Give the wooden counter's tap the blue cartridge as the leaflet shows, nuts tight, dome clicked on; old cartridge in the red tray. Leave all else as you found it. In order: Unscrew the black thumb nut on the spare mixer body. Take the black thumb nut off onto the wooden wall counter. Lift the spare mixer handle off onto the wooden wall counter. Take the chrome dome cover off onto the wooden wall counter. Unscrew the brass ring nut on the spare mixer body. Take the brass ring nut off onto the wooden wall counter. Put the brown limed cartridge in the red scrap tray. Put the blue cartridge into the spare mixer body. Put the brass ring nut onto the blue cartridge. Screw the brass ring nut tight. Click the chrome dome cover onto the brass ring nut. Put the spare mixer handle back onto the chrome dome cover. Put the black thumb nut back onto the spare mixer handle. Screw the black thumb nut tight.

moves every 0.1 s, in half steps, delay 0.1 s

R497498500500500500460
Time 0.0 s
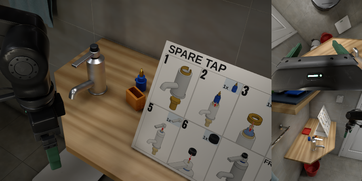C542 R456639360500600500458500591110e376534364

R499496511500508500460
R504494529500518500460
R508490554499536498460
R512486577499556498460
R515484593500572500473
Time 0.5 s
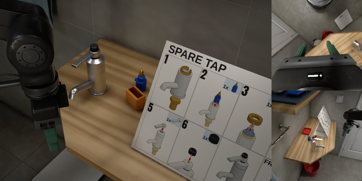C542 R457637369500600500477500597059e376534366

R517482599502582499500
R517482602502590499500
R516482603502596499500
R516484603502600499500
R516484600502600499500
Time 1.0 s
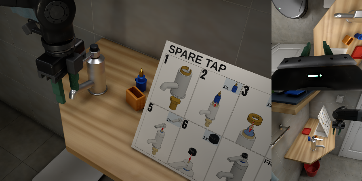C542 R462633396500600499556500583042e379537375

R516484600503600500500
R516484600503600500500
R517484602502598499500
R517486602502594499500
R516488600502588499500
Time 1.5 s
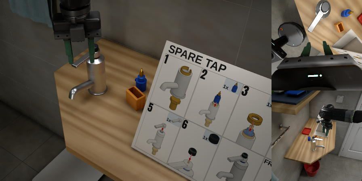C542 R467629424500600499600500504042e385542388

R516490597502582499500
R513498585502566499500
R509508562502546499500
R506508534502526499500
R502502511500510500500
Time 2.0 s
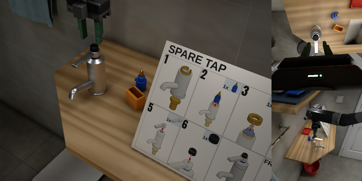C542 R471629447500600500584500446042e392551401

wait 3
R499500498
R497498497
hold
hold
R499498496
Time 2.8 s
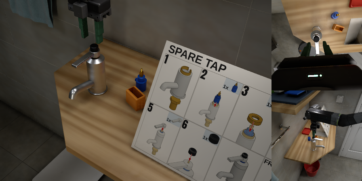C542 R471629447500600499583500444042e392552402

hold
hold
R500506503
R504518507500502500500
R504526507
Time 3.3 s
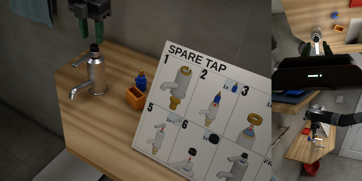C542 R472631448500600499583500444042e393553403

R500528503
R497526500
R499522498
R499514498
hold
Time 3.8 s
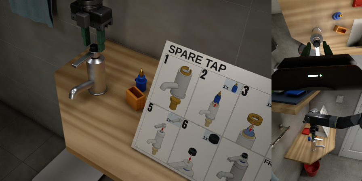C542 R472638449500600499583500444042e394555404

hold
R499498498502500499470
hold
hold
hold
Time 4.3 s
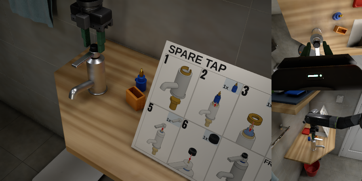C542 R472638449500600500583500444042e394554404

hold
hold
hold
R499498496500474500500
R499498496500432500500
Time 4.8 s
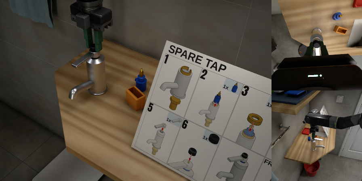C542 R472638449500600500587500450024e394554404

R499498496498404501500
R499498498498396501500
R499498498500396500500
R500498497500398500500
R500498497498398501500
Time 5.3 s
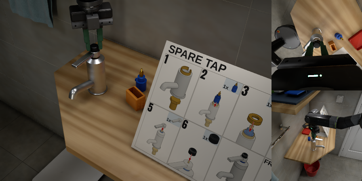C542 R472638449500600500595500532024e394554404

R500498497498398501500
R500498497500398500500
R500498497500396500500
R500498497498396501500
R500498497498398501500
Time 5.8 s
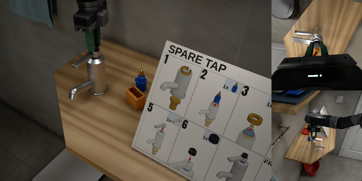C542 R472638449500600500527500596024e394554404

R500498497500398500500
R500498497500398500500
R500498497500398500500
R500498497500398500500
R500498497500396500500
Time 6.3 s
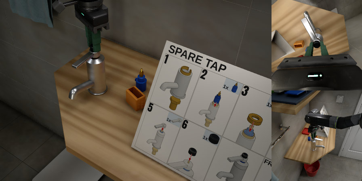C542 R472638449500600500436500577024e394555404

R499498498500396500500
R499498498500398500500
R499498498500398500500
R500498497500398500500
R500498497500398500500
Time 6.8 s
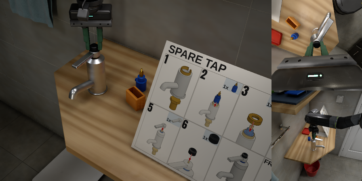C542 R472638449500600500402500481024e394554404

R499498498500398500500
R499498498500396500500
R499498498500396500500
R499498498500398500500
R499498498500398500500
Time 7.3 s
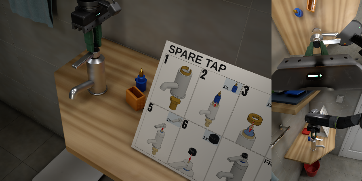C542 R472637449500600500452500412024e394554404

R499498498500398500500
R499498498500398500500
R499498498500398500500
R499498498500424500500
R497498497500466500500
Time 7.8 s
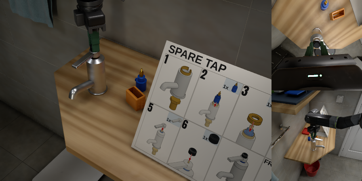C542 R472637449500600500543500410024e394554404

hold
hold
R499498498500500500512
hold
hold
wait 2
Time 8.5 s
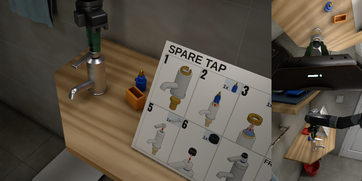C542 R472637449500600500550500413035e394554404

hold
R499498496500510500500
R499498496500548500500
R499498498500584500500
R499498498499600498500
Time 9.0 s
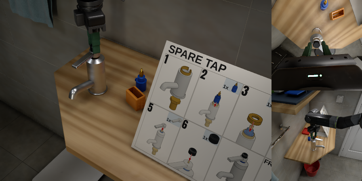C542 R472637449500600500527500404036e394554404

R499498498499604498500
R499498498502604499500
R499498498502604499500
R497498497500604500500
R499500498500602500500
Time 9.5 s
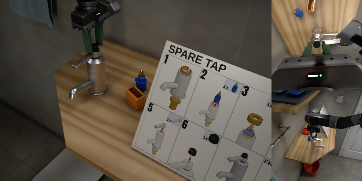C542 R472637449500600500428500430036e394554404

R499500498500602500500
R499498498500604500500
R499498498502604499500
R499498498502604499500
R497498497500604500500
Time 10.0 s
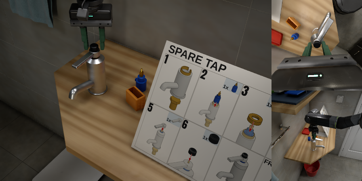C542 R472637449500600500401500511036e394554404

R497498497500604500500
R499498498500602500500
R499498498500602500500
R499500498502604499500
R499498498502604499500
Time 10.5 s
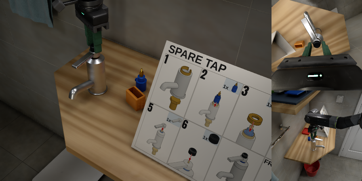C542 R472637449500600500454500589036e394555404

R499498498500604500500
R499498498500604500500
R499498498502604499500
R497498497502602499500
R497498497500602500500
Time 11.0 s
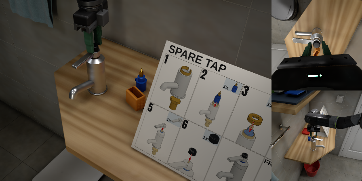C542 R472637449500600500548500587036e394554404

R499498498500594500500
R499498498502556499500
R499498498502518499500
R499498498500502500500
hold
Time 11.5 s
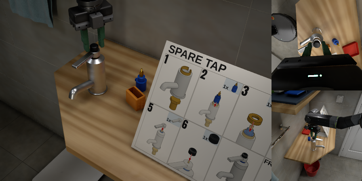C542 R472637449500600500587500550036e394554404

hold
R497498497500500500476
hold
hold
hold
hold
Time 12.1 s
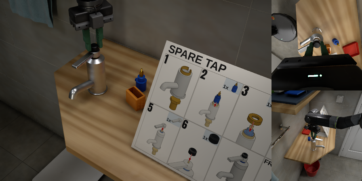C542 R472637449500600500587500550024e394554404

hold
R499498498500490500500
R499498498500452500500
R499498498500414500500
R499498498500400500500
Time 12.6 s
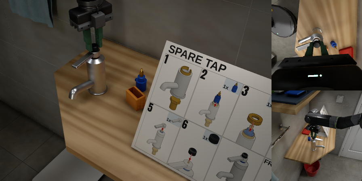C542 R472637449500600500572500570024e394554404

R499498498500398500500
R499498498500396500500
R499498498498396501500
R497498497498396501500
R497498497500396500500
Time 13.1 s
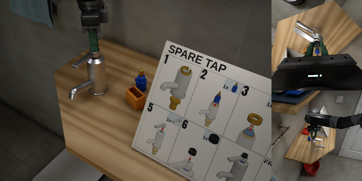C542 R472637449500600500483500598024e394554404

R497498497500396500500
R497498497498396501500
R497498497498396501500
R497498497500396500500
R497498497500396500500
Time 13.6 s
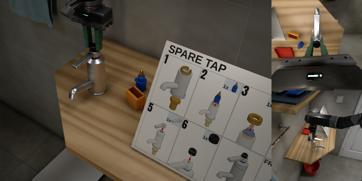C542 R472637449500600500408500540024e394554404

R499498498500398500500
R499498498500398500500
R499498498500396500500
R499498498500396500500
R499498498500396500500
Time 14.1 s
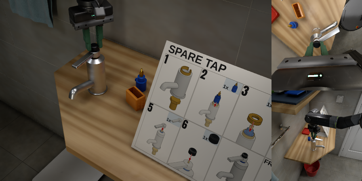C542 R472637449500600500421500438024e394554404

R499498498500396500500
R499498498499396498500
R499498498499396498500
R499498498498396501500
R499498498498396501500
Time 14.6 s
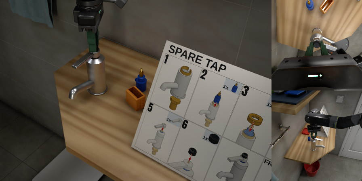C542 R472637449500600500498500400024e394554404

R499498498500406500500
R499498498500444500500
hold
hold
hold
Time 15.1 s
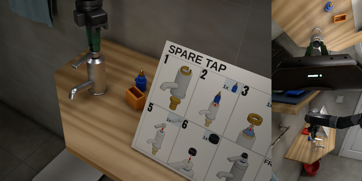C542 R472637449500600500550500413024e394554404

hold
hold
hold
hold
R499498498500500500512
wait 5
R499500498500510500500
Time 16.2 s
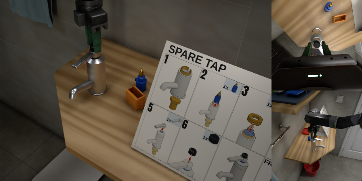C542 R472637449500600500550500413036e394554404

R499498498500548500500
R499498498502584499500
R497498497500600497500
R497498497500604500500
R499498498500604500500
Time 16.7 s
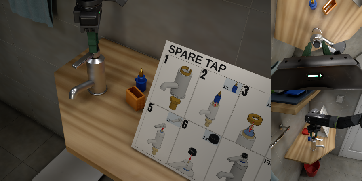C542 R472637449500600500489500401036e394554404

R499500498500604500500
R499498498500604500500
R499498498500604500500
R499498498500604500500
R499498498502602499500
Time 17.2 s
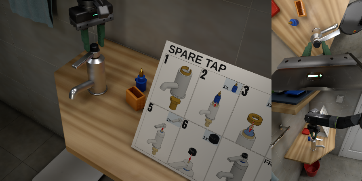C542 R472637449500600500411500454036e394555404

R499498498502602499500
R497498497500604500500
R497500497500604500500
R499500498500604500500
R499498498500604500500
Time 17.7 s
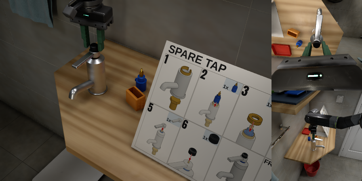C542 R472637449500600500412500548036e394554404

R499498498500604500500
R499498498502602499500
R499498498502602499500
R497498497500604500500
R499498498500604500500
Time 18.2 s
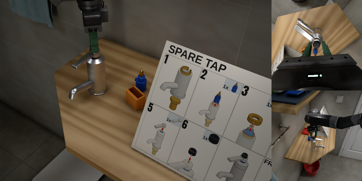C542 R472637449500600500491500600036e394554404

R499498498500604500500
R499498498502604499500
R499498498502602499500
R497498497500592500500
R499498498500556500500
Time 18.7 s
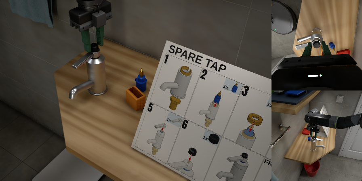C542 R472637449500600500577500563036e394554404

hold
hold
R497500497500500500476
hold
hold
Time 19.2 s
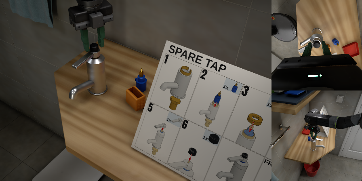C542 R471637449500600500587500550034e394554404

hold
hold
R499496498500472500500
R499496498500430500500
R499496498500404500500
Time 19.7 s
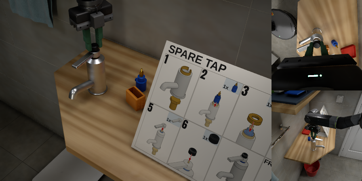C542 R472637449500600500578500563024e394554404

R500496497500398500500
R500496497500398500500
R500496497500396500500
R499496498500396500500
R499496498498396501500
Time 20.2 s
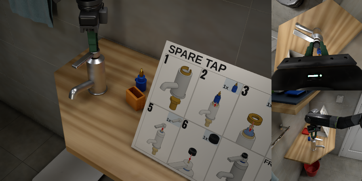C542 R471637449500600500492500600024e394554404

R499496498498396501500
R499496498500396500500
R499496498500396500500
R499496498500398500500
R499496498500398500500
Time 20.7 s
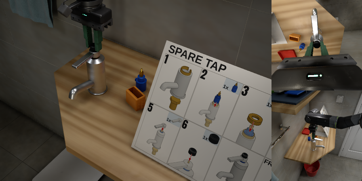C542 R472637449500600500413500549024e394554404

R499496498500396500500
R499496498500396500500
R499496498500396500500
R497496500500396500500
R497496500500396500500
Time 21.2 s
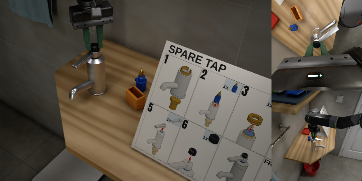C542 R472637449500600500416500446024e394554404

R497496500500396500500
R497496500500396500500
R497496500500396500500
R496496498500396500500
R496496498498398501500
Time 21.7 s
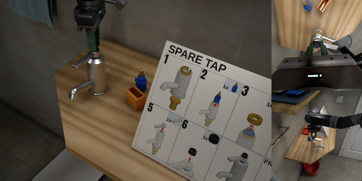C542 R472637449500600500489500401024e394554404

R496496498498398501500
R496496498500424500500
R497498497500464500500
hold
hold
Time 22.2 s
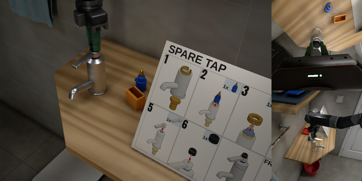C542 R472637449500600500551500414024e394554404

R497498497500502500512
hold
hold
hold
hold
hold
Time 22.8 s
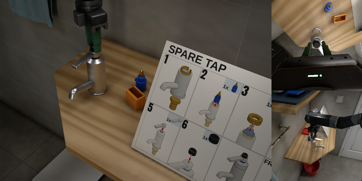C542 R472637449500600500550500413036e394554404

R499498498
R499498498500526500500
R499498498500568500500
R499498498500592500500
R499498498500600500500
R497500497500600500500
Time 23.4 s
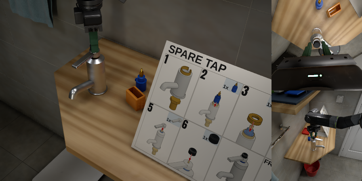C542 R472637449500600500510500400036e394554404

R497500497500600500500
R499498498500600500500
R499498498502600499500
R499498498502600499500
R499498498500600500500
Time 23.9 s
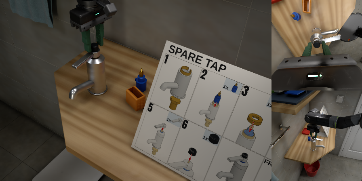C542 R472637449500600500425500434036e394554404

R499498498500600500500
R499498498500602500500
R497498497500602500500
R499498498500600500500
R499498498500600500500
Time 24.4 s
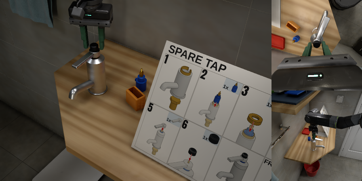C542 R472637449500600500406500533036e394554404

R499498498500600500500
R499498498500600500500
R499498498502600499500
R497500497502600499500
R497498497500600500500
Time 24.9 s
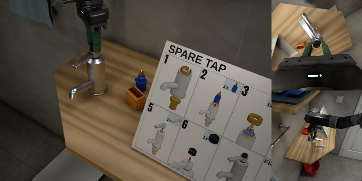C542 R472637449500600500463500593036e394554404

R499498498500600500500
R499498498502600499500
R499498498502574499500
R499498498500534500500
hold
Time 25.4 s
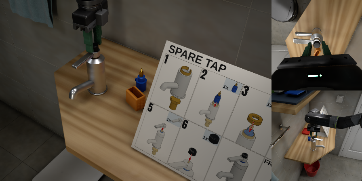C542 R472637449500600500547500588036e394554404

hold
R497498497500498500476
hold
hold
hold
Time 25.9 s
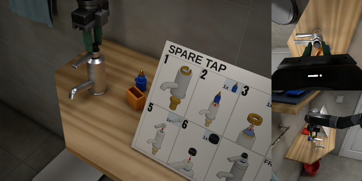C542 R472637449500600500550500587024e394554404

hold
R500498497500474500500
R500498497500432500500
R500498497500406500500
R500498497500400500500
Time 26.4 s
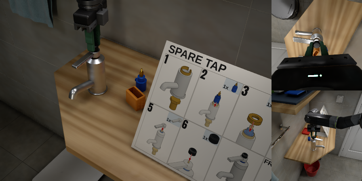C542 R471637449500600500528500596024e394554404

R499498498500400500500
R499498498500400500500
R499498498500398500500
R499498498500398500500
R499498498498398501500
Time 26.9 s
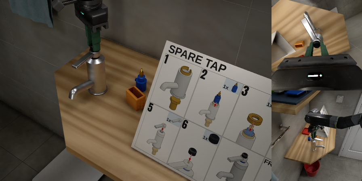C542 R472637449500600500438500578024e394554404

R499498498498400501500
R499498498500400500500
R499498498500398500500
R499498498500398500500
R499498498500400500500
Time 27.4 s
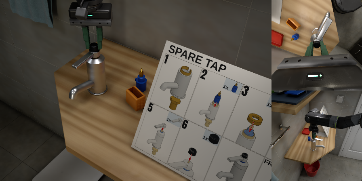C542 R472637449500600500400500494024e394554404

R499498498500400500500
R499498498500398500500
R499498498500398500500
R497498500498398501500
R496498498498398501500
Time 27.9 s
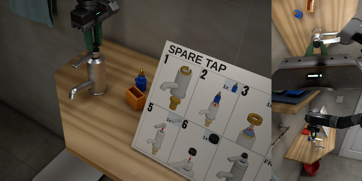C542 R472637449500600500448500415024e394554404

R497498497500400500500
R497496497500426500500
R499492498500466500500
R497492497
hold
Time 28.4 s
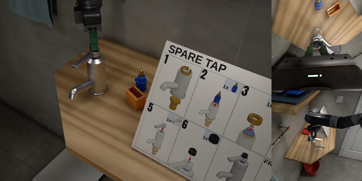C542 R472636449500600500517500401024e394554404

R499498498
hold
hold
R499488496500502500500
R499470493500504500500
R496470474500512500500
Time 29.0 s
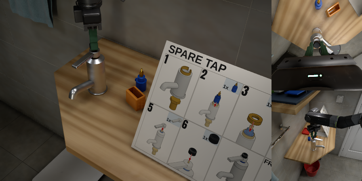C542 R472635449500600500517500401024e394554403

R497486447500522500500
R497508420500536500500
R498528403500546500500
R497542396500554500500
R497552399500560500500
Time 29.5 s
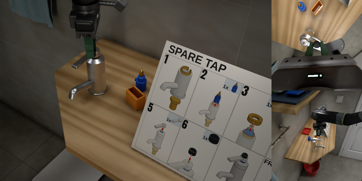C542 R471636430500600500485500401024e391547392

R495560406500562500500
R496566410499560498500
R497574418497558500500
R497582426498558501500
R497586442500552500500
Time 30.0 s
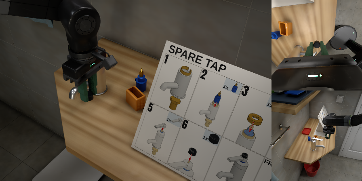C542 R471652408500600500438500422024e394546386

R497586457500542497500
R497574476499528498500
R498554491500516500500
R499534498
R497522500
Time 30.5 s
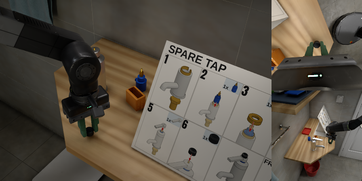C542 R471673398500600500415500447024e403552386

R497512500
hold
R499500498
hold
R499500498500500500527
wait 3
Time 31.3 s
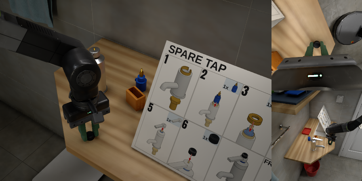C542 R471676398500600500415500448024e404554386

hold
hold
hold
R497486500
R497464500
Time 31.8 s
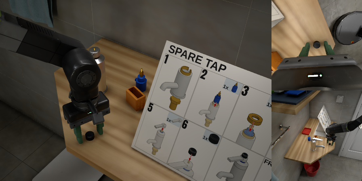C542 R471676398500600500415500448051e404553386

R500436503500510500500
R499412508500526500500
R499398517500538500500
R498394528500546500500
R500400548500550500500
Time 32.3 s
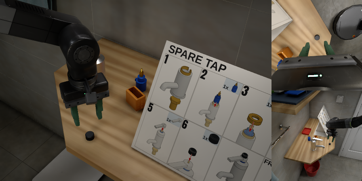C542 R471658400500600500407500463051e396547383

R500410564500554500500
R500424579500554500500
R499438591500554500500
R500454601500554500500
R501468605500554500500
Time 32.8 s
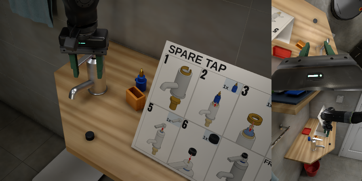C542 R471635418500600500401500512051e389545388

R501484605500550500500
R501500602502544499500
R499518581502532499500
R498532549503520500500
R500542521503510500500
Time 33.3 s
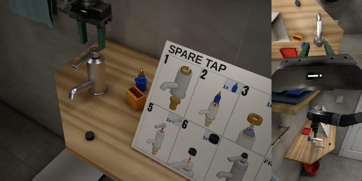C542 R471633446500600499415501552051e393552402

R501546504
R499536498
hold
hold
hold
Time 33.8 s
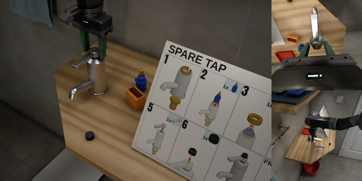C542 R472642449500600500417500556051e395555405

hold
R499498498500500500469
hold
hold
hold
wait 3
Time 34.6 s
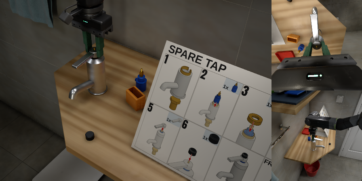C542 R472642449500600500417500556031e395555405

hold
R499494498
R499476498
R499456498
R494444500500496500500
R487448506500490500500
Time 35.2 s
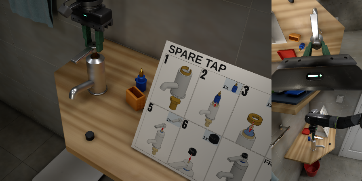C542 R472636449500600500417500556031e394554404

R467470520500482500500
R447500533500474500500
R433534542500462500500
R430558545500452500500
R438576541500448500500
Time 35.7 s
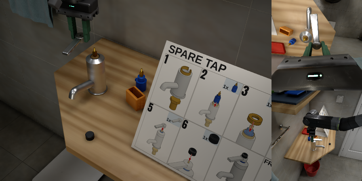C542 R459636457500600500406500533031e387551405

R448588535500448500500
R459596525500448500500
R469598516500450500500
R479594510500458500500
R488584505500468500500
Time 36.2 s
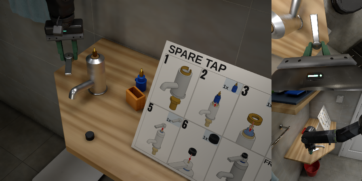C542 R448662465500600500401500485031e385555414

R496562501500480500500
R497542497
R499526496500498500500
R500516497
hold
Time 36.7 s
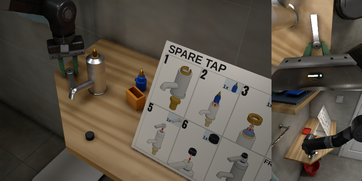C542 R447676466500600499404500472031e389561419

R499500498
hold
hold
R499500498501500502540
R499500498501500502540
R500500497500500500540
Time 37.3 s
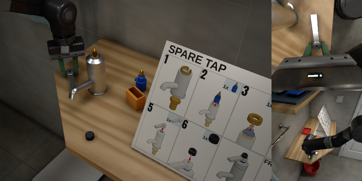C542 R447676466500600500404500472031e389562419

R500500497502500499540
R499500498502500499540
R499500498500500500540
R499500498500500500540
R500498497500500500522
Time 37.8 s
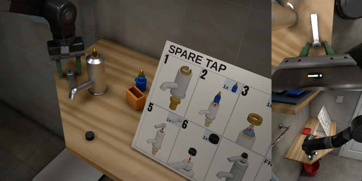C542 R447677466500600500404500472061e389562419

hold
hold
R499494498
R499478498
R500456497
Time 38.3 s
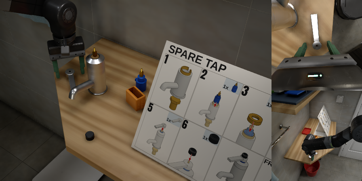C542 R447676466500600500404500472072e389562419

R502430493500502500500
R508412491500504500500
R520406483500504500500
R531406475500504500500
R540408470500506500500
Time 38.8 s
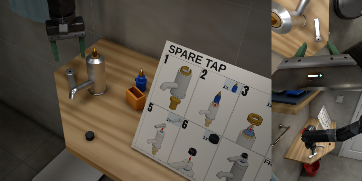C542 R450655463500600500403500475072e386555413

R546414465500506500500
R557422459500504500500
R561432455500504500500
R558452457500504500500
R549476462500504500500
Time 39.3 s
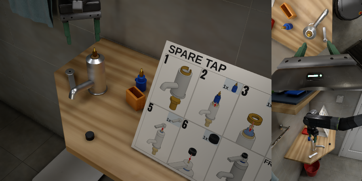C542 R465634453500600500402500479072e389552405

R533508474
R517536486
R506562495
R500574497
R499564498
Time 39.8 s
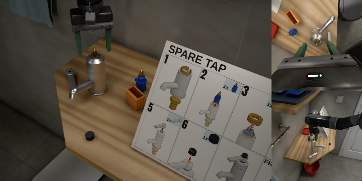C542 R472642449500600500402500481072e395555404

R499544498
R499522498
R499506498
hold
hold
R499498498500500500471
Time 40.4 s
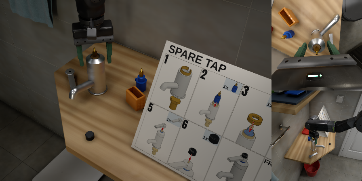C542 R472651449500600500402500481072e397558406

hold
hold
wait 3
R499492498
R499476498
R497452497
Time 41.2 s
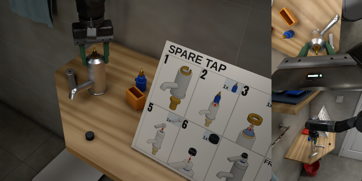C542 R472651449500600500402500481055e397558406

R497428497
R499416496500504500500
R502428490500512500500
R506452476500524500500
R511482448500544500500
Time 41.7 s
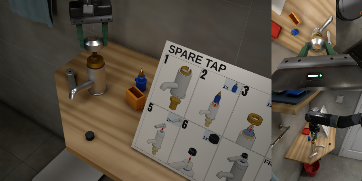C542 R472633448500600500401500485055e393553403

R517510425500564500500
R519540415500582500500
R519560415500594500500
R518576423500602500500
R514586434500604500500
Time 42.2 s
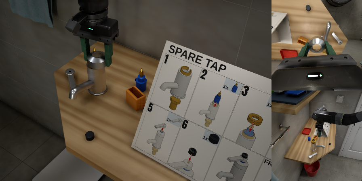C542 R476639429500600500412500548055e396551395

R511594448499602498500
R508598461499596498500
R503594476500582497500
R501584486502564499500
R499562493500538500500
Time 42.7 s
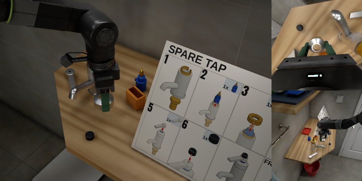C542 R480667417500600500489500599055e406559394

R499542496500516500500
R497526500
R497516500
R497508500
hold
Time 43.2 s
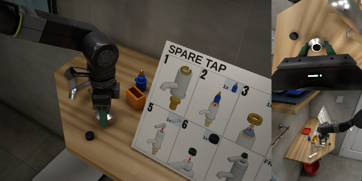C542 R480676416500600500502500600055e409562396

hold
R499500498500502500514
hold
hold
hold
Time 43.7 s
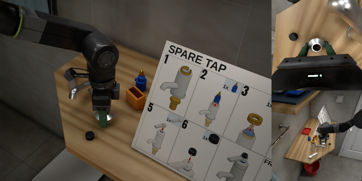C542 R480677416500600500502500600065e409562396

R500494500
R497474500
R498452501502506499500
R495426507502532499500
R495410515500560500500
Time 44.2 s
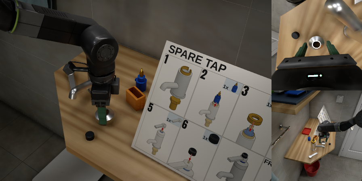C542 R480667417500600500513500599069e405558394

R491410532500588500500
R487422543500606500500
R487432552500612500500
R486438554500614500500
R485442558500614500500
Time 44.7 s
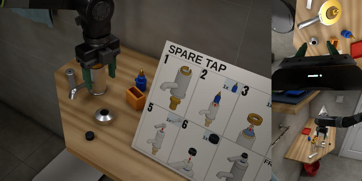C542 R477647429500600500589500546069e397553396

R482444561500614500500
R481446567502612499500
R480454568502604499500
R483478557500580500500
R490506540500552500500
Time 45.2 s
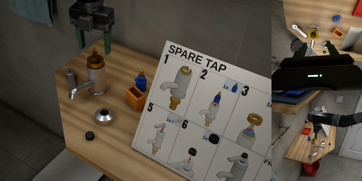C542 R472635445500600500591500459069e394553401

R496542520500526500500
R497568503
R497568497
R497550497
R497526497
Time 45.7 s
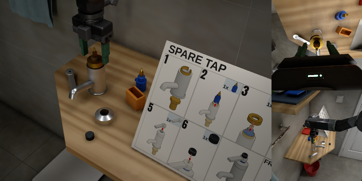C542 R472648449500600499583500444069e396557406

hold
R499498498502500499500
hold
hold
R499498498500500500468
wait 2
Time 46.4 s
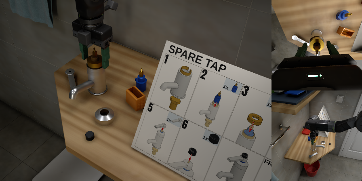C542 R472650449500600500583500444069e396557406

hold
hold
R499498498
R499498498500490500500
R499498498500452500500
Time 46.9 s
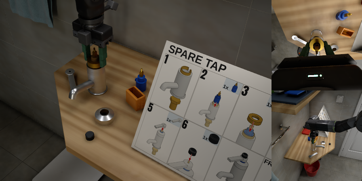C542 R472650449500600500583500444049e396557406

R499498498500416500500
R499498498500400500500
R499498498500398500500
R499498498498398501500
R499498498498398501500
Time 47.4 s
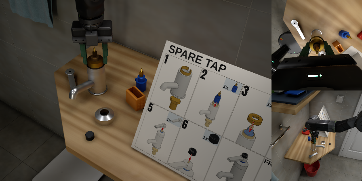C542 R472650449501600500597499522049e396557406

R499498498498398501500
R499498498498396501500
R499498498498396501500
R499498498498398501500
R499498498498398501500
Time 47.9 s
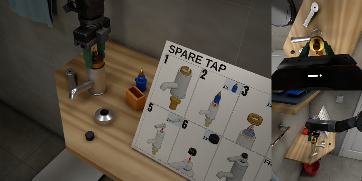C542 R472650449501600501536499593049e396557406

R499498498498398501500
R499498498497398500500
R499498498497398500500
R499498498497396500500
R499498498497396500500
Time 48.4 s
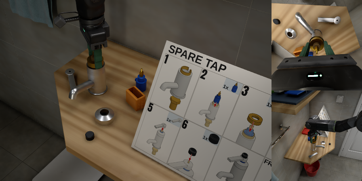C542 R472650449500600501452499588049e397557406

R499498498497398500500
R499498498499398498500
R499498498499398498500
R499498498499398498500
R499498498499396498500
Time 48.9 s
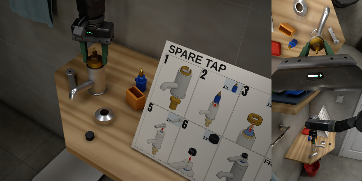C542 R472650449499600500400499510049e397558406

R499498498499396498500
R499498498500398500500
R499498498500398500500
R499498498500398500500
R499498498500398500500
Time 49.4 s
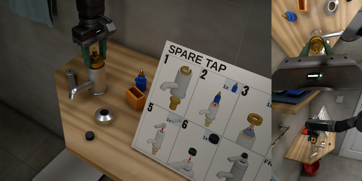C542 R472650449500600500436500423049e397558406

R499498498500398500500
R499498498500396500500
R499498498500396500500
R499498498500408500500
R499498498500446500500
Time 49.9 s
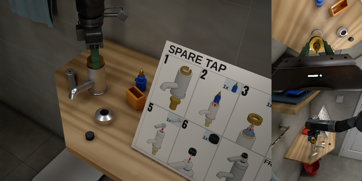C542 R472650449500600500536500407049e396557406

R499498498500482500500
hold
hold
R499498498500500500512
hold
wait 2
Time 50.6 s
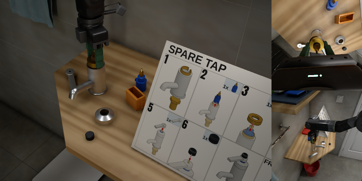C542 R472650449500600500550500413052e396557406

hold
hold
R499498498500510500500
R499498498500548500500
R499498498500584500500
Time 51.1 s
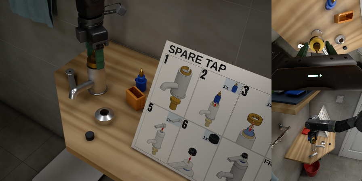C542 R472650449500600500536500407061e396557406

R499498498500600500500
R500498497502604499500
R500498497502604499500
R499498498500604500500
R499500498500604500500
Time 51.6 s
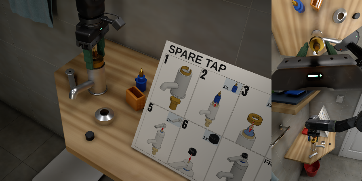C542 R472650449500600500452500412061e397557406

R499500498500604500500
R497498497500602500500
R499498498500602500500
R499498498500604500500
R499498498500604500500
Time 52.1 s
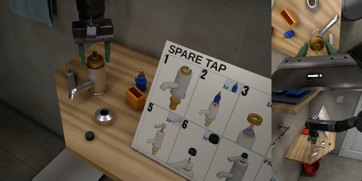C542 R472650449500600500400500491061e397558406

R499498498502604499500
R499498498502604499500
R499498498500602500500
R499498498500602500500
R499498498500604500500
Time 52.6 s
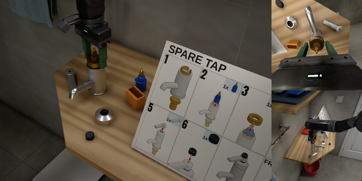C542 R472650449500600500437500578061e397557406

R497498497500604500500
R499498498500604500500
R499498498502604499500
R499498498502604499500
R497498497500602500500
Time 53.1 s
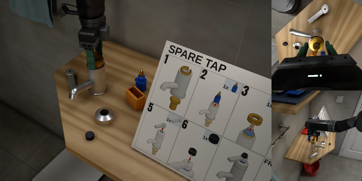C542 R472650449500600500531500595061e397557406

R499500498500602500500
R499500498502594499500
R499498498502556499500
R499496498500518500500
hold
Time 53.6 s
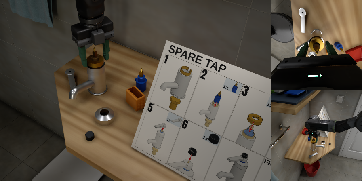C542 R472650449500600500587500550061e396557406

hold
R499498498500500500476
hold
hold
hold
hold
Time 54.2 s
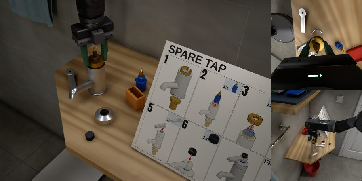C542 R472650449500600500587500550049e397558406

hold
R500498497502490499500
R500498497502452499500
R500498497500414500500
R500498497500398500500
R499498498500396500500
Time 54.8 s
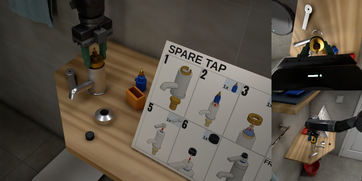C542 R472650449500600500565500576049e397558406

R499498498500396500500
R499498498500396500500
R500498497500396500500
R500498497500396500500
R499498498500398500500
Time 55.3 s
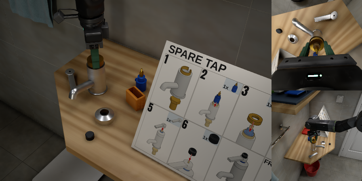C542 R472650449500600500473500596049e396557406

R499498498500398500500
R499498498498396501500
R499498498498396501500
R499498498500396500500
R499498498500396500500
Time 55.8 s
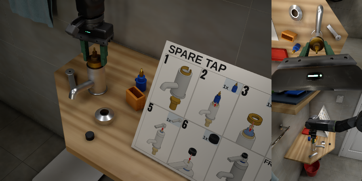C542 R472650449500600500402500522049e396557406

R499498498500396500500
R499498498500396500500
R499498498498396501500
R499498498498396501500
R499498498500396500500
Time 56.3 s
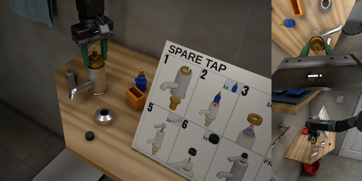C542 R472650449500600500422500438049e396557406

R499498498498396501500
R499498498498398501500
R499498498498398501500
R499498498497396500500
R499498498499406498500
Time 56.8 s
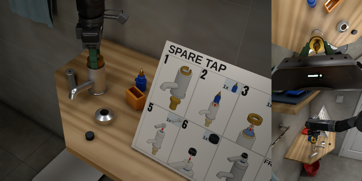C542 R472650449500600500508500400049e397557406

R497498497499444498500
hold
hold
R497498497499500498512
hold
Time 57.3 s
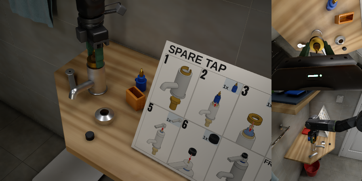C542 R472650449500600500550500413049e396557406

hold
hold
hold
R499500498500528500500
R499500498500570500500
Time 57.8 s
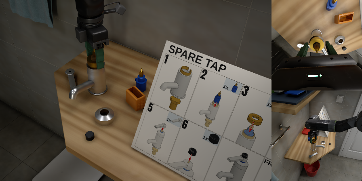C542 R472650449500600500548500412061e396557406

R499498498500596500500
R499498498500602500500
R499498498500602500500
R499498498502604499500
R499498498502604499500
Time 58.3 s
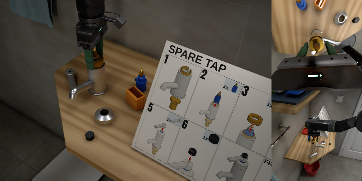C542 R472650449500600500461500408061e396557406

R499498498500604500500
R500500497500604500500
R499498498500602500500
R499498498500602500500
R499498498500604500500
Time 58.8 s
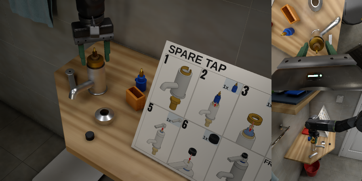C542 R472650449500600500402500481061e396557406

R499498498500604500500
R499498498502604499500
R499498498502604499500
R497498497500604500500
R499498498500602500500
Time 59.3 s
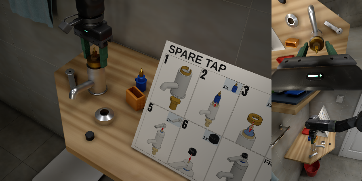C542 R472650449500600500430500572061e396557406

R499498498500602500500
R499498498500604500500
R499498498502604499500
R499498498502604499500
R497498497500602500500
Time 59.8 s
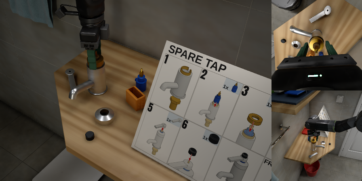C542 R472650449500600500521500598061e396557406

R499500498500576500500
R499500498500534500500
hold
hold
R500498497502500499476
hold
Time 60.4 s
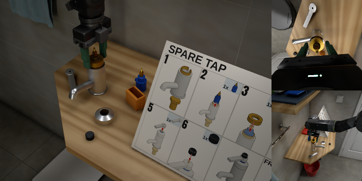C542 R472650449500600500561500579061e397557406

R499498498500500500500
hold
hold
hold
R499498498500490500500
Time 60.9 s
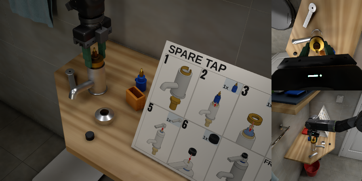C542 R472650449500600500561500579049e396557406

R499498498500452500500
R499498498500414500500
R499498498500400500500
R499498498500398500500
R499498498498396501500
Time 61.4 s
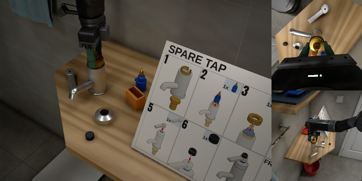C542 R472650449500600500512500599049e396557406

R499498498498396501500
R499498498500396500500
R499498498500396500500
R499498498500396500500
R499498498499396498500
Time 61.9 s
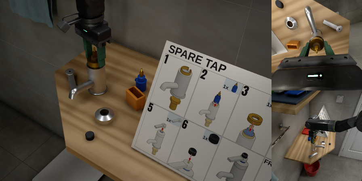C542 R472650449500600500424500565049e396557406

R499498498499396498500
R499498498499396498500
R500498497499396498500
R500498497499398498500
R500498497499398498500
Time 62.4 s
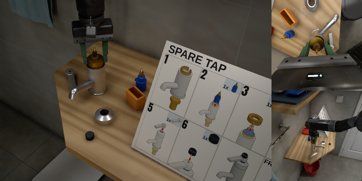C542 R472650449500600500407500463049e396557406

R500498497499396498500
R499498498499396498500
R499498498499396498500
R499498498500396500500
R500498497500396500500
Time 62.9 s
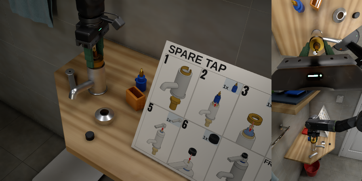C542 R472650449500600500469500405049e396557406

R500498497499396498500
R500498497499406498500
R499498498500444500500
hold
hold
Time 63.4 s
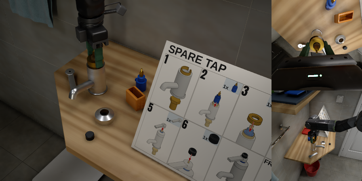C542 R472650449500600500549500413049e396557406

R499498498499500498512
hold
hold
hold
hold
R499498498500528500500
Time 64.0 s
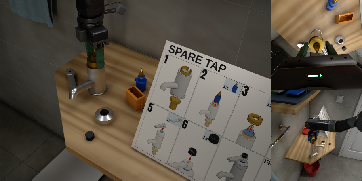C542 R472649449500600500550500413061e396557406

R500498497500570500500
R500500497500596500500
R499500498500602500500
R499498498502602499500
R497498497502604499500
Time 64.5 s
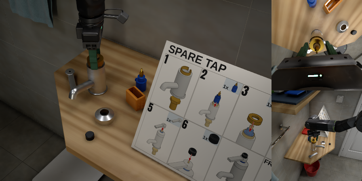C542 R472650449500600500479500402061e396557406

R497498497500604500500
R499498498500604500500
R499498498500604500500
R499498498500602500500
R499498498500602500500
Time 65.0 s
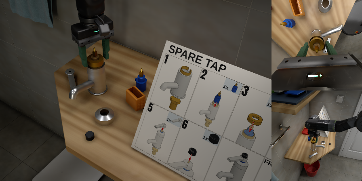C542 R472650449500600500411500454061e396557406

R499498498500604500500
R499498498502604499500
R499498498502604499500
R499498498500604500500
R499500498500604500500
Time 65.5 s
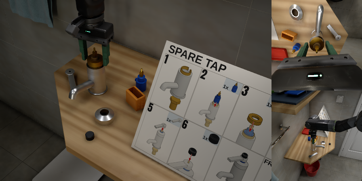C542 R472649449500600500412500548061e396557406

R499500498500602500500
R497498497500602500500
R499498498502604499500
R499498498502604499500
R499498498500604500500
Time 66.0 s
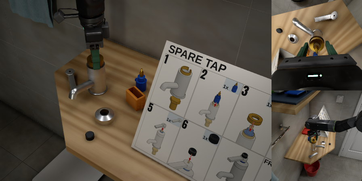C542 R472650449500600500492500600061e396557406

R499498498500602500500
R499498498500576500500
R497498497502534499500
hold
R499498498500500500500
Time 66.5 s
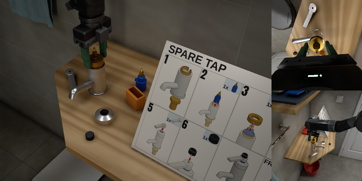C542 R472650449500600500561500579061e396557406

hold
R499498498500500500476
hold
hold
hold
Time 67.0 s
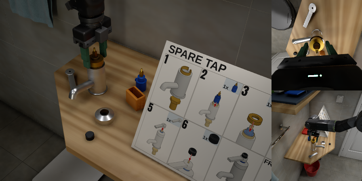C542 R472649449500600500561500579061e396557406

hold
hold
hold
R499500498500472500500
R499500498500432500500
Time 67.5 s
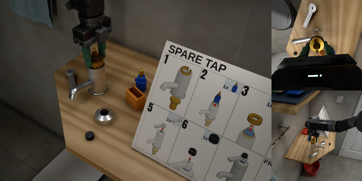C542 R472649449500600500554500584049e396557406

R499498498500406500500
R499498498500400500500
R499498498500398500500
R499498498498398501500
R499498498498400501500
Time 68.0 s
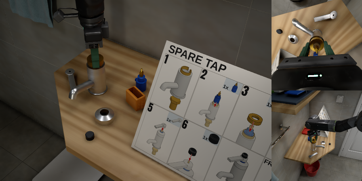C542 R472649449500600500465500594049e396557406

R499498498500400500500
R499498498500398500500
R499498498498398501500
R499498498500398500500
R499498498500398500500
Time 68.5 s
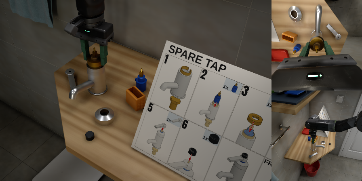C542 R472649449500600500406500535049e396557406

R499498498500398500500
R499500498500398500500
R499500498500400500500
R499500498500400500500
R499500498500398500500
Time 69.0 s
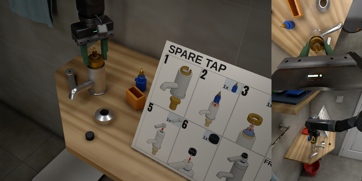C542 R472649449500600500424500436049e396557406

R499500498500398500500
R499498498500398500500
R499498498499398498500
R499498498499398498500
R499498498500400500500
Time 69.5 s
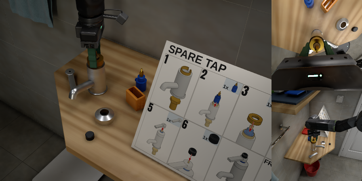C542 R472649449500600500500500400049e396557406

R499496498498426501500
R499492498499466498500
R499492498
R499494498500500500500
hold
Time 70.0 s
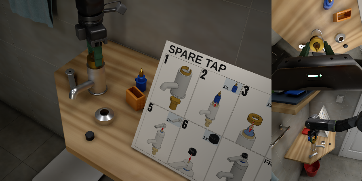C542 R472648449500600500542500409049e396557406

hold
R497494497
R497478497
R499458498
R499436498
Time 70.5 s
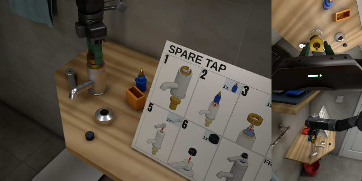C542 R472645449500600500542500409049e396556405

R497424500500502500500
R495434510500512500500
R490458525500526500500
R481490551500548500500
R472518572500568500500
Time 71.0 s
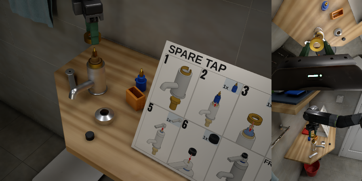C542 R470631453500600500528500404049e393554405

R469544580500584500500
R470560579502594499500
R474576568502600499500
R478584557502602499500
R483592544502598499500
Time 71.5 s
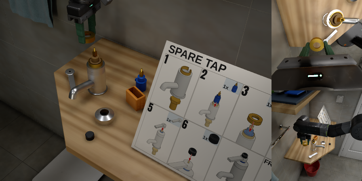C542 R463646474500600499447499415049e393562417

R486596533502594499500
R489592520502580499500
R494580511502562499500
R498560501503538500500
R500542497501516502500
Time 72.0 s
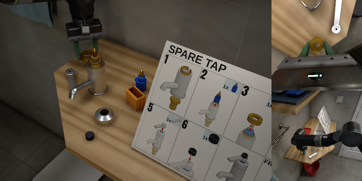C542 R460672481500600500403500475049e396574427

R500526497500504500500
R499518498
hold
hold
R500502497500500500514
hold
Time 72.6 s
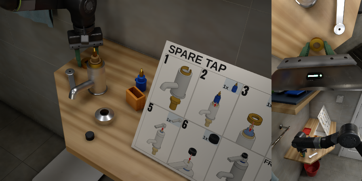C542 R460677481500600500403500476049e397576428

hold
hold
hold
R497498497
R497492497
R499476498
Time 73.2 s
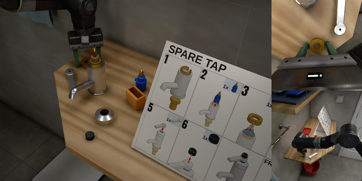C542 R460677481500600499403500477063e397576428

R500458497503502500500
R500434494510512502500
R502414487518524503500
R507404475527534503500
R510404462531540502500
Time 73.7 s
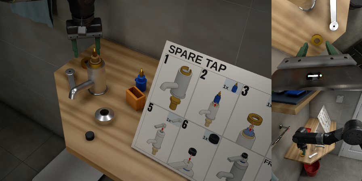C542 R461664480499600507401500486063e395568422

R516408451536544498500
R520414443536544495500
R523422435534544494500
R526430430535544491500
R527442424531540489500
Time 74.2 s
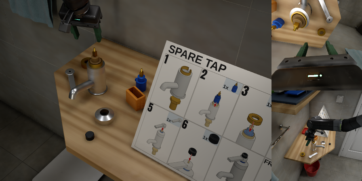C542 R466640467511592537404501526063e387548400

R527456424525534489500
R521484442518526490500
R513514463510516494500
R505544482505508496500
R500562494502502499500
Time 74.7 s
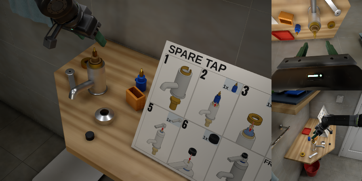C542 R472633450531581549415500553063e380540387

R499560498
R497548497
R497524497
hold
hold
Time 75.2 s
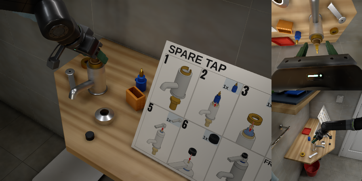C542 R472646449532581550415500553063e385543390

R497498500500500500460
R497498500500500500460
R499498498500500500460
hold
R499498498500500500460
hold
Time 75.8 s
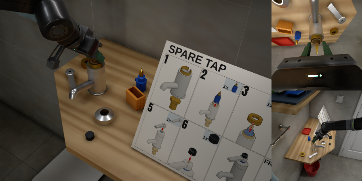C542 R472646449532581549415500553023e385543390

hold
hold
hold
hold
R499496498
R499480498
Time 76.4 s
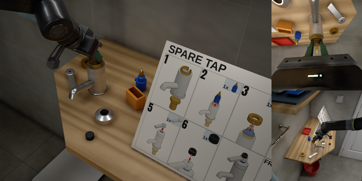C542 R472646449531581549415500553023e385543390

R499460498
R502446499
R510442499500504500500
R536460498500510500500
R565482496502516499500
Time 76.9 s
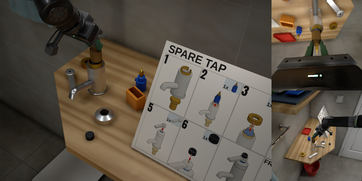C542 R474635449532581549417500555023e381541387

R590498496502524499500
R604502494502532499500
R608508493499536498500
R608512493499538498500
R608516493500538497500
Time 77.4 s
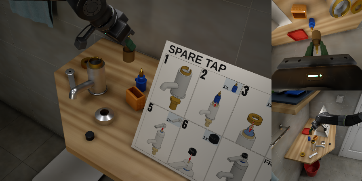C542 R500635448544581538434500575023e394549393

R607520492500538497500
R605526493502538499500
R603532493502538499500
R597540493500534497500
R587548493500530497500
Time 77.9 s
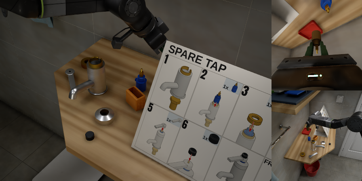C542 R529643447554581521464500593023e412569402

R561552494500524497500
R533550495500516497500
R511528498502508499500
hold
hold
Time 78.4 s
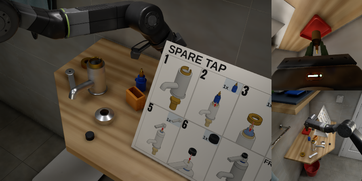C542 R542654446558581512479500598023e423587407

hold
R497518500
R497536500
R497540500
R499532498
R499526498
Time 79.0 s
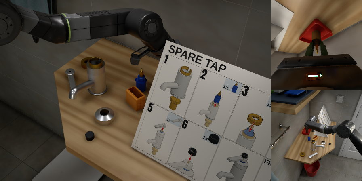C542 R541660446558581512479500598023e424589408

R497518497
R496506498
hold
hold
hold
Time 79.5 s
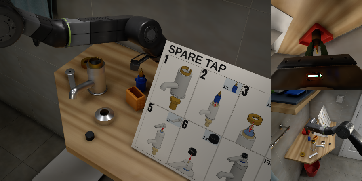C542 R541665446558581512479500598023e424590408

R499500498500500500519
hold
hold
hold
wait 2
R499486498
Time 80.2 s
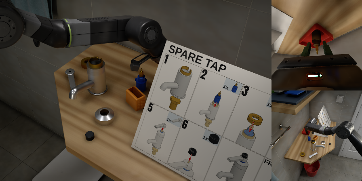C542 R541665446558581512479500598042e424591408

R499468498
R497448500
R497436500
R486438502498492504500
R464452505496478511500
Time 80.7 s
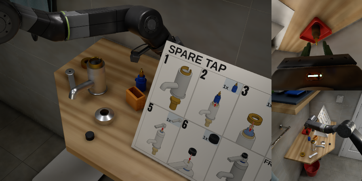C542 R541655446558581512479500598042e423587407

R434470507491460521500
R406482511485440532500
R390490514481428536500
R386498512476426534500
R403510507477440525500
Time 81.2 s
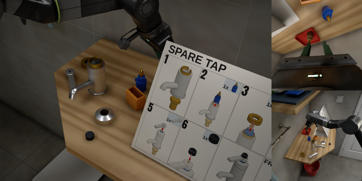C542 R522648449532592522440501580042e418577404

R435522504483460517500
R463524500489478509500
hold
hold
hold
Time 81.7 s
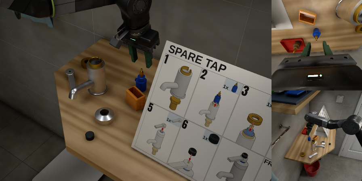C542 R507652450512598517417501556042e415575406

hold
R497518497
R497538497
R499552496
R500554497
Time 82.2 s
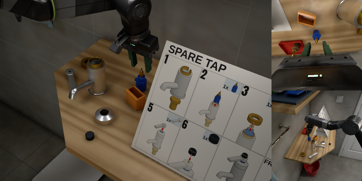C542 R507657450512598517417500556042e416576406

R499548498
R497534500
R497516500
hold
R499498498
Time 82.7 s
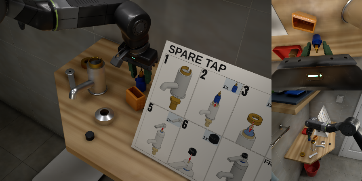C542 R507667450512598517417500556042e418579407

hold
R499498498500500500469
hold
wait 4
R499496498
R499480498
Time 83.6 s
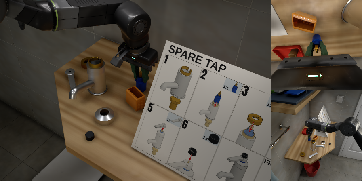C542 R507667450512598517417500556023e418580407

R497458497500504500500
R492434497500528500500
R485416498500558500500
R466410498500582500500
R449412496500594500500
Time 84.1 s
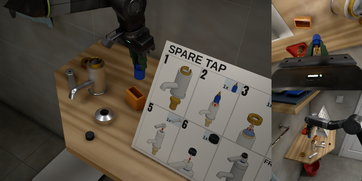C542 R505652449516598513437500578023e414573406

R436422497502600499500
R428434496500604500500
R415448497500604500500
R408460498500600500500
R412478497500586500500
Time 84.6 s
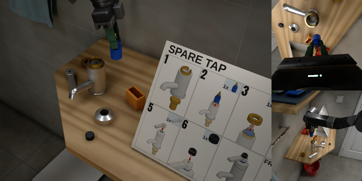C542 R483633449520598492536500593023e394556406

R426500498500566500500
R453518498500542500500
R479526497501524502500
R493520498501512502500
hold
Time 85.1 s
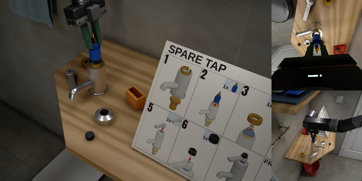C542 R472636449515598486567500574023e389553407

hold
R497496497
hold
hold
R499510498
R499520498
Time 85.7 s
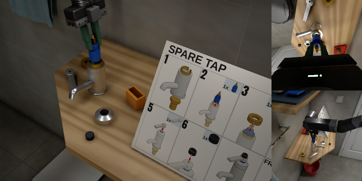C542 R472636449515598486568500574023e389553407

R500526497
R500528497
R497530497
R499528498
R499522498
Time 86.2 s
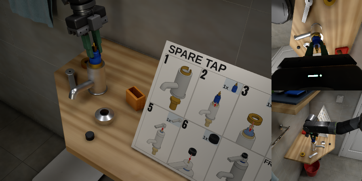C542 R472644449515598486568500574023e391555408

R499516498
hold
R497502497
hold
hold
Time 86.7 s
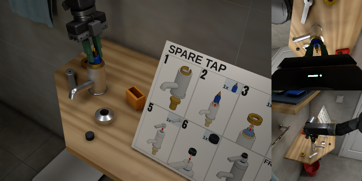C542 R472647449516598486568500574023e392556409

R497502497500500500540
R497502497500500500540
R499502498500500500540
R499502498498500501540
R499502498500500500540
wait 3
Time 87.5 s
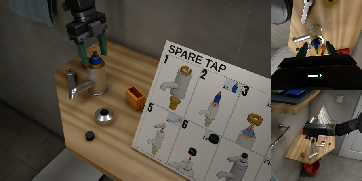C542 R472648449516598486568500574063e392556409

R499488496
R499472496
R499450498
R499434498
R495434504500490503500
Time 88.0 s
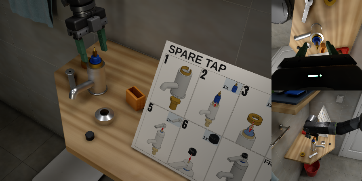C542 R472642449516598486568499574066e390554408

R493446517501476504500
R487470537503454503500
R479494561502432506500
R473516576502414509500
R473534576502404509500
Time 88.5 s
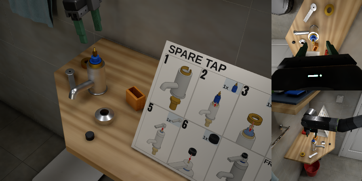C542 R469631457516598493539500592066e387553408

R474546568501400510500
R476556558499398511500
R480566550496396511500
R482572540495396510500
R484578530495400507500
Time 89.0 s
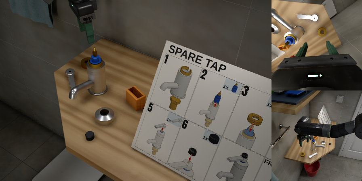C542 R462647476506600504440501580066e391563419

R489584520494402505500
R494580511493416504500
R495568504494440502500
R497544497497466500500
R499518496
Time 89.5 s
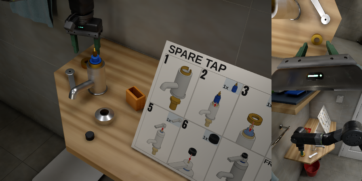C542 R460668481500600500402500518066e395573426

hold
R499496498500500500500
hold
hold
R500514497
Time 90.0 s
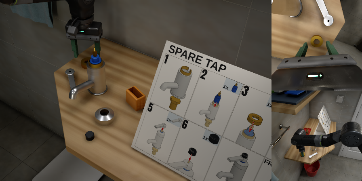C542 R460669481500600499401500516066e395573426

R500530497
R500534497
R500528497
R499516498
hold
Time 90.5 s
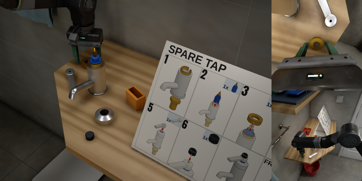C542 R460676481500600499401500516066e396576428

hold
hold
R500498497
hold
R502498496
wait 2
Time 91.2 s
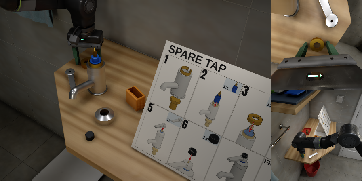C542 R461677481500600499401500516066e397576428

hold
R499498498500500500471
hold
hold
R499498496
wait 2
R499488498
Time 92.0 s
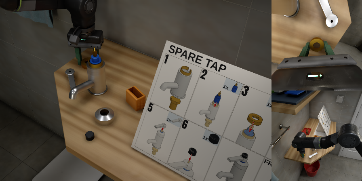C542 R461677481500600499401500516049e397576428

R499468498
R499442496503480500500
R501418492501446502500
R504406483500418500500
R507404475500402500500
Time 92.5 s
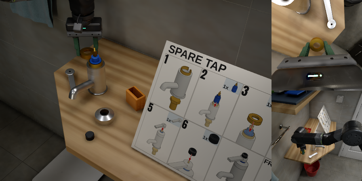C542 R461663480500600500401500488049e395571425

R509408465500394500500
R513416457498392501500
R515424450498392501500
R520430443500392500500
R522438433500392500500
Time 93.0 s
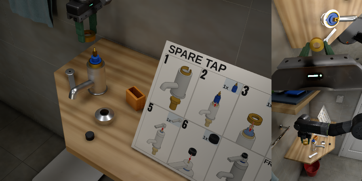C542 R465640469500600500456500410049e393562416

R525446422500392500500
R525464422500402500500
R522486431500422500500
R515512450500446500500
R508538472499468498500
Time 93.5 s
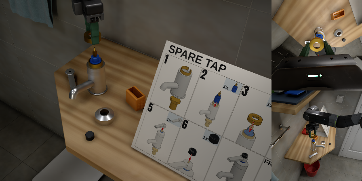C542 R471631451500600500540500408049e393554405

R502548490499484498500
R499544498
R499530498
R497512497
R497500497
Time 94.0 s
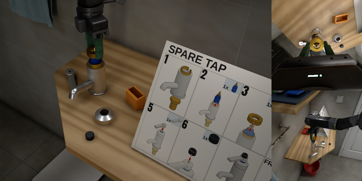C542 R472642449500600500550500413049e395555405

hold
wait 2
R499498498
R497498500
hold
hold
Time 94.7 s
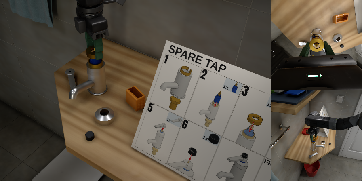C542 R472642449500600500550500413049e395555405

hold
R499508498
R497520497
R497526497
R499526498
R499522498
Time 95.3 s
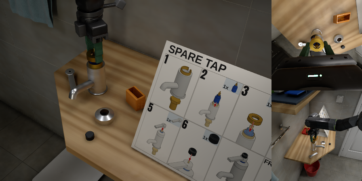C542 R472646449500600500550500413049e395556405

R499518498
hold
hold
R499502498500542500500
R499502498500586500500
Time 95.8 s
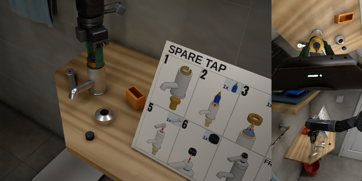C542 R472649449500600500550500413049e396557406

R499502498500604500500
R499502498500606500500
R499502498502606499500
R499502498502606499500
R499502498502606499500
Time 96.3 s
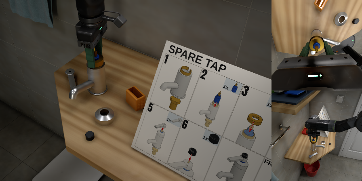C542 R472650449500600500463500407049e396557406

R499502498502606499500
R499502498502606499500
R499502498502606499500
R499502498500604497500
R499502498500604497500
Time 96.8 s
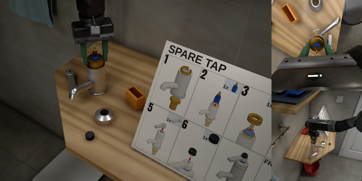C542 R472650449500600500402499480049e397558406

R499500498500606497500
R499500498500606497500
R499500498500606497500
R499500498499606498500
R499500498499606498500
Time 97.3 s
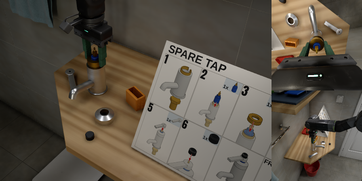C542 R472650449500600500429500571049e397557406

R499500498499604498500
R499500498499604498500
R499500498499604498500
R499500498499604498500
R499500498499604498500
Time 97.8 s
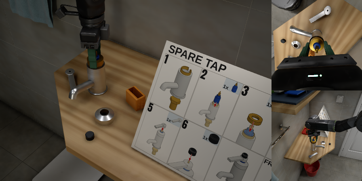C542 R472650449500600500521500598049e397557406

R499500498499604498500
R499500498500604500500
R499500498500604500500
R499500498500604500500
R499500498500604500500
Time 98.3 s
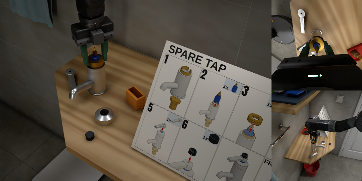C542 R472650449500600500596500528049e397557406

R499498498500604500500
R499498498500604500500
R499498498500598500500
R499498498500562500500
hold
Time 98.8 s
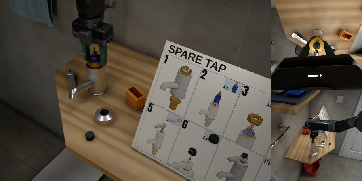C542 R472650449500600500580500440049e397557406

hold
hold
R499498498500500500512
hold
hold
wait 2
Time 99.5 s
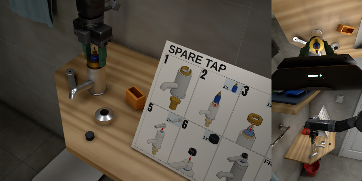C542 R472650449500600500578500437060e397557406

hold
R499500498500476500500
R499500498500436500500
R499498498500406500500
R499498498500398500500
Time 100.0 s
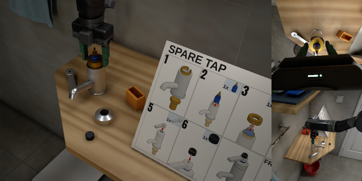C542 R472650449500600500597500474061e397558406

R499498498500396500500
R499498498500396500500
R499498498500396500500
R497498497500396500500
R497498497500398500500
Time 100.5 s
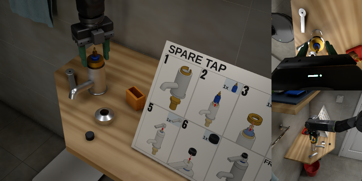C542 R472650449500600500581500558061e396557406

R499498498500398500500
R499500498500396500500
R499500498498396501500
R499498498498396501500
R499498498500396500500
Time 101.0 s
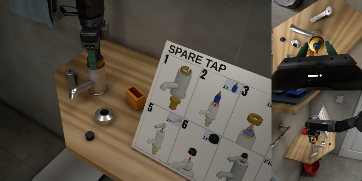C542 R472650449500600500497500600061e396557406

R500498497500398500500
R500498497500398500500
R499498498500396500500
R497498497500396500500
R497498497498396501500
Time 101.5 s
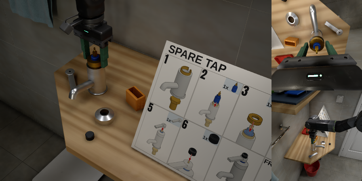C542 R472650449500600500410500544061e396557406

R499498498498396501500
R500498500500398500500
R499498498500398500500
R497498497500396500500
R499498498500396500500
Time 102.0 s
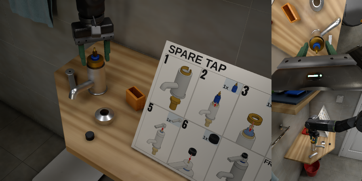C542 R472650449500600500413500450061e396557406

R499498498500420500500
R499500498500462500500
hold
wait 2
R499498498500500500476
hold
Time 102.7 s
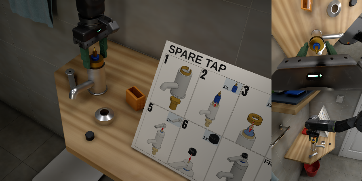C542 R472650449500600500437500423061e397557406

hold
hold
hold
hold
R499498498502524499500
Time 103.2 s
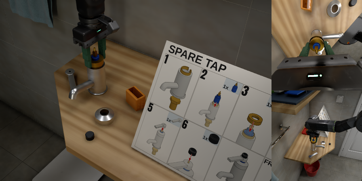C542 R472650449500600499437500422049e397558406

R499498498502566499500
R499498498502594499500
R499498498502602499500
R499498498502602499500
R499498498500604497500
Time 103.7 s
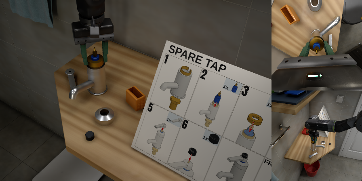C542 R472650449499600500402499483049e397558406

R499498498500604497500
R499498498500604497500
R499498498500604497500
R499498498500604497500
R499498498499604498500
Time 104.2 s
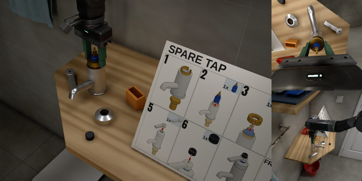C542 R472650449499600500438499579049e397557406

R499498498499602498500
R499498498499602498500
R499498498499604498500
R499498498499604498500
R499498498499604498500
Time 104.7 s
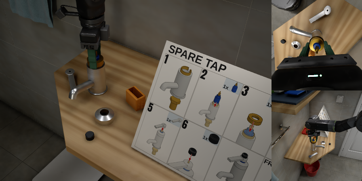C542 R472650449500600500521500598049e397557406

R499498498499604498500
R499498498499604498500
R499498498500604500500
R499498498500604500500
R499498498500604500500
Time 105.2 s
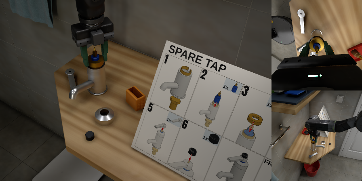C542 R472650449500600500593500536049e397557406

R499498498500604500500
R499498498500604500500
R499498498500604500500
R499498498500580500500
R499498498500538500500
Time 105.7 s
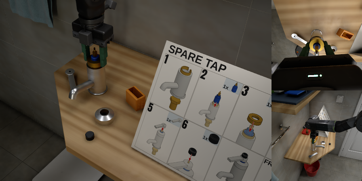C542 R472650449500600500583500444049e397558406

hold
hold
R499498498500500500512
hold
hold
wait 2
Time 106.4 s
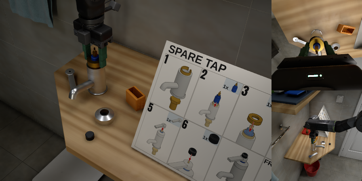C542 R472650449500600500577500437061e397558406

hold
R499498498500492500500
R499498498500456500500
R499498498500418500500
R499498498500400500500
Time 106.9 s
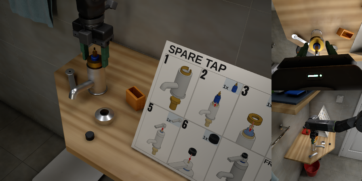C542 R472650449500600500590500456061e397558406

R497498497500396500500
R497498497500396500500
R499498498500396500500
R499498498500396500500
R499498498500398500500
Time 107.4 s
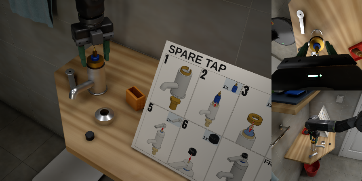C542 R472650449500600500587500550061e396557406

R499498498500398500500
R499500498498396501500
R499500498498396501500
R499498498500396500500
R500498497500396500500
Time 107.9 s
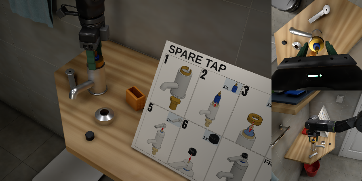C542 R472650449500600500507500600061e397558406

R499498496500398500500
R497498497498398501500
R499498498498396501500
R499500498500396500500
R499498498500396500500
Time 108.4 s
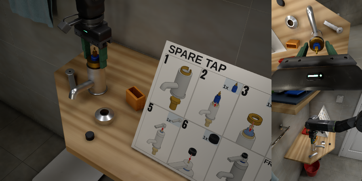C542 R472650449500600500415500553061e397557406

R499496498500396500500
R499498498500398500500
R499500498500398500500
R499498498500396500500
R499498498500396500500
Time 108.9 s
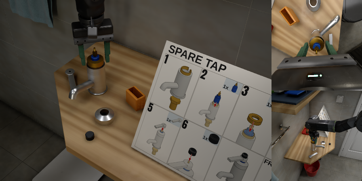C542 R472650449500600500409500459061e396557406

R499498498500404500500
R499498498500440500500
hold
R497498497500498500500
hold
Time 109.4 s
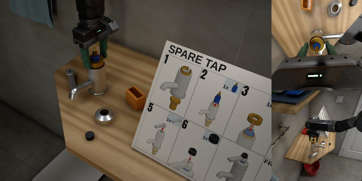C542 R472650449500600500437500422061e397557406

R499498498500500500500
hold
R499500498500500500476
hold
hold
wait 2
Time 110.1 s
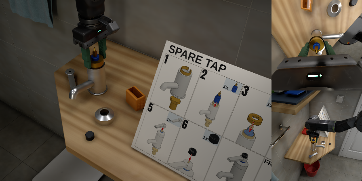C542 R472650449500600500437500422049e397557406

hold
R499498498500524500500
R499498498500566500500
R499498498500594500500
R499498498500602500500
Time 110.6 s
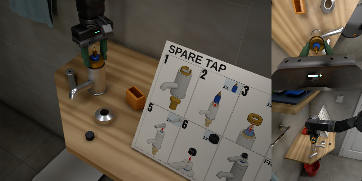C542 R472650449500600500415500447049e397558406

R499498498500602500500
R499498498502604499500
R499498498500604497500
R499498498499604498500
R499498498499604498500
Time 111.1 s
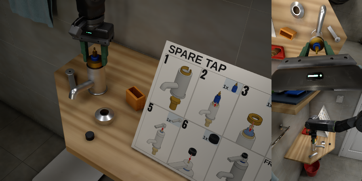C542 R472650449500600500408500540049e397558406

R499498498499604498500
R499498498499604498500
R499498498499602498500
R499498498499602498500
R499498498499604498500
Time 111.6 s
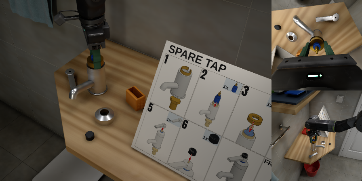C542 R472650449499600500482500598049e397558406

R499498498499604498500
R499498498499604498500
R499498498499604498500
R499498498499604498500
R499498498499604498500
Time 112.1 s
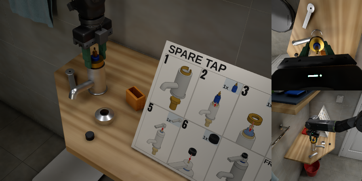C542 R472650449500600500572500569049e397558406

R499498498500604500500
R499498498500604500500
R499498498500604500500
R499498498500602500500
R499498498500602500500
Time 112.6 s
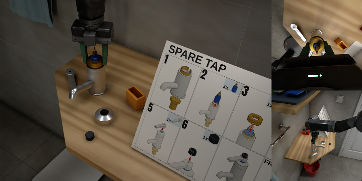C542 R472651449500600500595500469049e397558406

R500498500500580500500
R500498500499540498500
hold
hold
R500498500500498497512
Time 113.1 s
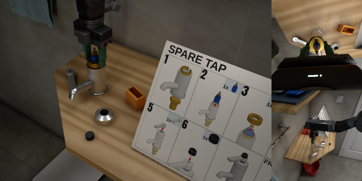C542 R472651449500600500577500436049e397558406

hold
hold
R499498498
R497498497500492500500
R497498497500456500500
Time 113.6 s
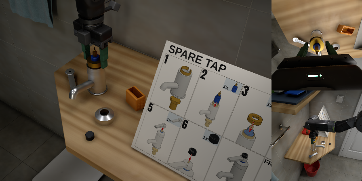C542 R472650449500600500579500439061e397557406

R499498498500418500500
R499498498500400500500
R499498498498396501500
R499498498498396501500
R499498498500396500500
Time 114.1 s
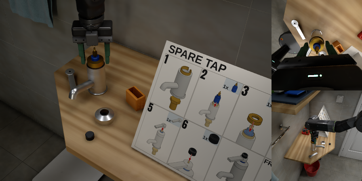C542 R472650449500600499597500523061e397558406

R500498497500398500500
R499498496500398500500
R499500498500396500500
R499498498500396500500
R499498498498396501500
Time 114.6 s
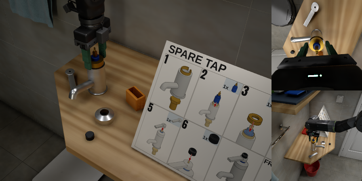C542 R472650449501600500544500590061e397557406

R497498497498396501500
R499500498500396500500
R499498498501398502500
R499498498500398500500
R499498498500396500500
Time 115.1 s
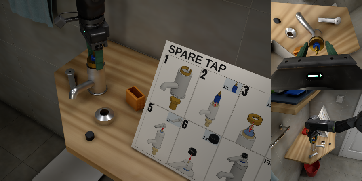C542 R472650449500600500450500587061e397558406

R499498498500396500500
R499498498500396500500
R497498497500396500500
R497498497500398500500
R499498498500398500500
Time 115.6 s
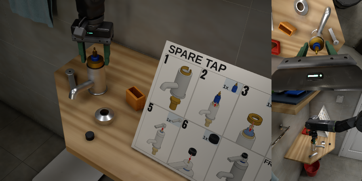C542 R472650449500600500400500506061e397557406

R499498498500396500500
R499500498500396500500
R499498498499404498500
R499498498499440498500
hold
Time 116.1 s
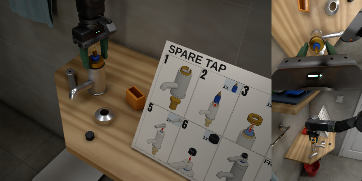C542 R472650449500600500434500425061e397558406

hold
R500498497500500500500
hold
hold
R499498498500500500476
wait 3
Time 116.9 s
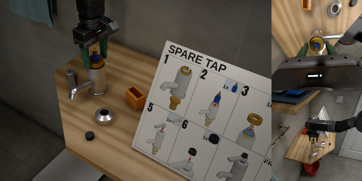C542 R472650449500600499437500422061e397558406

hold
hold
R499498498502508499500
R499498498502542499500
R499498498502578499500
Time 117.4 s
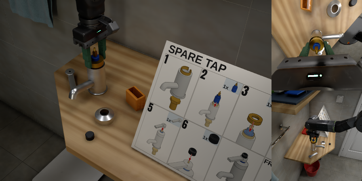C542 R472650449500600499435500424049e397558406

R499500498502594499500
R499500498502596499500
R499500498502598499500
R499500498502598499500
R499500498500598497500
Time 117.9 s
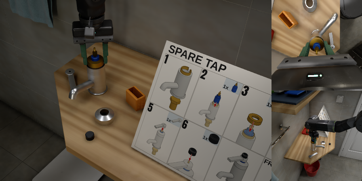C542 R472650449499600500400499506049e397558406

R499500498500598497500
R499498498500598497500
R499498498500598497500
R499498498500596497500
R499498498500596497500
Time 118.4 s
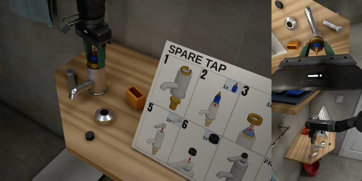C542 R472651449499600500445499584049e397558406

R499498498499598498500
R499498498499598498500
R499498498499598498500
R499498498499598498500
R499498498499598498500
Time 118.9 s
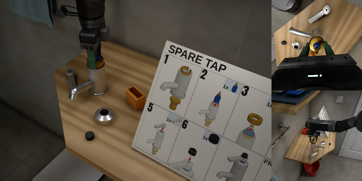C542 R472651449500600501525499597049e397557406

R499498498499596498500
R499500498499588498500
R499500498500578500500
R499498498500568500500
R499498498500560500500
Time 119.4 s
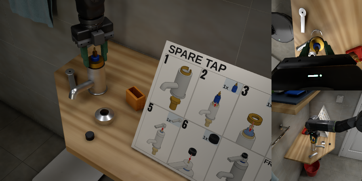C542 R472651449500600500589500545049e397557406

R499498498500548500500
R499498498500538500500
R499498498500524500500
hold
hold
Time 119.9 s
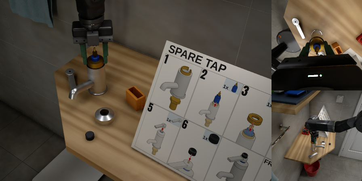C542 R472651449500600500600500510049e397558406

R497498497500506500523
hold
hold
hold
R499496498
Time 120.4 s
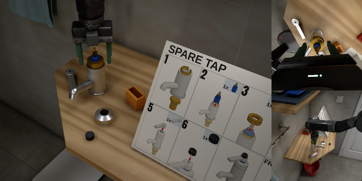C542 R471651449500600500600500507072e397558406

R499478498
R499456498
R499432498
R500424494500498500500
R504448480500486500500
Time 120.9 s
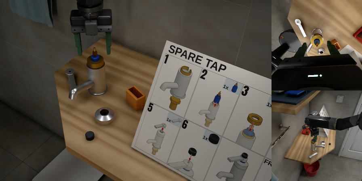C542 R472638449500600500600500508072e394554404

R508486461500468500500
R516522439500440500500
R518548420500414500500
R519564415500396500500
R517570416500390500500
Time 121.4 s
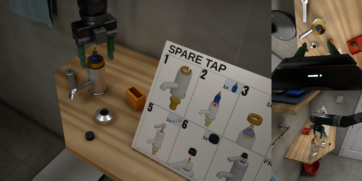C542 R475643434500600500582500557072e395553398

R517576422500392500500
R516578430500398500500
R510572451498422501500
R505560472499450498500
R501532489499476498500
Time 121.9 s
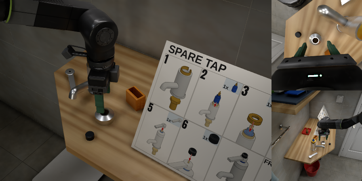C542 R480663417500600500509500600072e403556393

R498508494
hold
hold
R497512500
R497526500
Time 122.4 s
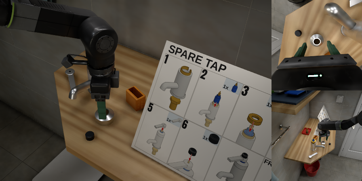C542 R480666416500600500503500600072e405557393

R499536498
R499536498
R497532497
R499524498
R499512498
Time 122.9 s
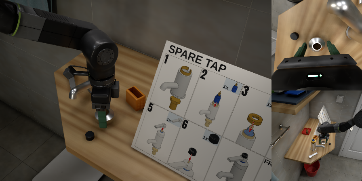C542 R480676416500600500503500600072e408561395

hold
R497498500
hold
hold
hold
R499498498500500500471
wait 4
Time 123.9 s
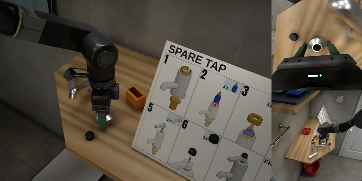C542 R480677416500600500503500600064e409561396

hold
R499490498
R499472498
R498446501502496499500
R497424505500488500500
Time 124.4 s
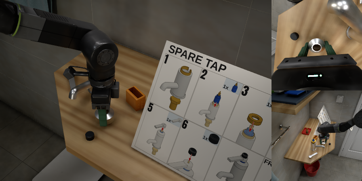C542 R480674416500600500503500600055e408560395

R495410512500482500500
R493404522500478500500
R489404533500476500500
R488408545500474500500
R485416556498474501500
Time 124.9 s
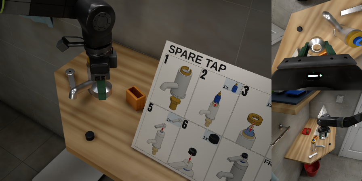C542 R478648422501600500483500599055e397551393

R483424565498474501500
R481436575500474500500
R477450581501476502500
R481472575501480502500
R483496560500484500500
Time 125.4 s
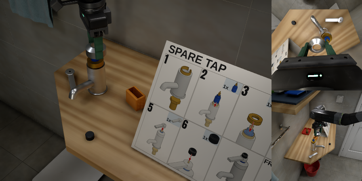C542 R474632440500600499462501593055e393551399

R489522536502490499500
R495544515502496499500
R498550501
R499546498
R499530498
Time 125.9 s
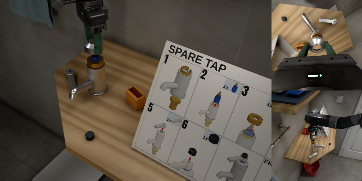C542 R472640449500600500455500589055e395555405

hold
hold
hold
hold
R500508497
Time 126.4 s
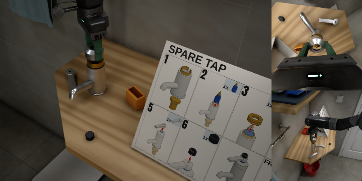C542 R471643449500600500455500589055e395555405

R500518497
R499524498
R499524498
R499522498
R497520497
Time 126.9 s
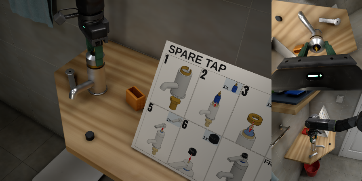C542 R472649449500600500455500589055e396557406

R497516497
R499512498
R499514498
R499518498
R499522498
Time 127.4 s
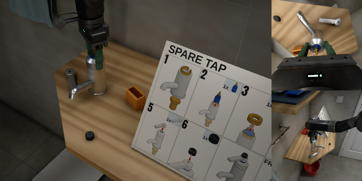C542 R472651449501600500455500589055e397558406

R499524498
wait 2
R499514498
R499506498
hold
R499504498
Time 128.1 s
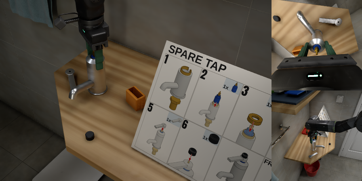C542 R472651449501600500455500589055e397558406

hold
hold
R499498498
R499494498
R499492498
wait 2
R499492498500498500514
hold
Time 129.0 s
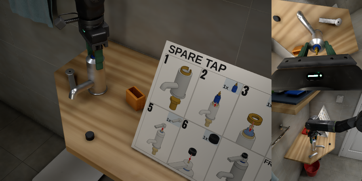C542 R472651449501600500455500589055e396557406

hold
hold
hold
hold
R499490498
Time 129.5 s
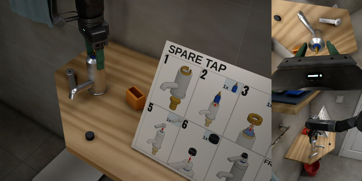C542 R472650449501600500454500589069e396557406

R499470498
R499446498
R497428497
R493428501500496500500
R482442510500486500500
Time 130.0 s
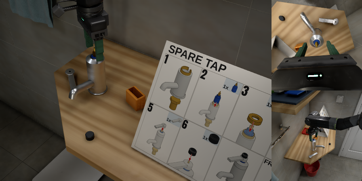C542 R472640449501600500454500589069e394555404

R461464526502468499500
R435482541503448497500
R423510549503432497500
R426542549505422496500
R439572540506418498500
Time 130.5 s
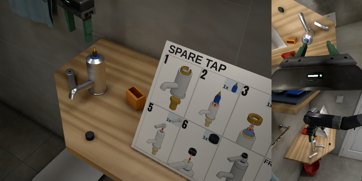C542 R459632457502600502424500565069e385549404

R454588529506416498500
R469598519507418499500
R479602510507424499500
R488594505506436500500
R493574501504456502500
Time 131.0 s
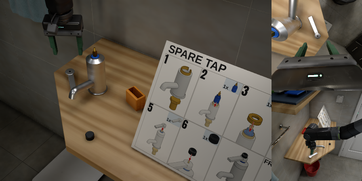C542 R448657465500600509400500495069e384552410

R496548498503476500500
R497520497502490499500
hold
hold
hold
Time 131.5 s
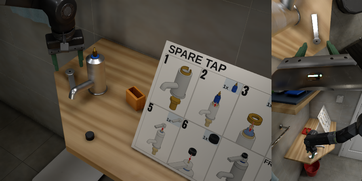C542 R447668466497599510404500472069e388557414

R499516498500500500481
R499532498
R499536498
R499528498
R500516497
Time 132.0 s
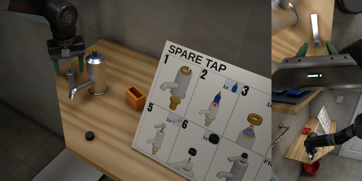C542 R447675466497599510404500472055e389559415

hold
hold
R499498498
hold
R499498498
hold
hold
R499498498500500500470
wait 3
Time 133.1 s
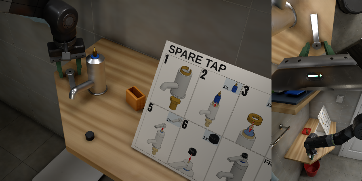C542 R447676466497599510404500472050e390560416

hold
hold
R500486497
R500468497
R502440496500508500500
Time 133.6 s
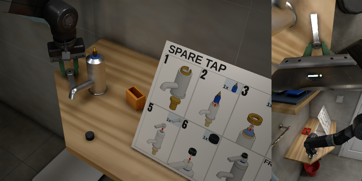C542 R447675466497599510404500472031e390560416

R505414493497524500500
R511398488496538498500
R521396482494546500500
R534398475493550501500
R543402468493554501500
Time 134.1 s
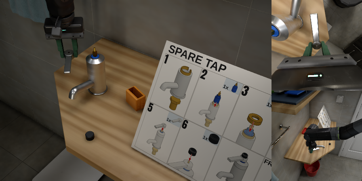C542 R450653464500600508400500498031e384552409

R554410461493554501500
R564424452493552501500
R567448452496544501500
R560476456497534503500
R543502468498524501500
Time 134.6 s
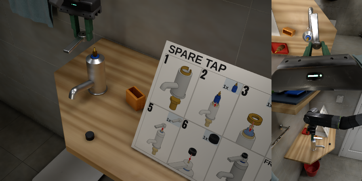C542 R465631453501600501410500544031e389551404

R521524482497514500500
R505524493499506498500
R500512497
R499500498500500500500
R499498498
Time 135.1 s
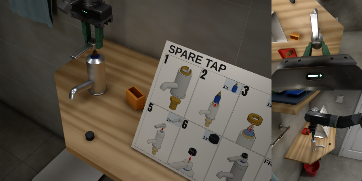C542 R472635449500600500417500555031e394554404

hold
R499504498
R499514498
R499522498
R499526498
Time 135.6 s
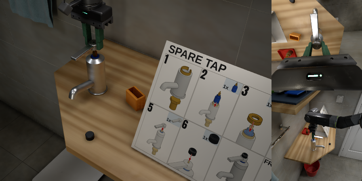C542 R472636449500600500417500555031e394554404

R499524498
R499520498
R497512497
hold
hold
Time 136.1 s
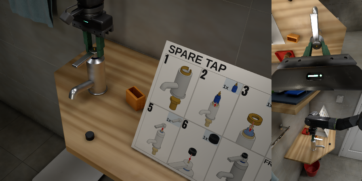C542 R472642449500600500417500555031e395556405

R499502498500500500514
hold
hold
hold
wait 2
R499488498
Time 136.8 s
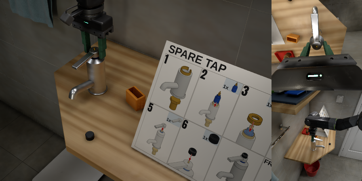C542 R472643449500600500417500555045e395556405

R499470498
R499452496500498500500
R498442491500492500500
R497448476500486500500
R498466452500480500500
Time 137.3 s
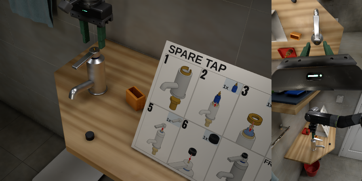C542 R472633448500600500414500552045e393554403

R498488428500470500500
R496510410500460500500
R495528403500454500500
R495540406498450501500
R496550410498448501500
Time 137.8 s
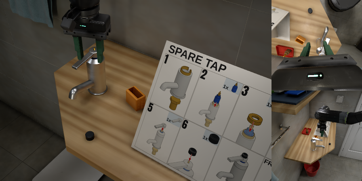C542 R471636424500600500401500515045e390546391

R497558415500446500500
R497562420500448500500
R497568426499450498500
R496576435499452498500
R497582447500456500500
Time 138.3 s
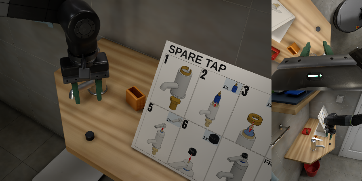C542 R471652405500600500404500471045e393546385

R497578463500464500500
R499566480499474498500
R496544493499486498500
R497520497
hold
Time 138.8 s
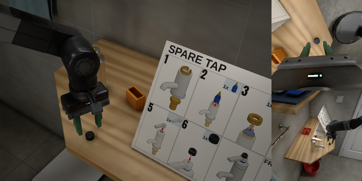C542 R471669398500600500415500448045e401551385

R500498500500500500500
R498496501
hold
R497506500500500500497
R499522498
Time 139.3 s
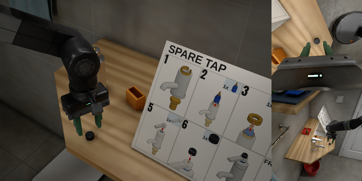C542 R471669398500600500415500448045e401551385

R500532500
R498532501
R497522500
R499508498
hold
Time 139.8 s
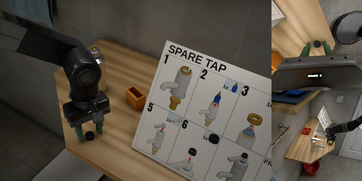C542 R471676398500600500415500448043e404554386

hold
hold
hold
R497500500500500500470
hold
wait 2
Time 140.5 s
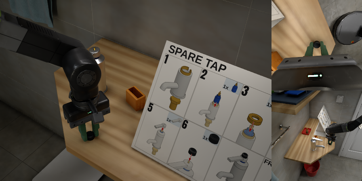C542 R471677398500600500415500448024e404554387

R500488500
R500468500
R497442503500488500500
R498416510500466500500
R498404525500448500500
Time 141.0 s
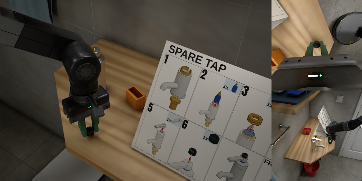C542 R471670398500600500416500445024e401551385

R499404541500438500500
R500410558500430500500
R499418572500426500500
R500430585500424500500
R501440592500422500500
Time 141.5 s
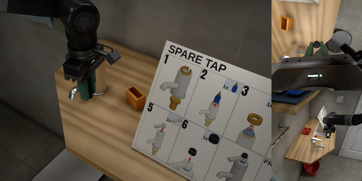C542 R471643414501600500469500405024e391545388

R502450597501424502500
R500460601501428502500
R499472599500434500500
R499482594500444500500
R501496571500460500500
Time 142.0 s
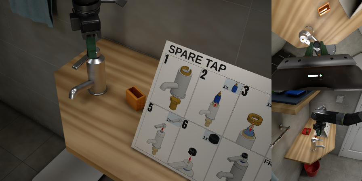C542 R471633438500600499531499405024e392550398

R501514541500476500500
R499520517503488500500
hold
hold
hold
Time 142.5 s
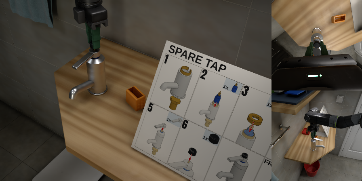C542 R472635449500600500551500414024e394554404

hold
R499504498
R500508497
R500510497
R499508498
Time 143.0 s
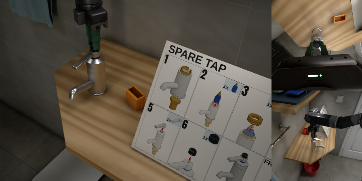C542 R472636449500600500550500414024e394554404

hold
hold
R499502498500544500500
R499502498500588500500
R499502498500604500500
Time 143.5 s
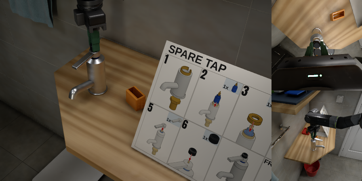C542 R472637449500600500530500405024e394555404

R497502500500606500500
R497502500500606500500
R497502500500604500500
R497502500500604500500
R497502500502606499500
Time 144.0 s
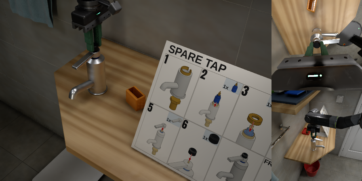C542 R472637449500600500430500429024e394555404

R497502500500606497500
R497500500500606500500
R498500501500606500500
R498500501502606499500
R498500501502604499500
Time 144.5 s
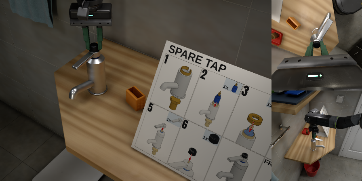C542 R472637449500600499400500510024e394555404

R498500501502604499500
R498500501502606499500
R498500501502606499500
R500500500502606499500
R500500500502606499500
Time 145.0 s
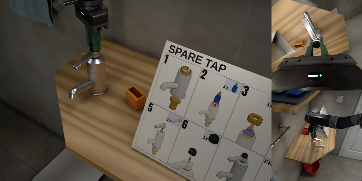C542 R472637449500600500453500588024e394555404

R500500500502606499500
R500500500502604499500
R500500500500604497500
R500500500499606498500
R500500500502606499500
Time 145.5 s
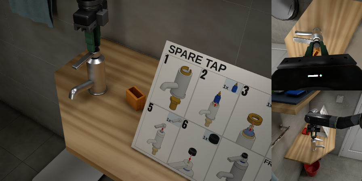C542 R472637449500600500548500588024e394555404

R499500498502606499500
R499500498502606499500
R499500498502604499500
R499500498502604499500
R499500498502604499500
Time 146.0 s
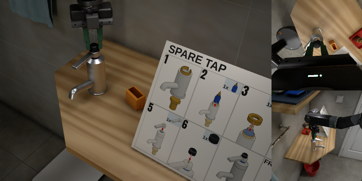C542 R472637449500600500600500498024e394555404

R499500498499604498500
R499500498499598498500
R499500498502560499500
R499500498502522499500
hold
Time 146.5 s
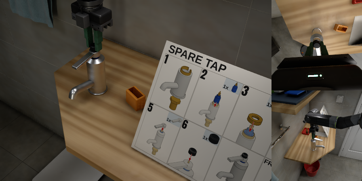C542 R472637449500600500578500437024e394555404

hold
R497500500500498500512
hold
hold
hold
hold
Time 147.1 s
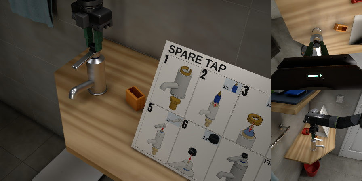C542 R472637449500600500578500437035e394555404

hold
R500498497500494500500
R500498497500458500500
R499498498500418500500
R497498497500400500500
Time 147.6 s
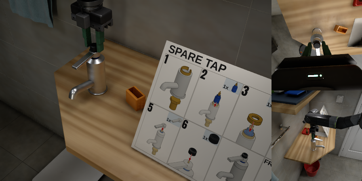C542 R472638449500600500585500448036e394555404

R497498497500396500500
R499498498500396500500
R499498498500396500500
R499498498500396500500
R499498498500396500500
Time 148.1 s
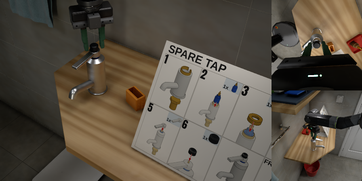C542 R472637449500600500591500541036e394555404

R499498498500396500500
R499498498500398500500
R499498498500398500500
R497498497498396501500
R497498497498396501500
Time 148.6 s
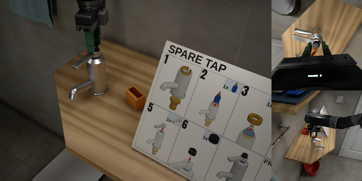C542 R472637449500600500517500599036e394554404

R499500498500396500500
R499500498500396500500
R500498497500398500500
R499498498500398500500
R499498498500396500500
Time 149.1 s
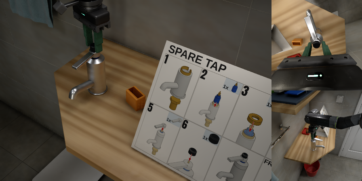C542 R472637449500600500427500569036e394554404

R499498498500396500500
R499498498500396500500
R497498497498396501500
R497498497500396500500
R499500498500398500500
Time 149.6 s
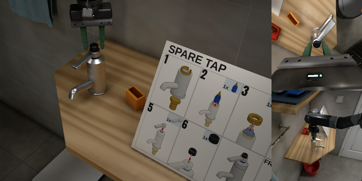C542 R472637449500600500403500477036e394555404

R499498498500404500500
R499498498500440500500
hold
R499498498500496500500
hold
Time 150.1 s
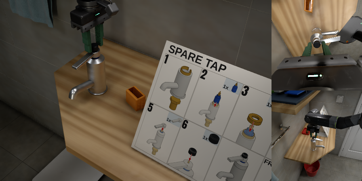C542 R472637449500600500437500422036e394555404

hold
R499500498500502500476
hold
hold
hold
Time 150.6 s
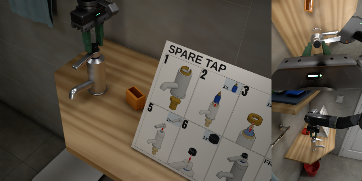C542 R472638449500600500437500423036e394555404

hold
hold
R500498497502506499500
R500498497502542499500
R500498497500584497500
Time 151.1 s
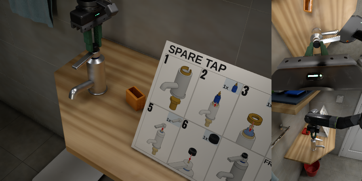C542 R471638449500600500432500426024e394555404

R499498498500602497500
R499498498502602499500
R499498498502602499500
R499498496502604499500
R499498496502604499500
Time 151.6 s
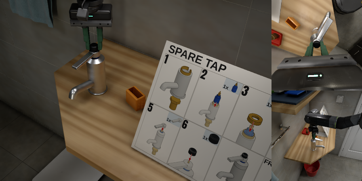C542 R472638449500600500401500512024e394555404

R497498497499604498500
R497498497499604498500
R497498497500604500500
R497498497500604500500
R497498497500604500500
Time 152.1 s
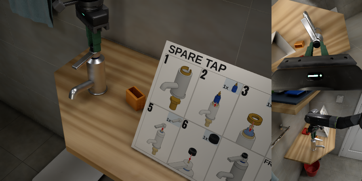C542 R472638449500600500455500589024e394555404

R497498497500604500500
R496498498500604500500
R496498498500602500500
R496498498500602500500
R497498500500604500500
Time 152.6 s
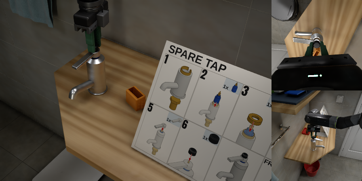C542 R472638449500600500549500587024e394555404

R497498500500604497500
R497498500500604497500
R497498500502604499500
R497498500502604499500
R497498500502604499500
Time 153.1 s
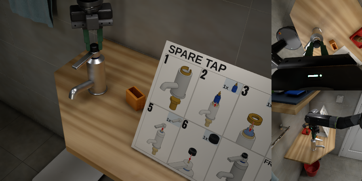C542 R472638449500600499600500507024e394555404

R498498501502604499500
R498498501502596499500
R500498500502560499500
hold
hold
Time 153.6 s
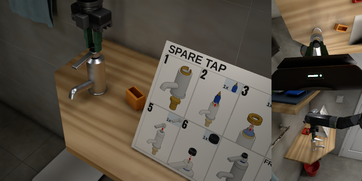C542 R471638449500600500578500437024e394555404

hold
R500498500502500499512
hold
hold
hold
hold
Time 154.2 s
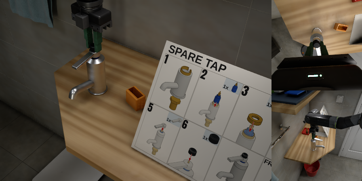C542 R472638449500600500577500436033e394555404

hold
R497498497500476500500
R499498498500434500500
R499498498500406500500
R499498498500398500500
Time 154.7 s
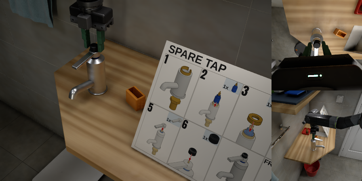C542 R472638449500600500593500465036e394555404

R499498498500396500500
R499498498500396500500
R497498497500396500500
R497498497500396500500
R499498498500396500500
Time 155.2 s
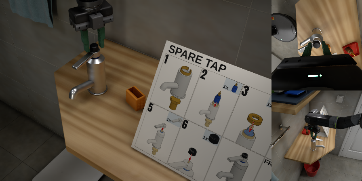C542 R472638449500600500581500558036e394554404

R499498498500396500500
R499498498498398501500
R499498498498398501500
R499500498500396500500
R499498498500396500500
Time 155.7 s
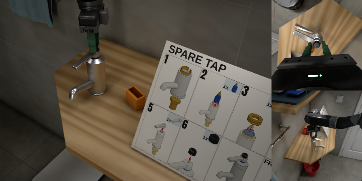C542 R472638449500600500497500600036e394555404

R497498497500396500500
R499498498500396500500
R499498498500396500500
R499498498500398500500
R497500497500398500500
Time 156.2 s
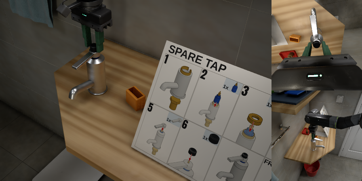C542 R472638449500600500415500553036e394554404

R500498497500396500500
R500498497500396500500
R499498498500396500500
R497498497500396500500
R499498498499396498500
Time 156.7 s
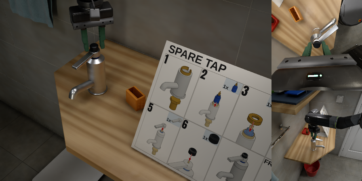C542 R472638449500600500413500450036e394554404

R499498498499420498500
R499500498500462500500
hold
R499498498
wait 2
R499498498500500500476
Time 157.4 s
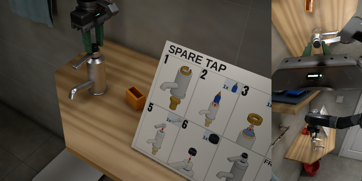C542 R472638449500600500437500422036e394554404

hold
hold
hold
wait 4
R499498498500508500500
R499498498500544500500
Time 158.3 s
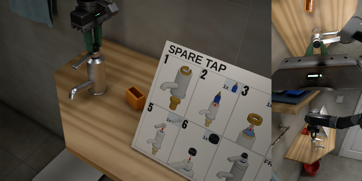C542 R472638449500600500437500422024e394555404

R499498498502582499500
R499498498502600499500
R499498498502604499500
R499498498502604499500
R499498498502604499500
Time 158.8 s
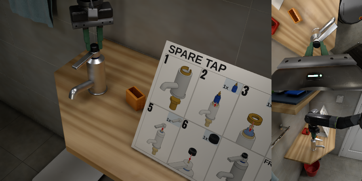C542 R472638449500600500400500493024e394555404

R499498498502604499500
R499498498499602498500
R497498497499602498500
R497498497502604499500
R497498497502604499500
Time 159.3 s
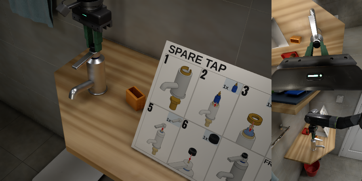C542 R472638449500600500431500572024e394555404

R497498497500604500500
R499498498500604500500
R499498498500604500500
R499498498500604500500
R499498498500604500500
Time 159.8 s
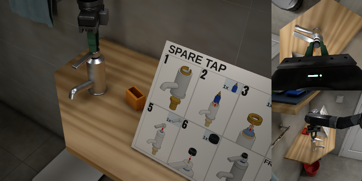C542 R472638449500600500531500595024e394555404

R499498498500604500500
R499498498502604499500
R499498498502602499500
R499498498500602500500
R499498498499604498500
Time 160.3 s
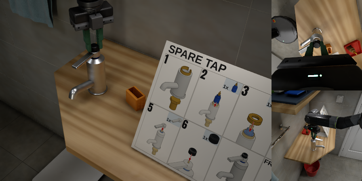C542 R472638449500600500593500536024e394555404

R499498498500604497500
R499498498500604497500
R499498498502596499500
R499498498502560499500
R499498498499522498500
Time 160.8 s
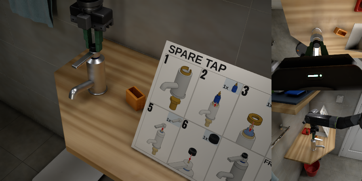C542 R472638449500600500583500445024e394555404

hold
hold
R499498498500500500512
hold
hold
hold
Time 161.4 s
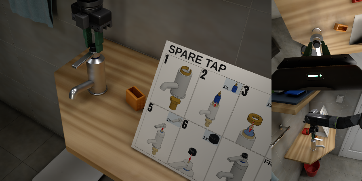C542 R472638449500600500577500437036e394555404

R499500498500492500500
R499500498500456500500
R499498498500418500500
R497498497500400500500
R497498497500396500500
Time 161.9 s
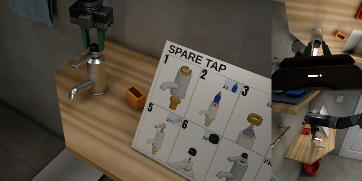C542 R472638449500600500599500483036e394555404

R499498498500396500500
R499498498500396500500
R499498498500396500500
R499498498500398500500
R499498498500398500500
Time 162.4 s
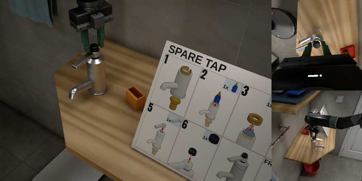C542 R472638449501600500569500573036e394554404

R499498498498396501500
R497498497498396501500
R499500498500396500500
R499498498500396500500
R499498498500396500500
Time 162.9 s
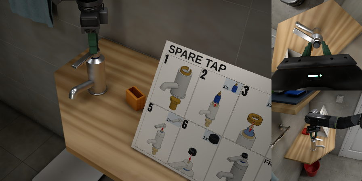C542 R472638449501600500477500597036e394554404

R499498498498398501500
R499498496498398501500
R499500498500396500500
R499498498500396500500
R499498498500396500500
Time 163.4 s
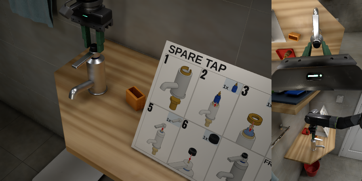C542 R472638449500600500410500544036e394554404

R499498498500396500500
R497498497500398500500
R497498497500398500500
R499498498500396500500
R499498498500402500500
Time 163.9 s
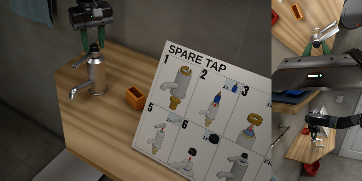C542 R472638449500600500419500442036e394554404

R499500498500440500500
R499498498500480500500
R499498498
hold
R497498497500500500476
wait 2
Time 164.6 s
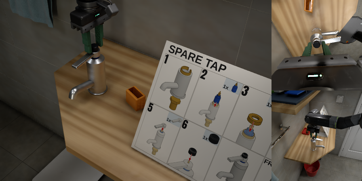C542 R471638449500600500437500422036e394554404

hold
hold
hold
R499500498500508500500
R499500498500542500500
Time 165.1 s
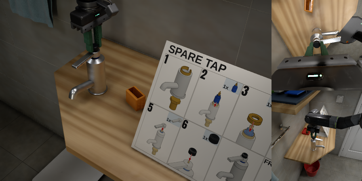C542 R472638449500600500436500423024e394554404

R499500498500578500500
R500500497500594500500
R499500496500596500500
R497500497500598500500
R497500497500598500500
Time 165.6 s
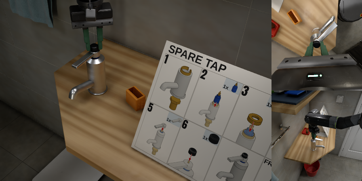C542 R472638449500600500401500488024e394555404

R497500497500598500500
R497500497500598500500
R497500497500598500500
R497500497500596500500
R497500497499596498500
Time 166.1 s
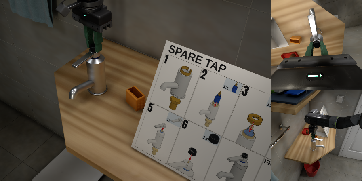C542 R472638449500600500431500572024e394555404

R497500497499598498500
R497500497500598500500
R497500497500598500500
R497500497500598500500
R496500498500598500500
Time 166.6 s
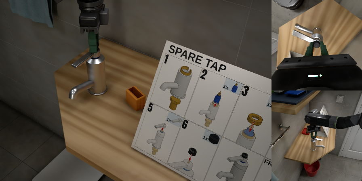C542 R472638449500600500516500599024e394555404

R496500498500598500500
R496500498499596498500
R496500498499588498500
R497500500500578500500
R497500500502568499500
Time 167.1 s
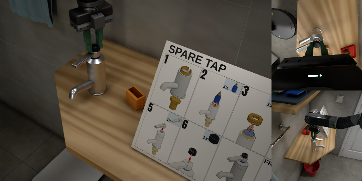C542 R472638449500600499586500551024e394555404

R497500500502560499500
R497500500500548500500
R499500498500536500500
R499500498500522500500
hold
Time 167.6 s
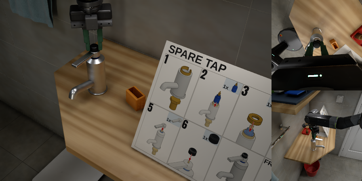C542 R472638449500600499600500510024e394555404

hold
R499500498501502502540
R499500498501502502540
R499500498500502500540
R499498498500502500540
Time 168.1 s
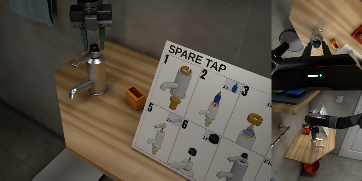C542 R472638449500600500600500508047e394555404

R497496497502502499523
hold
R499494498500500500500
R499480498
R496462498
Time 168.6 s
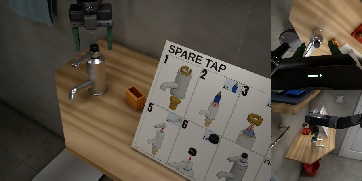C542 R472637449500600500600500507080e394554404

R484454488
R466456476
R443458459
R424462447
R415468442
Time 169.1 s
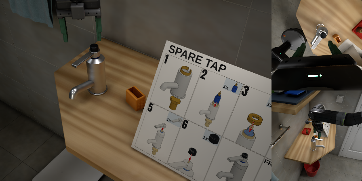C542 R463626442500600500600500507080e387547398

R416478443
R432494453
R454506466
R476506481
hold
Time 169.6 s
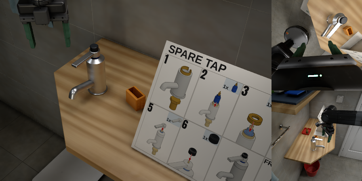C542 R445624430500600500600500507080e370536385

hold
hold
hold
hold
hold
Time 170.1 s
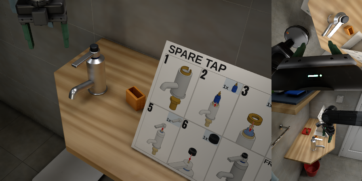C542 R445624430500600500600500507080e370536385

hold
hold
hold
hold
hold
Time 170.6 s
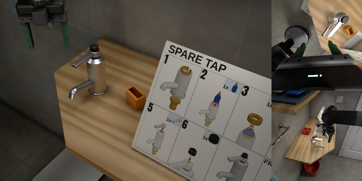C542 R445624430500600500600500507080e370536385

done
